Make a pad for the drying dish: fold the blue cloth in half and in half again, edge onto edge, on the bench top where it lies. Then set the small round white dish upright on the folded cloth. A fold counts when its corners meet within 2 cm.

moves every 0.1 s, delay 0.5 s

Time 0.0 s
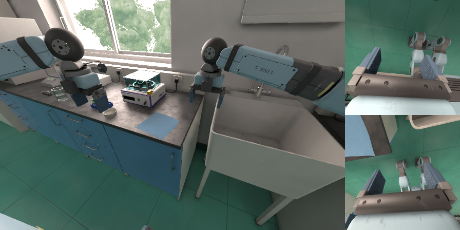C535 R530559354500600500593500462094e606530291 L429554337500600500593500462094e339530300

hold
L504504502500502500500
L510510505500505500500
L519519510500509500500e512489516
L527527514500513500500
L532532517500516500500
L533533518500517500496e526484531
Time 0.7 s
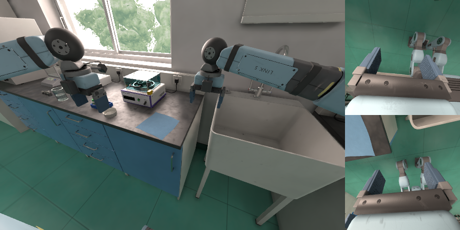C535 R530559354500600500593500462094e606530291 L430554338500600500592500462094e339530300

L534534517500517500500e529493534
L534535517500517499489e531494533
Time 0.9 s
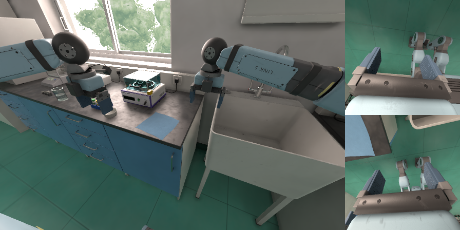C535 R531559354500600500593500462094e606530291 L433557339500600500590500457094e340528301

L533535518501516499500e533493531
L531533517501516500490e533494529
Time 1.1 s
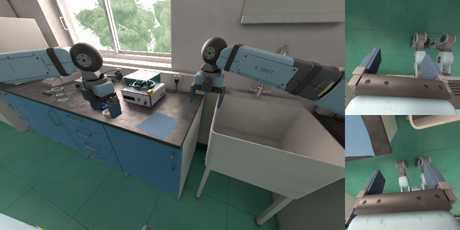C535 R530559354500600500593500462094e606530291 L439563343500600500585500447094e344524306

L530533516501516500500
L530533516501515500489
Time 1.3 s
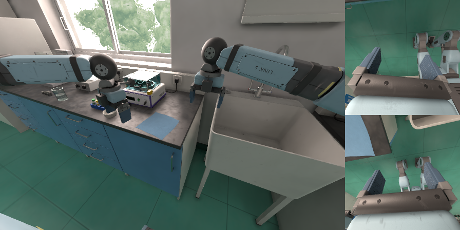C535 R530559354500600500593500462094e606530291 L446571347499600500577500437090e350520314

L529534515501514500500
L529534515502514500489
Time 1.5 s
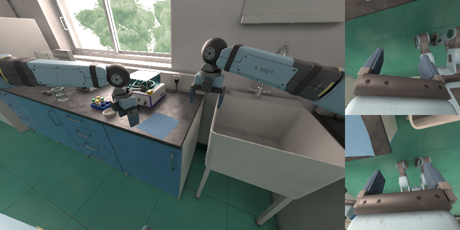C535 R531559353500600500593500462094e606530291 L454579350500600499569500427083e357519321

L528534515501515500500e535506521
L527532515501514500495
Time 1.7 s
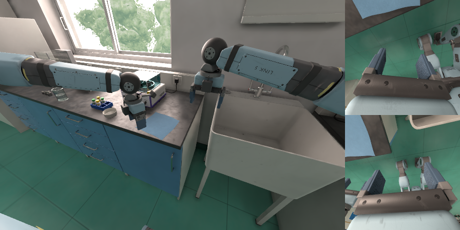C535 R530559354500600500593500462094e606530291 L461586354499600500559500419073e365518328

L524527513501511500500
L518520509501509500500
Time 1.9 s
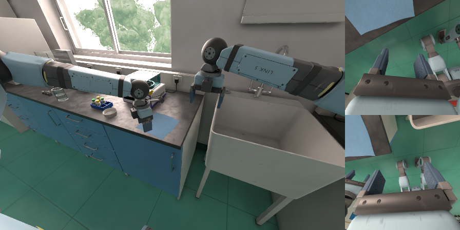C535 R530559354500600500593500462094e606530291 L467594357499600500550501413062e373518334

L510511506501506499500
L504504502
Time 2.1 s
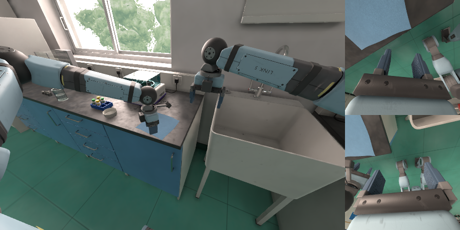C535 R530559354500600500593500462094e606530291 L474601361499600502540502408051e380520339

hold
hold
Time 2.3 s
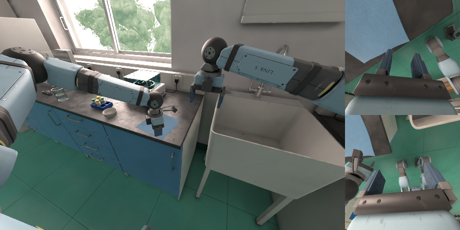C535 R530559354500600500593500462094e606530291 L480608364499600502530502405046e388522344

L499501500
L498506499
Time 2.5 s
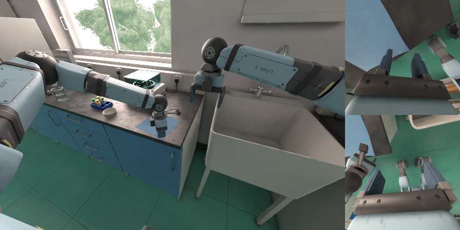C535 R530559353500600500593500462094e606530290 L483612366499600502524503403046e393524346

L497513497500499501500
L498516498
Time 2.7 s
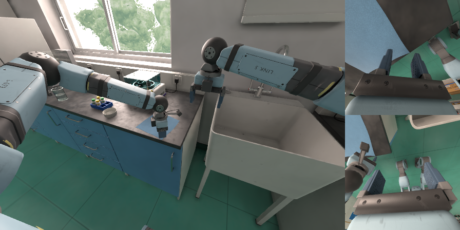C535 R530559354500600500593500462094e606530291 L483613366500600503524503403046e394525347

L499514499
L499509499
hold
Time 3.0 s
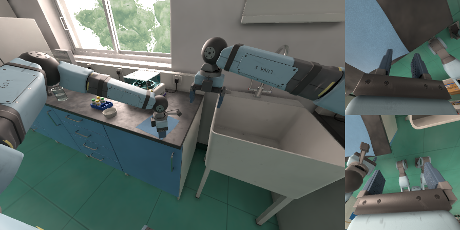C535 R530559354500600500593500462094e606530291 L483613366500600503524503403046e394525347

hold
hold
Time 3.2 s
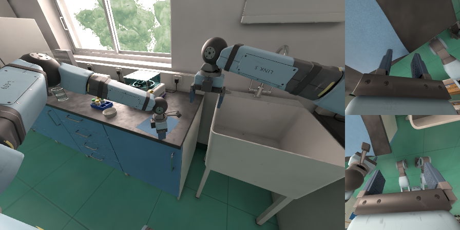C535 R530559354500600500593500462094e606530291 L483615365499600503524503403046e394526347

hold
L500502500
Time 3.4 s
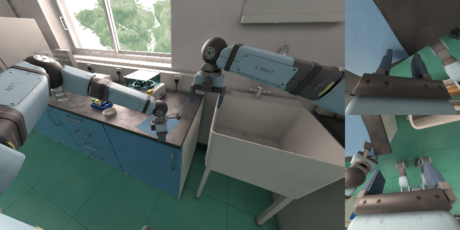C535 R530559354500600500593500462094e606530291 L482619365499600503524503403046e395528347

L500503500
L500504500
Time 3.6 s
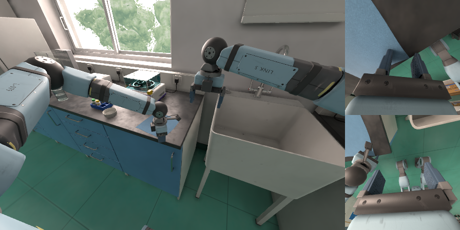C535 R530559354500600500593500462094e606530291 L482620365499600503524503403046e395528348

L500504500
L500504500500500500500
hold
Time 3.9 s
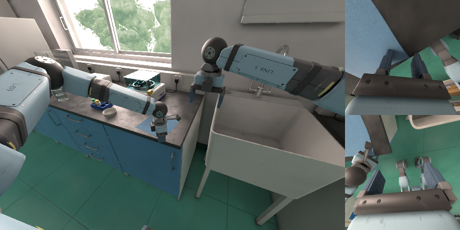C535 R530559354500600500593500462094e606530291 L482620365499600503524503403046e395528348

hold
L500504501500500500495
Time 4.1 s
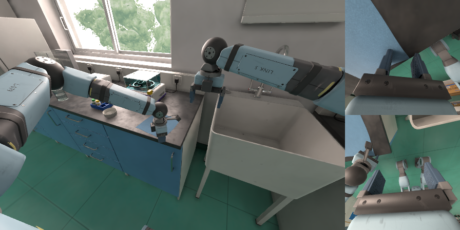C535 R530559354500600500593500462094e606530291 L482620365499600503524503403046e395529348

L499504502
L499504503500500501490
L499503503
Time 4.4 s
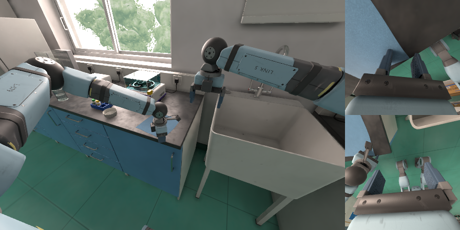C535 R530559354500600500593500462094e606530291 L482620365499600503524503403046e395529348

L499504503500500500492
L499504504
L499504503500500500497
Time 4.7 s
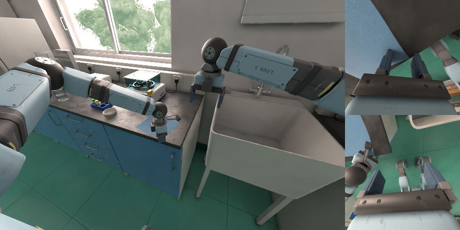C535 R530559354500600500593500462094e606530291 L482620365500600503524503403042e395529348

L499504503
L499504502499500500494
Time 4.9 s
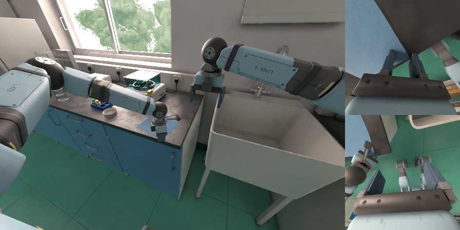C535 R530559354500600500593500462094e606530291 L482620366499600503524503403036e395529348

L499504502
L498504502499500500495
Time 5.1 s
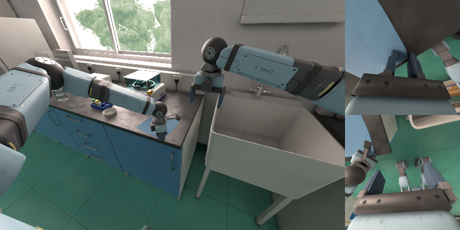C535 R530559354500600500593500462094e606530291 L482620367499600504524504403028e395529348

L498504503
L499504503500500501496
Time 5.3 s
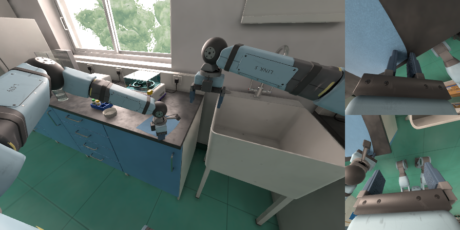C535 R530559354500600500593500462094e606530291 L482620367499600504524504403025e395529348

L499504503
L499504502499500500496
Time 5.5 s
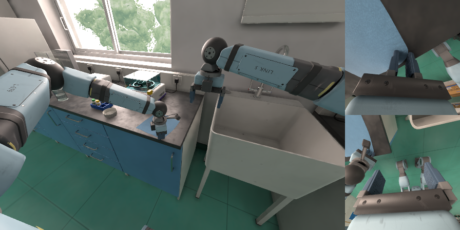C535 R530559354500600500593500462094e606530291 L482620368499600504524504403019e395529348

L498504503
L498505503500499500495
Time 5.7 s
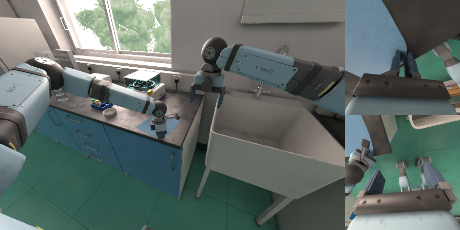C535 R530559354500600500593500462094e606530291 L482620368499600504524504403014e394529348

L499505503
L499505502
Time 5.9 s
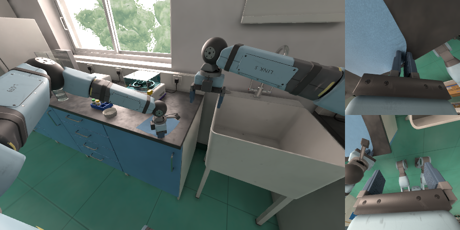C535 R530559354500600500593500462094e606530291 L482620369499600504524504403010e395529348

L499504503
hold
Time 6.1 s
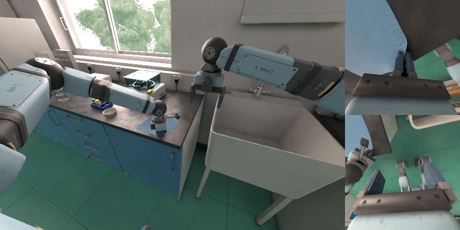C535 R530559354500600500593500462094e606530291 L481620369499600503524503403003e394529348

hold
hold
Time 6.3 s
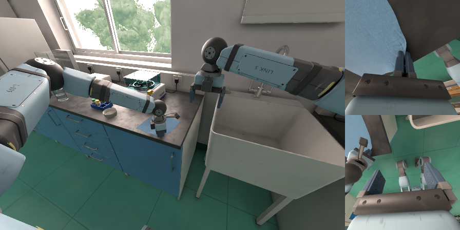C535 R530559354500600500593500462094e606530291 L481620370499600504525504403002e394529348

L499493504497499500500
L498484509494497499500
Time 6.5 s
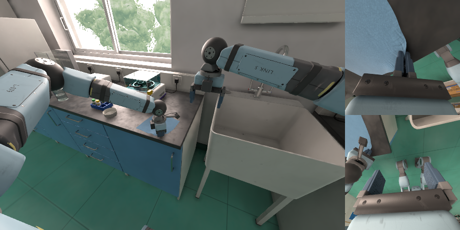C535 R530559354500600500593500462094e606530291 L481620371499600504525504403002e394529348

L497473514492494498500
L496465517491492497500
L494464518491490494500e488492494
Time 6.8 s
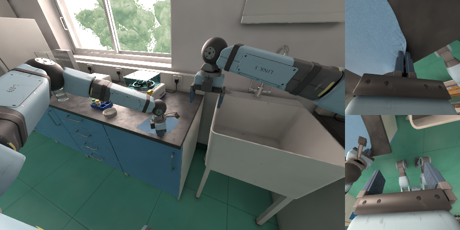C535 R530559354500600500593500462094e606530291 L481620371499600504525504403002e394530348

L491468518491488492500
L490474516494487490500
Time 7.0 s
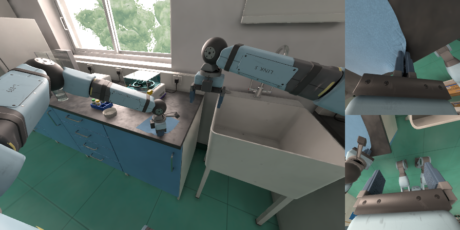C535 R530559354500600500593500462094e606530291 L481619371499600502525502403002e394529347

L489480514497487487500
L489485512499487486500
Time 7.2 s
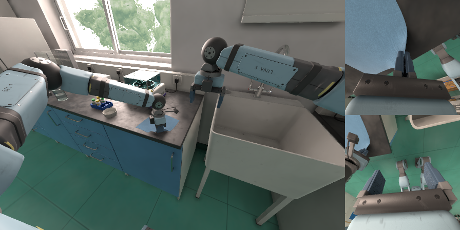C535 R530559353500600500593500462094e606530290 L480613374501600496529496405002e392528346

L488490512499486488500
L487494513499485491500
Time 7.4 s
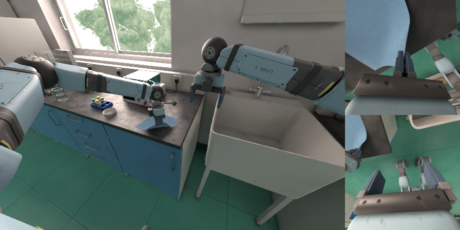C535 R530559354500600500593500462094e606530291 L479605378506599489536488408002e389527345

L486497514500483494500e484502490
L487500514499481496500e488500492
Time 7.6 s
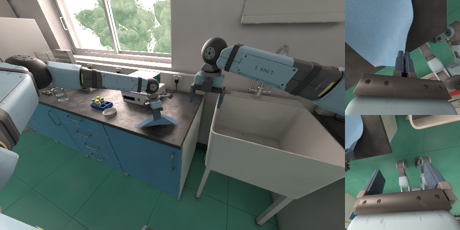C535 R530559354500600500593500462094e606530291 L477599382514598485544480412002e385527343

L488501513498481498500e491501494
L487502513497482498500e493500495
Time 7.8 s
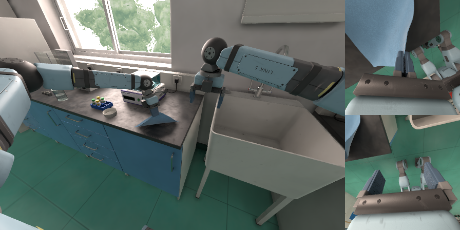C535 R531559354500600500593500462094e606530291 L474595385526596486550474417002e379529340

L487502512497482498500
L488501512496482498500
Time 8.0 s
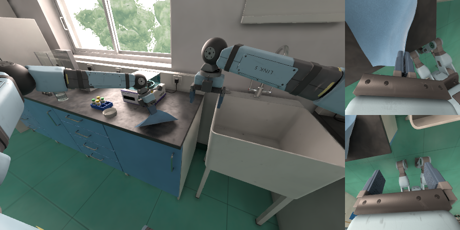C535 R530559354500600500593500462094e606530291 L471594388534593489557470424002e374530338

L488502511495482498500
L489504510495482499500
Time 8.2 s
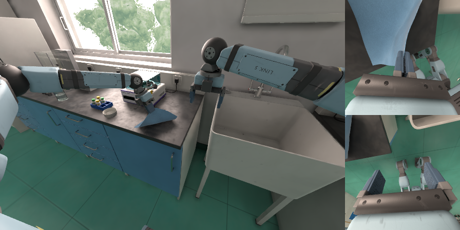C535 R530559354500600500593500462094e606530291 L468593391539592494567467433002e372530336

L488505507495482501500
L486509501496484505500
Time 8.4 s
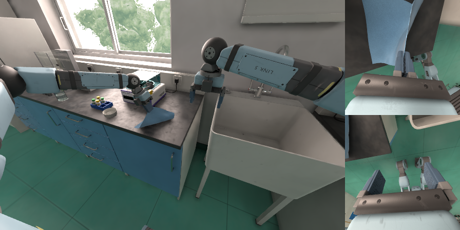C535 R530559354500600500593500462094e606530291 L465594394541591497575465444002e370530334

L484513495498486510500
L484516490498487513500e502490500
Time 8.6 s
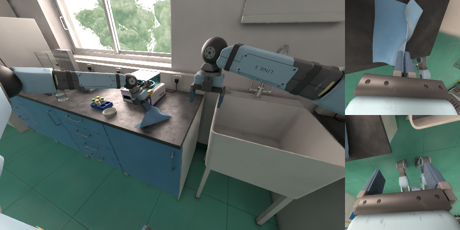C535 R530559354500600500593500462094e606530291 L463594396542591500581462456002e368530333

L486518487498488515500
L489520487496489515500
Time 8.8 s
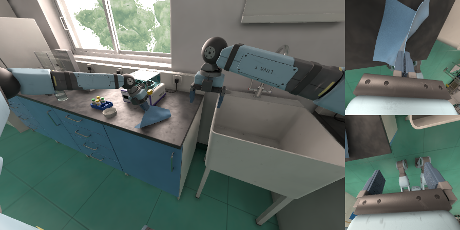C535 R530559354500600500593500462094e606530291 L460595399543590503586460469002e367531333

L492521487494488513500e506508506
L493521487494488512500
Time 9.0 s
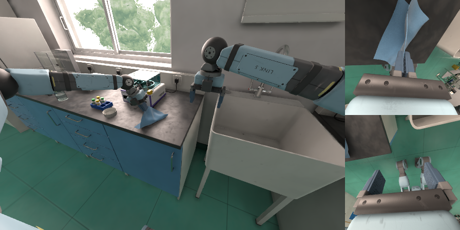C535 R530559354500600500593500462094e606530291 L457597399540592505591462482002e366531332

L493520489494489512500
L495515492495492509500
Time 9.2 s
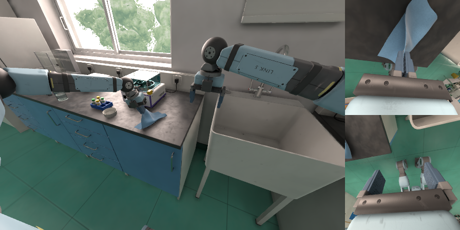C535 R531559354500600500593500462094e606530291 L453600397530595507595471492002e366529331

L497510494497495506500
L498505497498497503500
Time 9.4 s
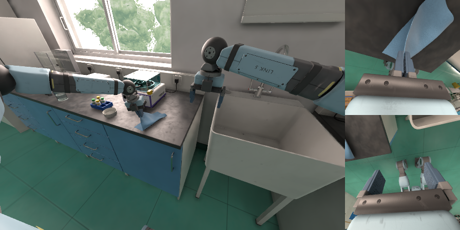C535 R530559354500600500593500462094e606530291 L451604394518598507598482501002e368527333

hold
hold
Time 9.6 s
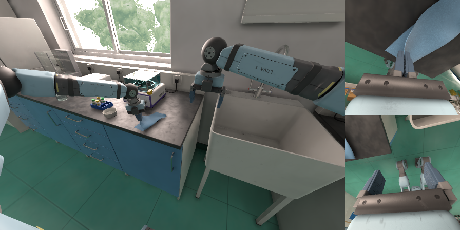C535 R530559354500600500593500462094e606530291 L449609391509600503599491511002e369530334

hold
L500500500500500500510
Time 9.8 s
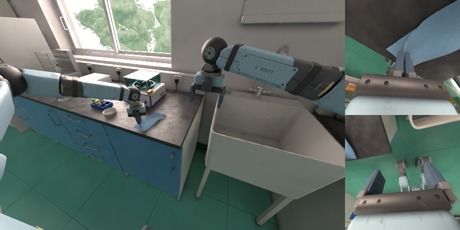C535 R530559354500600500593500462094e606530291 L448613389501600500598499518002e371530336

hold
hold
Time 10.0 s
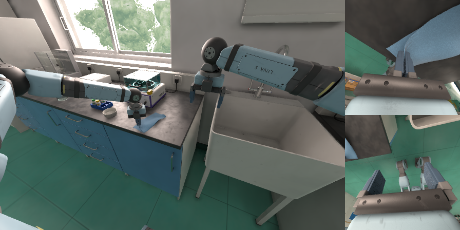C535 R530559354500600500593500462094e606530291 L448614388499600498598502520002e372530336

hold
L500500500500500500512
hold
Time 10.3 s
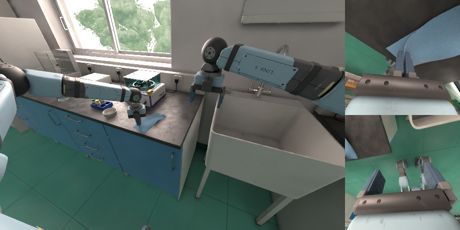C535 R531559354500600500593500462094e606530291 L448614388499600498598502520002e372530336

L500499500500500500512
hold
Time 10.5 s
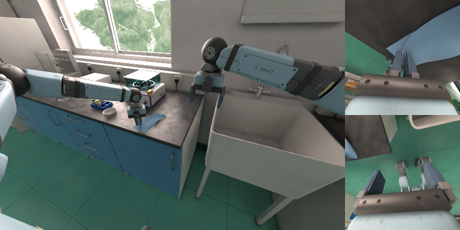C535 R530559354500600500593500462094e606530291 L448614388499600498598502520012e372530336

L501499500500500500507
L501494498500499500500
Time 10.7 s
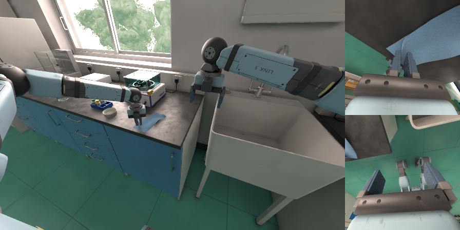C535 R530559354500600500593500462094e606530291 L448614388499600498598502520022e372530336

L502488497500497500503
L502490497501491500500
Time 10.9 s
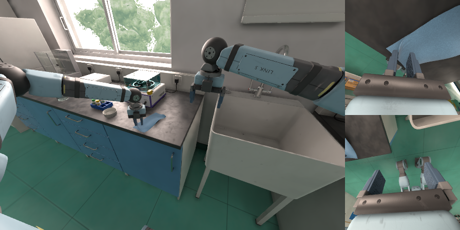C535 R530559354500600500593500462094e606530291 L448614388499600498598502520034e372530336

L502496498501485499503
L501498499501483499500e498496498
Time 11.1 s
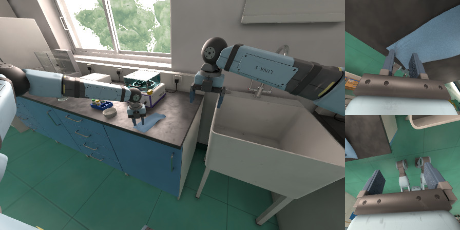C535 R530559354500600500593500462094e606530291 L448614388499600498598502520043e372530336

L501498499501482499505
L502498498501482499500
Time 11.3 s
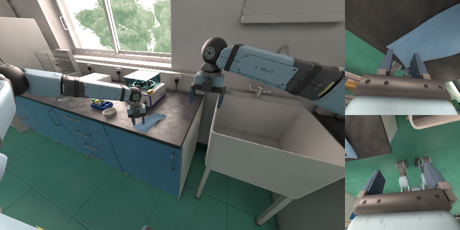C535 R530559353500600500593500462094e606530290 L448612388499600498598502521046e372530336

L501499498501482499504
L501499498501481499500
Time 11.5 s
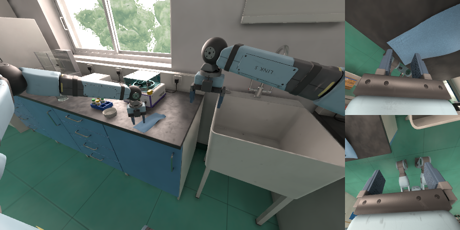C535 R530559354500600500593500462094e606530291 L448610387499600499595501530049e371529336

L502498498502482499505
L502498498502483499500
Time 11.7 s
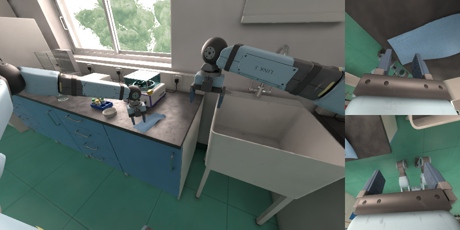C535 R530559353500600500593500462094e606530290 L449610387500600499590500543054e371528335

L502498498501484499500
L501499498500487499500
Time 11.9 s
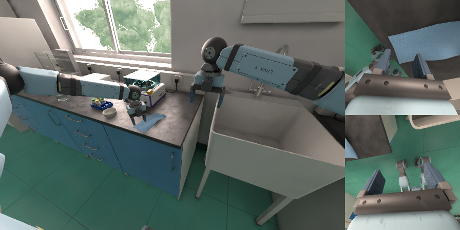C535 R530559354500600500593500462094e606530291 L449609387501600500584499555058e371528335

L501500499500491499500
hold
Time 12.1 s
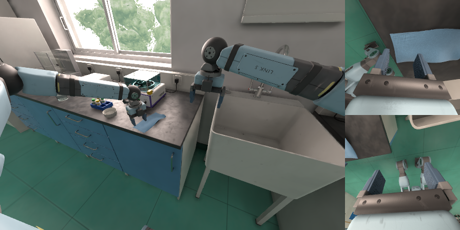C535 R530559354500600500593500462094e606530291 L449609386502600501574498567063e370528334

L500500500500499500503
hold
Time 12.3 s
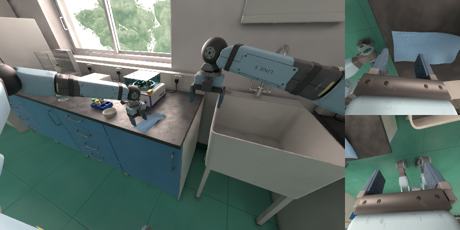C535 R530559354500600500593500462094e606530291 L450609386502600503565496576063e370528334

hold
hold
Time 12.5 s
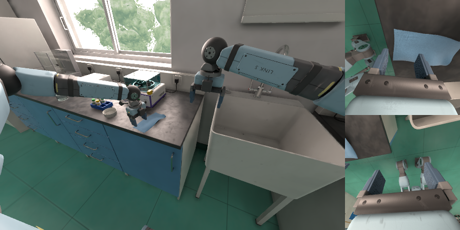C535 R530559354500600500593500462094e606530291 L450608385502600503558496581063e369528334

hold
L499505501501501500500
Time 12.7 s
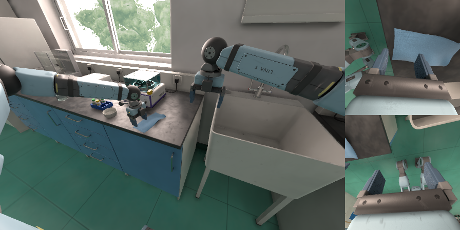C535 R530559354500600500593500462094e606530291 L450608385503600503556496583063e369529334

L497512502
L496517502500501500500
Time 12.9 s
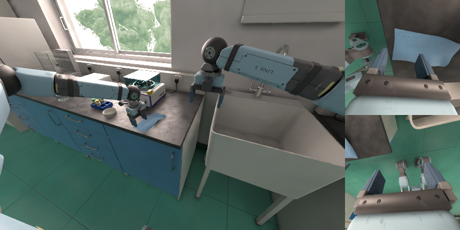C535 R530559354500600500593500462094e606530291 L450608385503600503556496583066e369529334

L497518502500501500500
L499516501
L500512500
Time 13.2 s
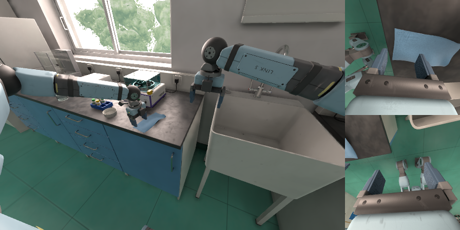C535 R530559354500600500593500462094e606530291 L450609385503600504556496582066e369529334

L500507500
hold
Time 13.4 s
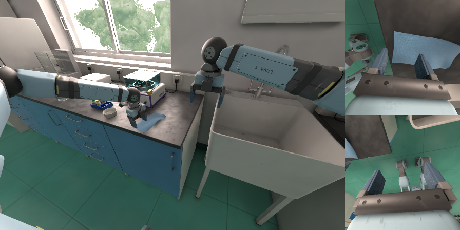C535 R530559354500600500593500462094e606530291 L449612386503600504557495582066e369530334

hold
hold
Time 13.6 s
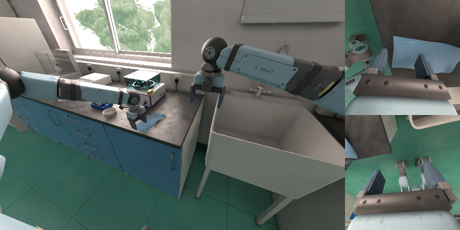C535 R530559354500600500593500462094e606530291 L449616386503600504558495582066e370531334

L500501500
L500503500
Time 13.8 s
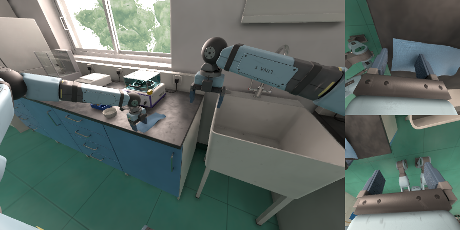C535 R530559354500600500593500462094e606530291 L449618386503600504558495582066e370532335

L500504500
L500505500
L500505500
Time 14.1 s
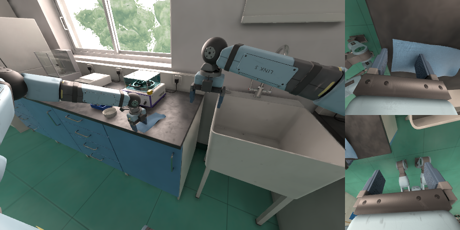C535 R530559354500600500593500462094e606530291 L449619386503600504558495582066e370533335

L500506500
hold
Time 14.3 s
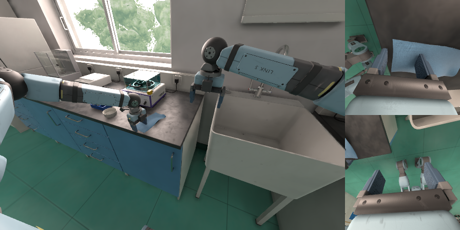C535 R530559354500600500593500462094e606530291 L449619386503600504558495582066e370533335

hold
L501506501501500500494
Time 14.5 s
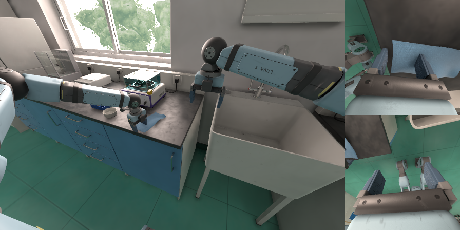C535 R530559354500600500593500462094e606530291 L449620386503600504558495582066e370533335

L501505502
L502505503501500499493
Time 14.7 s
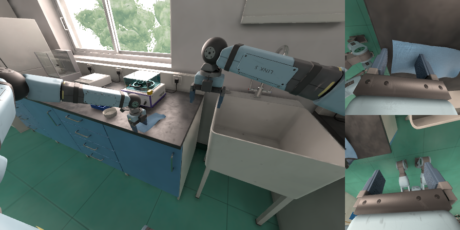C535 R530559354500600500593500462094e606530291 L449620387502600504558495582066e371533336

L502505504
L502505504501500499492
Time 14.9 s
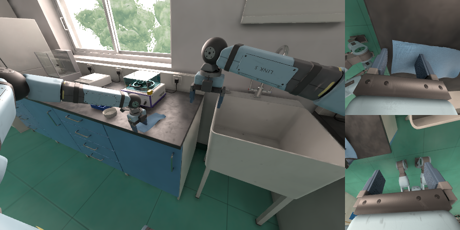C535 R530559354500600500593500462094e606530291 L449620387502600503558496582066e371533336

L502505504501500500490
L502505504500500500494
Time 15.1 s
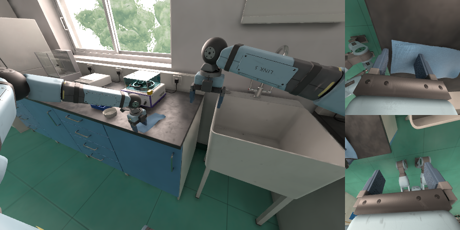C535 R530559354500600501593500462094e606530291 L449620387502600504558496581061e371533336

L502505503
L501505502500499500496
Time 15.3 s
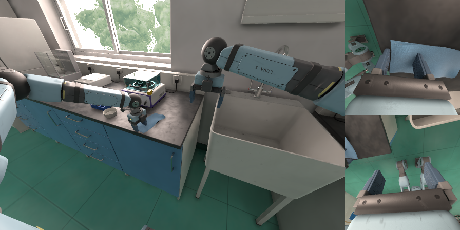C535 R530559354500600500593500462094e606530291 L449620387502600503558496581057e371533336

L501505503
L501505503500500500494
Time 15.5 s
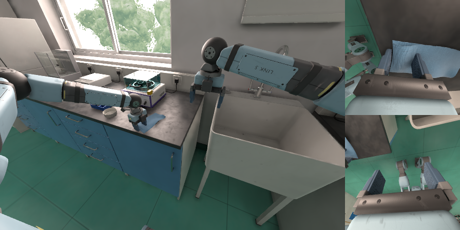C535 R530559354500600500593500462094e606530291 L449620388502600504558496581047e371533336

L501505503
L501506502499500500496
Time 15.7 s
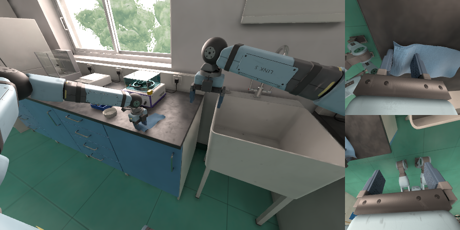C535 R530559354500600500593500462094e606530291 L450620388502600504558496581043e372533337

L501506502
L501506502499500500495
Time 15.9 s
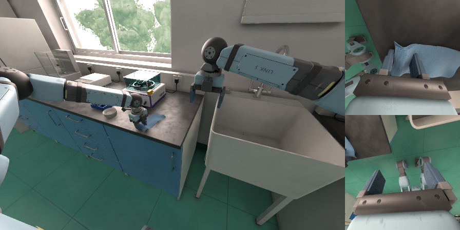C535 R530559354500600500593500462094e606530291 L450620389502600504558495581039e372533337

L501506502
L501506502499500500495
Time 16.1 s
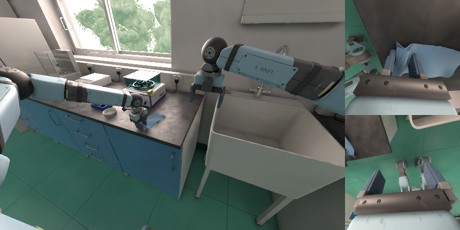C535 R530559354500600500593500462094e606530291 L451620389502600505558495581033e373533337

L501506502
L501506502499500500495
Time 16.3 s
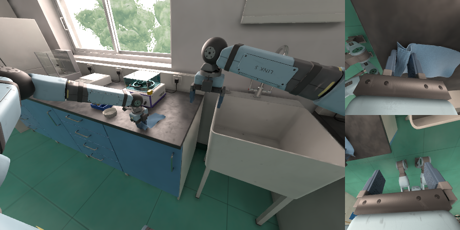C535 R530559354500600500593500462094e606530291 L451620390502600505558495581029e373533338

L501506502
L500506502499500500496
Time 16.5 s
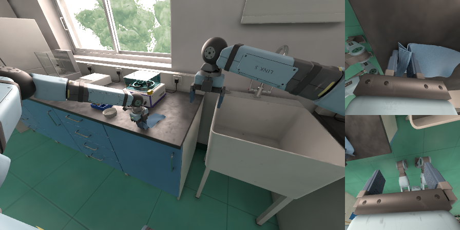C535 R530559354500600500593500462094e606530291 L451620390502600505558495581024e374533338

L501506502
L501506502499500500496
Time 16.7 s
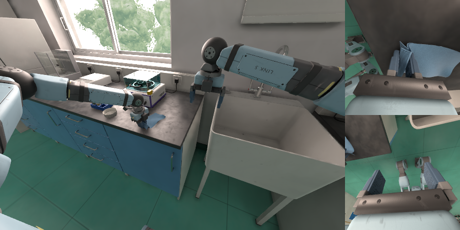C535 R530559354500600500593500462094e606530291 L452620391502600505558495581019e374534338

L501506502
L501506502
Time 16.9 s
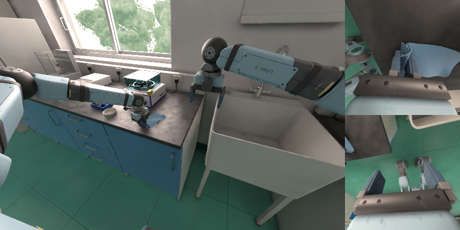C535 R530559354500600500593500462094e606530291 L452620391502600505558495581014e375534339

L501505502
L501506502
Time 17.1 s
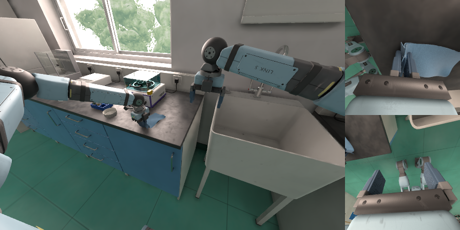C535 R530559354500600500593500462094e606530291 L452620392502600505558495581011e375534339

L501506502
hold
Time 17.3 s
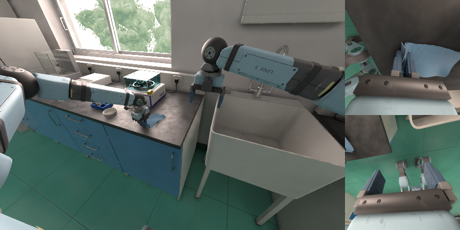C535 R530559354500600500593500462094e606530291 L453620392502600505558495581009e376534339

L500505501
hold
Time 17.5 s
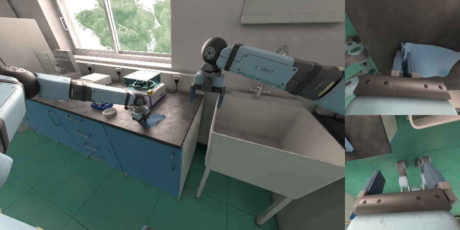C535 R530559354500600500593500462094e606530291 L453620393502600505558495581009e376534339

hold
hold
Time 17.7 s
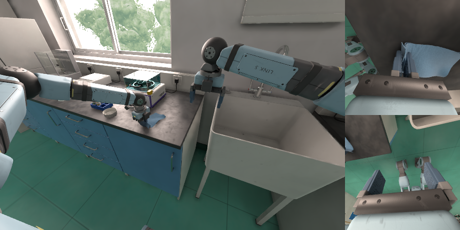C535 R530559354500600500593500462094e606530291 L453620393502600505558495581009e376534340

L500503500
L500504500
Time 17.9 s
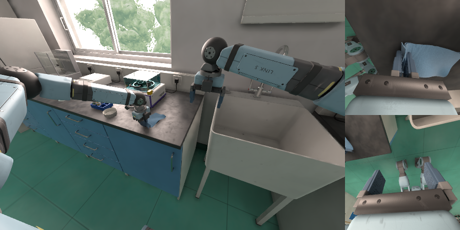C535 R530559354500600500593500462094e606530291 L453620393502600505558495581009e377534340

hold
L499503499
hold
L500502500
hold
L499501499
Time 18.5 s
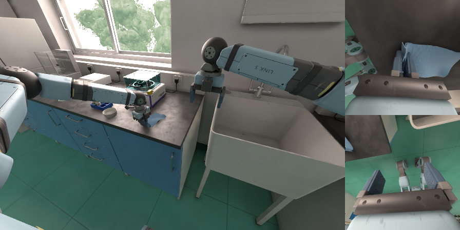C535 R530559354500600500593500462094e606530291 L454620394502600505558495581008e377534340

L499501499497500501500
L499500499493499502500
L500498498489499502500
L499495498486500503500
L499493497484500504500
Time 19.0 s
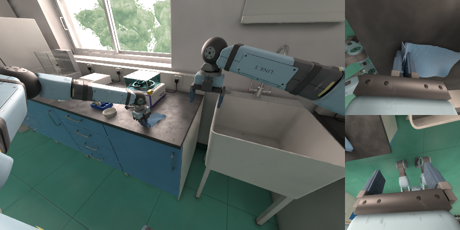C535 R530559354500600500593500462094e606530291 L454620393502600504558495581008e377534340

L499492497483499504500
L499492497483499504500e518499509
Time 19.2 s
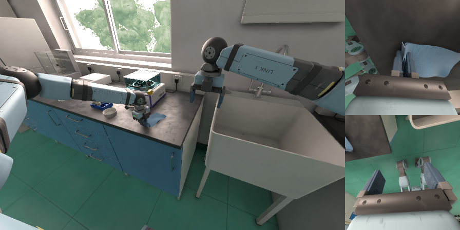C535 R530559354500600500593500462094e606530291 L453619393502600503558497581008e377534340

L499491497483500504500
L500488498484499504500
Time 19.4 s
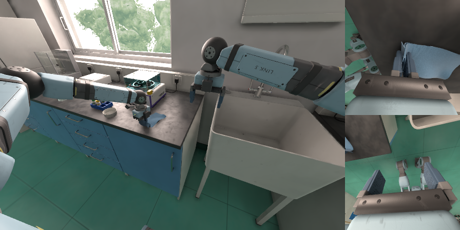C535 R530559354500600500593500462094e606530291 L453619393500600495557504582008e379534341

L502487500486498504500
L511487511494495503500
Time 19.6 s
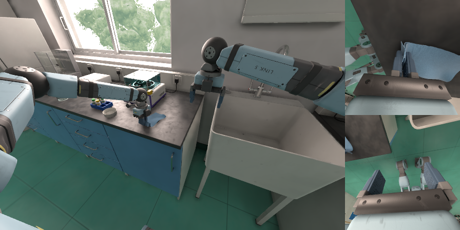C535 R530559354500600500593500462094e606530291 L453617392497598483557516581008e382534342

L519487522501492502500
L518490521503493502500
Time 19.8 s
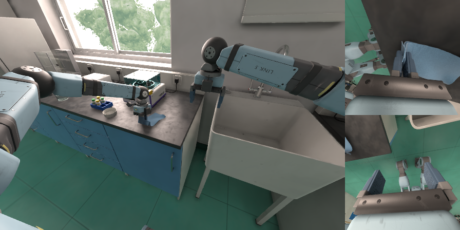C535 R530559354500600500593500462094e606530291 L453616391495595470556528578008e385534344

L513494516503495501500
L507498509e509496502
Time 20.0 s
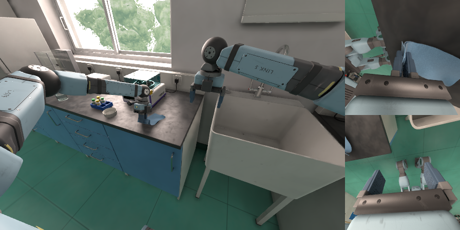C535 R530559354500600500593500462094e606530291 L453613391492591458554539574008e389534346

hold
hold
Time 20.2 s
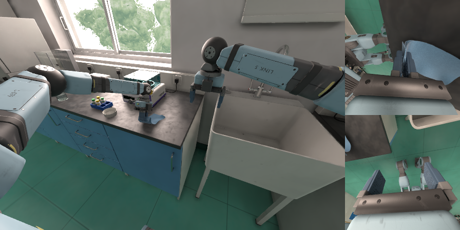C535 R531559354500600500593500462094e606530291 L455610393492588453551544574008e393535348

hold
L501504501503500500500
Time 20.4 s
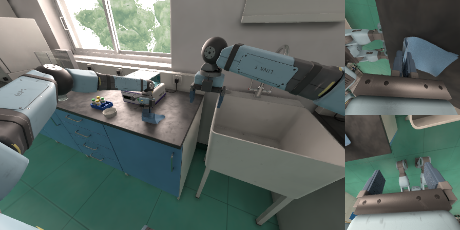C535 R530559354500600500593500462094e606530291 L459607398493589454546544577008e398534349

L502508503507501500500
L504513505510502500500
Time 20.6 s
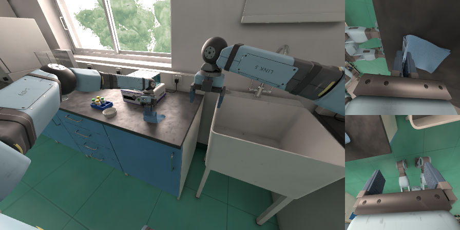C535 R530559354500600500593500462094e606530291 L461607400494589455544542579008e400534350

L506517507513504499500
L507516511513506498500
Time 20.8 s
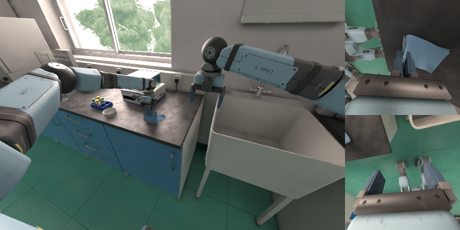C535 R530559354500600500593500462094e606530291 L461607400494589456544542579008e400533350

L508513514511507497500
L507508515507507496500
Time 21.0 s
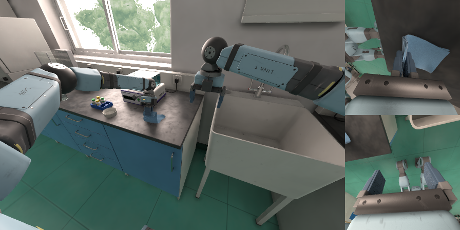C535 R531559354500600500593500462094e606530291 L461607400494590457544541580008e400533350

L504503514503506496500
L502500508
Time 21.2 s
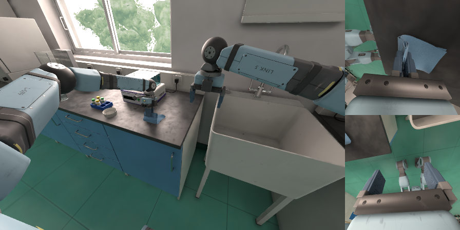C535 R530559354500600500593500462094e606530291 L462610402494593464546535582008e400534350

L501500502500501499500
L500500500
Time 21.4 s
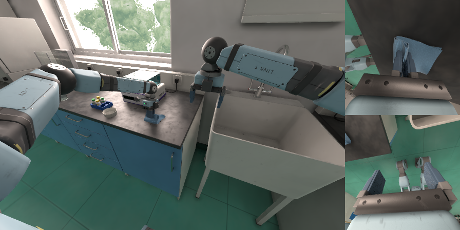C535 R530559354500600500593500462094e606530291 L463614404494596474550526583008e400534350

hold
L500500500500500500510
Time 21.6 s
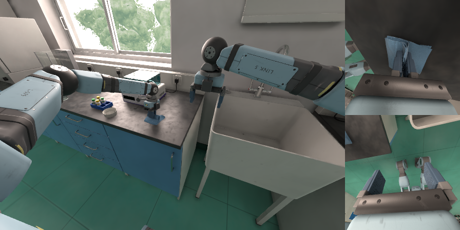C535 R530559354500600500593500462094e606530291 L465616407495598480555519581008e401536350

L500499501
L500497503501500499519
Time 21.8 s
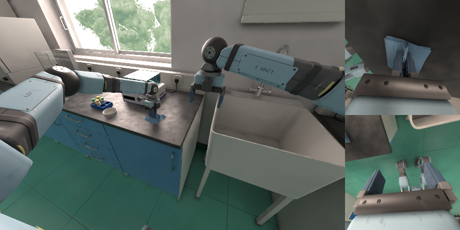C535 R530559353500600500593500462094e606530291 L465616409496598481557518580008e402536350

L500497504502499499500
L500498504502499499510
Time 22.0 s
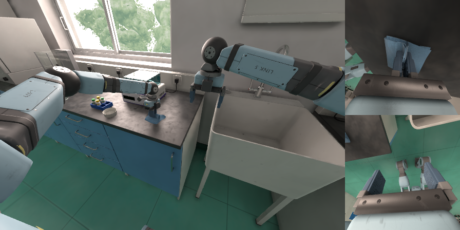C535 R530559354500600500593500462094e606530291 L465616409497598481558518580008e402536351

L502498503502499499500
L503499502502498499510
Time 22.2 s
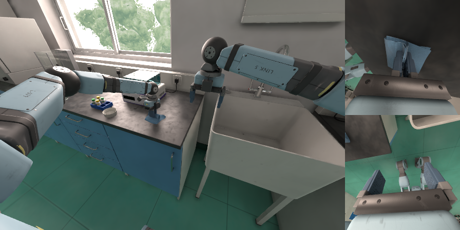C535 R530559354500600500593500462094e606530291 L465616409497598481558518580008e402536351

L504499502502498498500
L505499504503498498500e501497500
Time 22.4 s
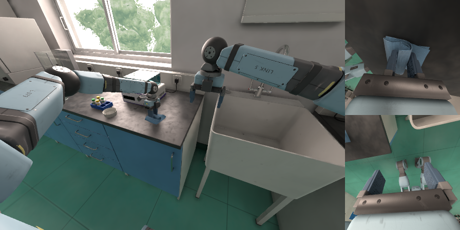C535 R530559354500600500593500462094e606530291 L465615410498598482558516580027e401536350

L509498509504498499500e509497503
L513496513504500499503e513500504
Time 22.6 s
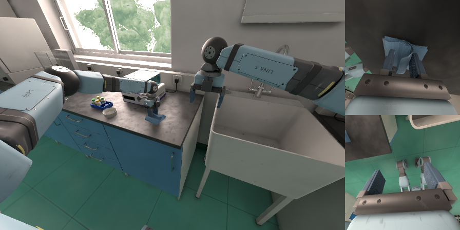C535 R530559354500600500593500462094e606530291 L466615411498599483557515581037e401536350

L515489513504501499500e512498503
L515483510505502499500e510491502
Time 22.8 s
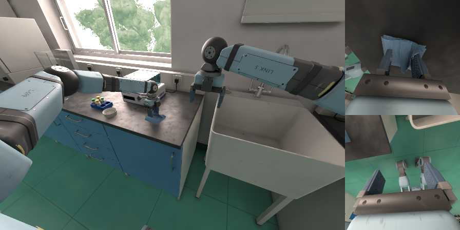C535 R530559354500600500593500462094e606530291 L466614411500599485556513582047e401536350

L510476502505504499500
L505474492505505500500
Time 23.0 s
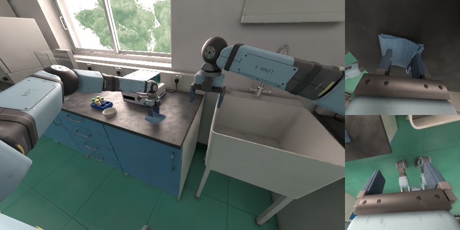C535 R531559354500600500593500462094e606530291 L468614413501599487555510583047e401535350

L498477480504506501500
L493480472503507501500
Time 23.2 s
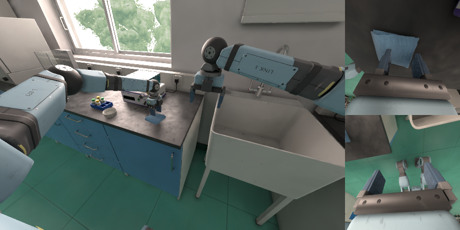C535 R530559354500600500593500462094e606530291 L471613416502599490555507583050e404535351

L493485473502507501500
L494490480501505501500e485490493
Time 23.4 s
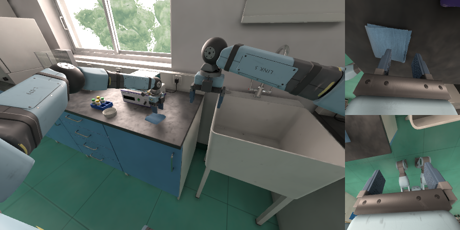C535 R530559353500600500593500462094e606530290 L474609417502600494557504582050e406534351

L497496490
hold
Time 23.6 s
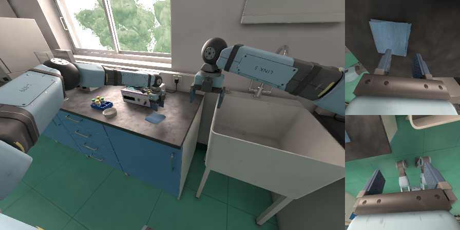C535 R530559354500600500593500462094e606530291 L475603415502600497560501580050e404530351

hold
hold
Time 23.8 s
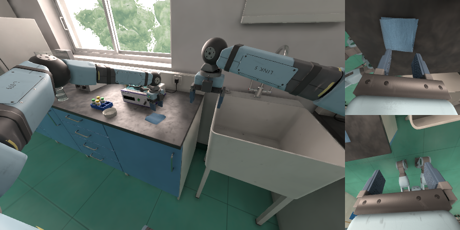C535 R531559354500600500593500462094e606530291 L473599408501600500565500576050e398527349

L490500501
L479500502501501499500
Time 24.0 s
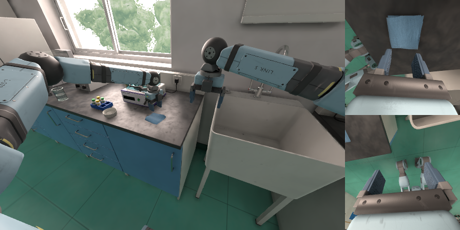C535 R530559354500600500593500462094e606530291 L472597405500600500567500574050e395525347

L466500504
R499500500 L455499506501501499500e468501485
L450500507502502498500e466502483
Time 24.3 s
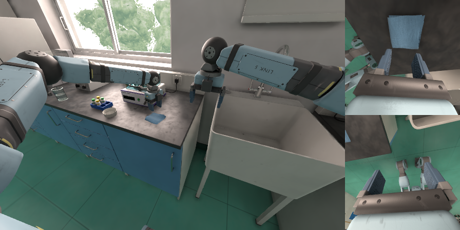C535 R530559354500600500593500462094e606530291 L472597404500600500567500574050e394524347

L450501507502502498497e465506481
L449503506501501499500e468507481
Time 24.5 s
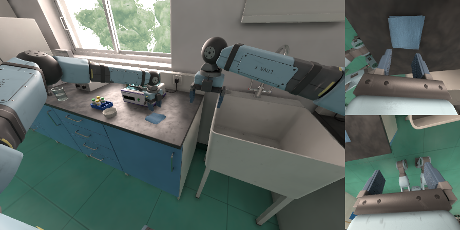C535 R530559354500600500593500462094e606530291 L470597404500600500567500574050e393524346

L448504506501501499500e471505481
L449504507502502499500
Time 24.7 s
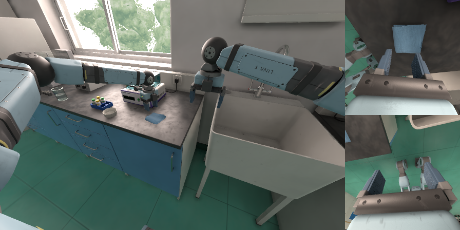C535 R531559354500600500593500462094e606530291 L463597405501600501568499574050e387525344

L450505507502502498496
L449506506
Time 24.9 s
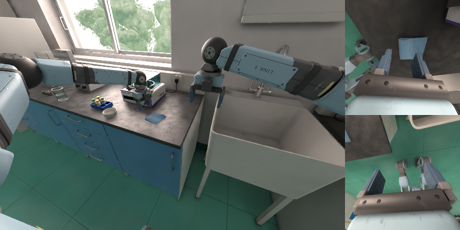C535 R530559354500600500593500462094e606530291 L452597407503600502569496573050e379525340

L449507507502501499497
L450508507502502499500e482505483
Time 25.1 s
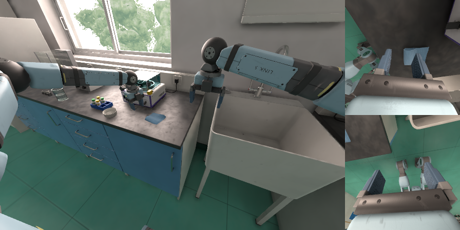C535 R530559354500600500593500462094e606530291 L440597408504600503569495572047e372527336

L450509506502501498496
L452508506502501498500
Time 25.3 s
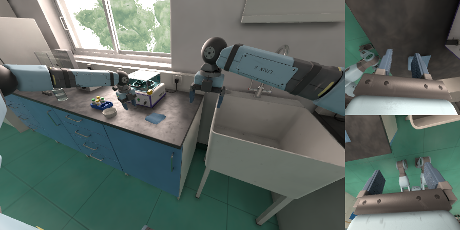C535 R530559354500600500593500462094e606530291 L429598410505600505570493571047e366529331

L454509506501501499500
L465507505501501499500
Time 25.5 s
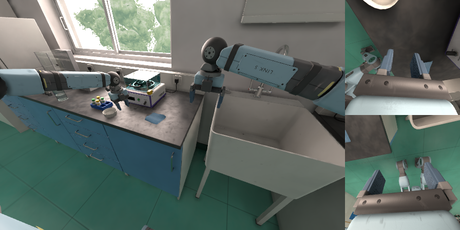C535 R530559354500600500593500462094e606530291 L417599411506600505571492570043e361531327

L477505503
L489502501
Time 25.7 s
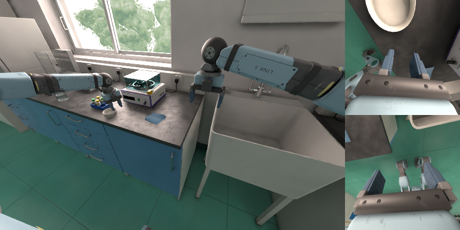C535 R530559354500600500593500462094e606530291 L406601412508599507572490569040e356533323

L497501500
hold
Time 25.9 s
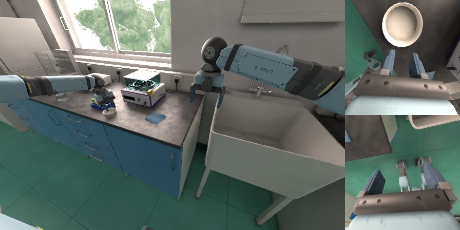C535 R530559354500600500593500462094e606530291 L395603414509599508572487568036e353535320

hold
L498509500
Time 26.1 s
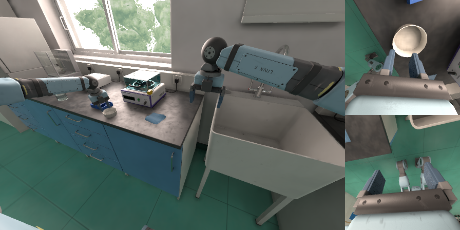C535 R530559354500600500593500462094e606530291 L387605415511599509573486567036e351536318

L497517500
L497521500e503501503
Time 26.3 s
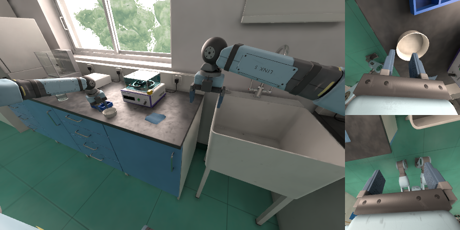C535 R530559354500600500593500462094e606530291 L384606415511599509573486567036e351537318

L498521500
L499518499
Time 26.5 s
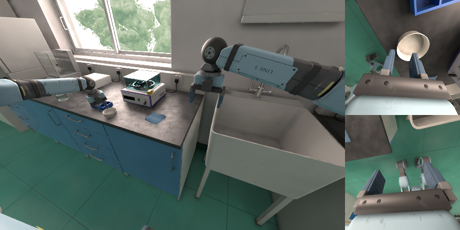C535 R530559354500600500593500462094e606530291 L384606415510599509573486567036e351537318

L500516499
L500509500
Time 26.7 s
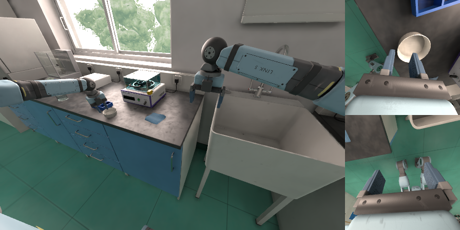C535 R530559354500600500593500462094e606530291 L383608415510599509573486567036e351537318

L500503500
L500500500
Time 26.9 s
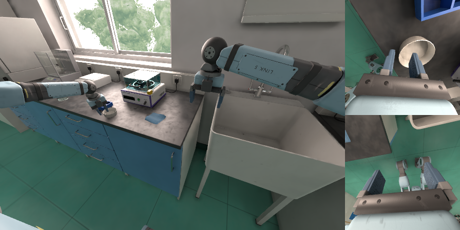C535 R530559354500600500593500462094e606530291 L383613415510599509573486567036e352537319

L500500500500501500464
hold
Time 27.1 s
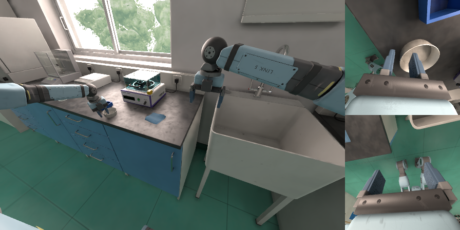C535 R530559354500600500593500462094e606530291 L382617415510599509573486567036e352538319

hold
hold
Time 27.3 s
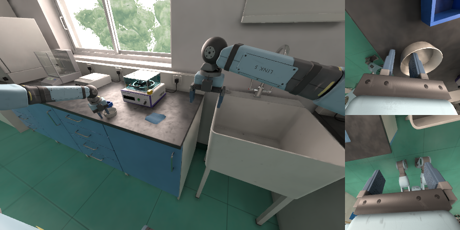C535 R530559354500600500593500462094e606530291 L383619415510599509573486567036e353539320

hold
hold
hold
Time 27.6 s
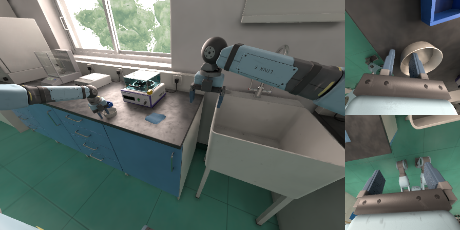C535 R530559354500600500593500462094e606530291 L383618415510599509573486567035e353539320

hold
L500489500
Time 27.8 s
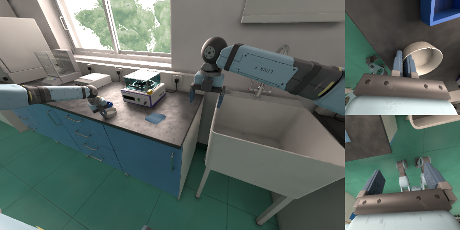C535 R530559354500600500593500462094e606530291 L383619415510599509573486567008e353539320

L503478500
L515471497
L529470495
L542480494e504490503
L550493492500500500500e509491509
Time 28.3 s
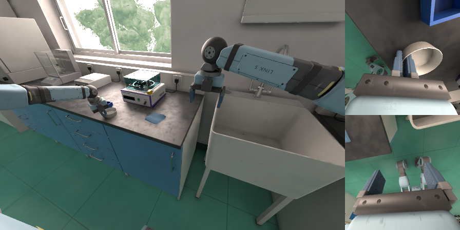C535 R530559354500600500593500462094e606530291 L383618415511599509573486567008e353539320

L553498492e512493512
L553499492500500500500e515495515
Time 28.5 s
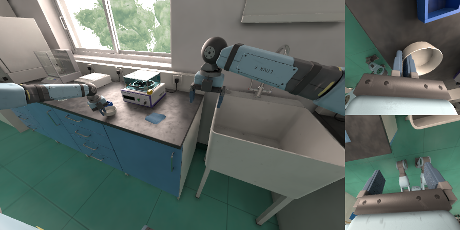C535 R530559354500600500593500462094e606530291 L383614415510599509573486567008e352538319

L552498491e516494515
L552498491e518493516
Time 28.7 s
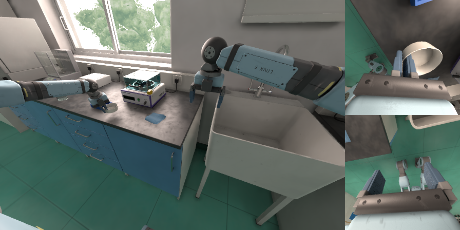C535 R530559354500600500593500462094e606530291 L389607414510599509573486567008e351537318

L553497492
L553498492500499500500
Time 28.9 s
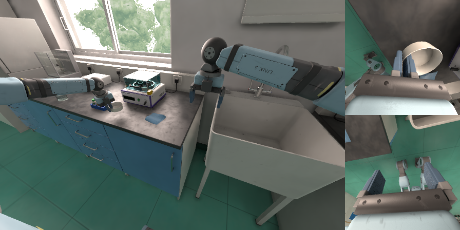C535 R530559354500600500593500462094e606530291 L400606412510599510573486567008e353535320

L552498491
L552498491e526493518
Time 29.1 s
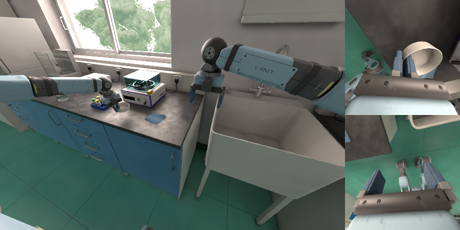C535 R530559354500600500593500462094e606530291 L412605410510599509573486567008e357533324

L549499492e528493518
L544501493e528496517
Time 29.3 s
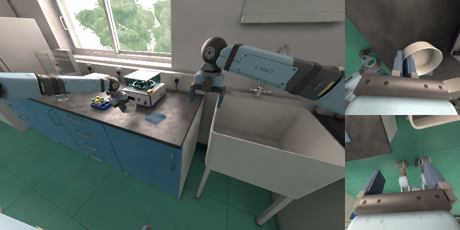C535 R530559354500600500593500462094e606530291 L424605408510599510573486567008e361532327

L532509495
L518515497
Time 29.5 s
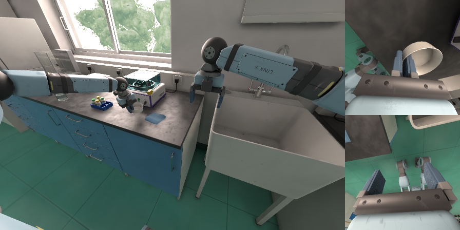C535 R530559354500600500593500462094e606530291 L435604407509599510573486567008e366531332

L507519499
L502521500
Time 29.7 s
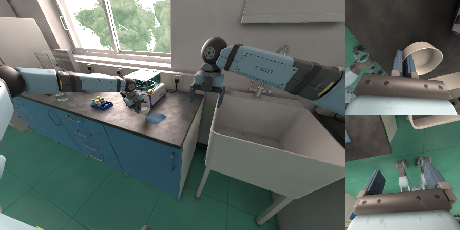C535 R530559354500600500593500462094e606530291 L447604405509599510572487568008e372529336

L500520500
L499518500
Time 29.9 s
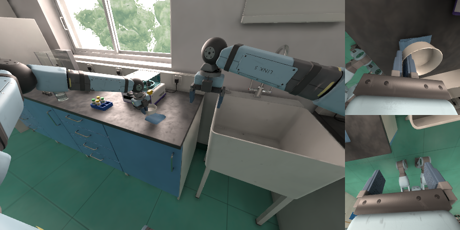C535 R530559354500600500593500462094e606530291 L457604403509599510572487568008e378528340

L500510500
hold
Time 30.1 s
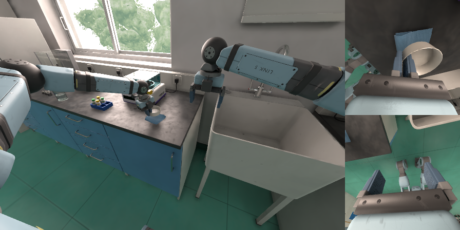C535 R530559354500600500593500462094e606530291 L462607402509599509572487568008e381529341

hold
hold
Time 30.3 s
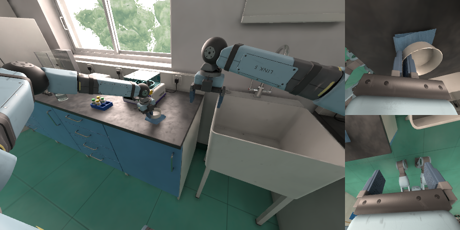C535 R530559354500600500593500462094e606530291 L462612402510599509573486568008e382531342

L499501500
hold
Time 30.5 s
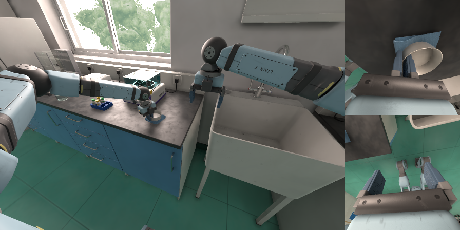C535 R530559354500600500593500462094e606530291 L462616402510599510572486568008e383533343

L500501500500500500520
hold
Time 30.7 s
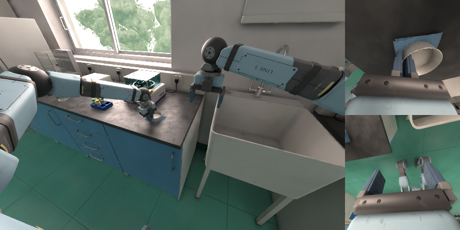C535 R530559354500600500593500462094e606530291 L462617402510599510572486568008e383534343

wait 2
L500498500e501495500
L500490500
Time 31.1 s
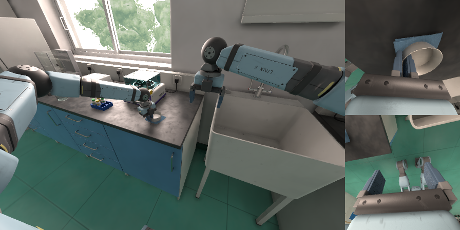C535 R530559354500600500593500462094e606530291 L462617402510599510572486567008e383534343

L500480499500500500504
L499469495
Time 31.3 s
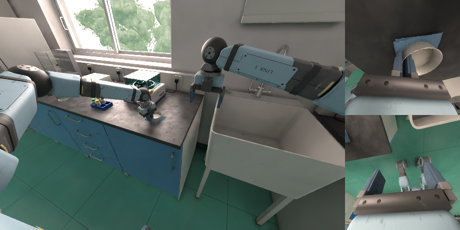C535 R530559354500600500593500462094e606530291 L462617402510599510572486567016e383534343

L497463489499500501512
L495463478497500503500e487483490
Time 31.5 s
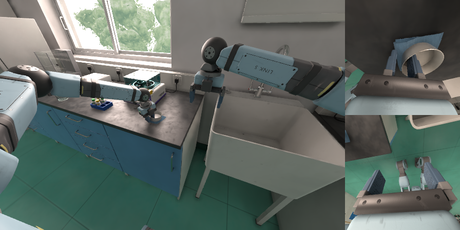C535 R530559354500600500593500462094e606530291 L462617402510599510572486568028e383534343

L493466470495500505512e487481489
L493470468495501506500
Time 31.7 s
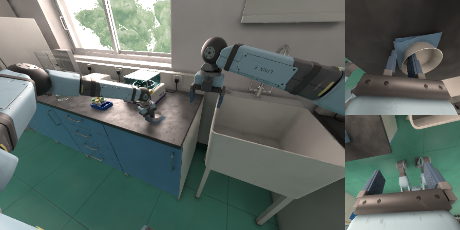C535 R530559354500600500593500462094e606530291 L462615402510599510573486567028e383532343

L493473470495501505504
R500500500 L494480477496500503500
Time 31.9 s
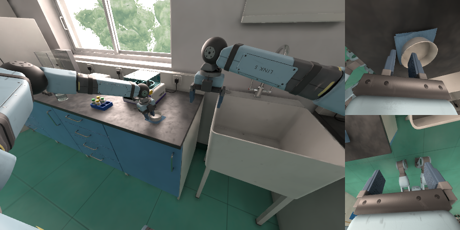C535 R530559354500600500593500462094e606530291 L462609401510599510572486568032e381530341

L496487484497500502500
L499494492
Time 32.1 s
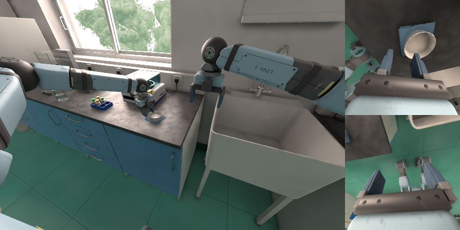C535 R530559354500600500593500462094e606530291 L461600397508599508573489568044e378526339

L500499498
hold
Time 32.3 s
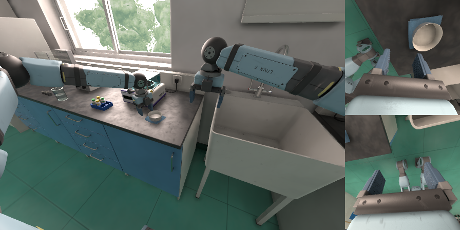C535 R530559354500600500593500462094e606530291 L459593390504600504573494568056e375523337

hold
hold
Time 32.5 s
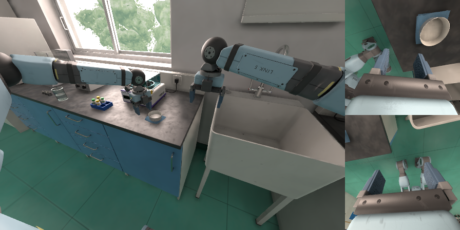C535 R530559354500600500593500462094e606530291 L458589384501600502574498568060e373521335

hold
hold
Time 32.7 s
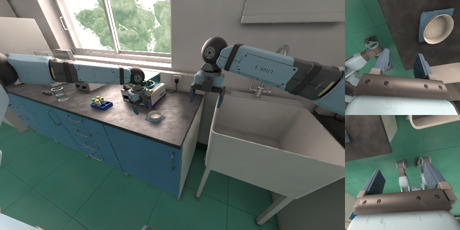C535 R530559354500600500593500462094e606530291 L458587382500600500574500568060e372521334

hold
hold
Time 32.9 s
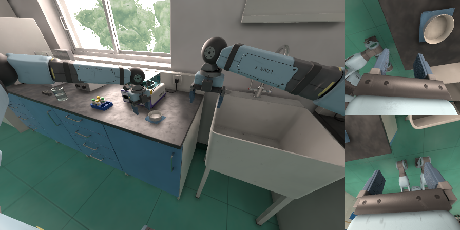C535 R530559354500600500593500462094e606530291 L458587382500600500574500568060e372521334

hold
hold
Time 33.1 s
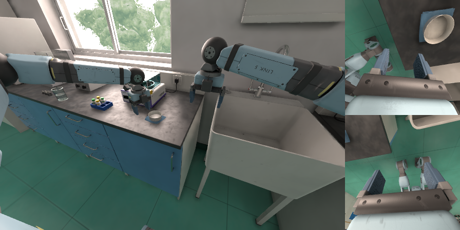C535 R530559354500600500593500462094e606530291 L458587382500600500574500568060e372521334

hold
hold
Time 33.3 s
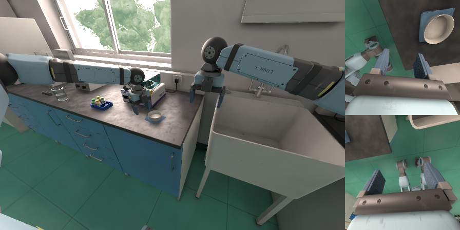C535 R530559354500600500593500462094e606530291 L458587382500600500574500568060e372521334

hold
hold
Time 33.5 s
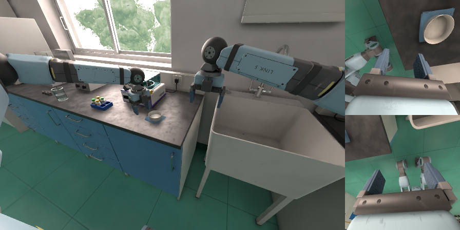C535 R530559354500600500593500462094e606530291 L458587382500600500574500568060e372521334

done
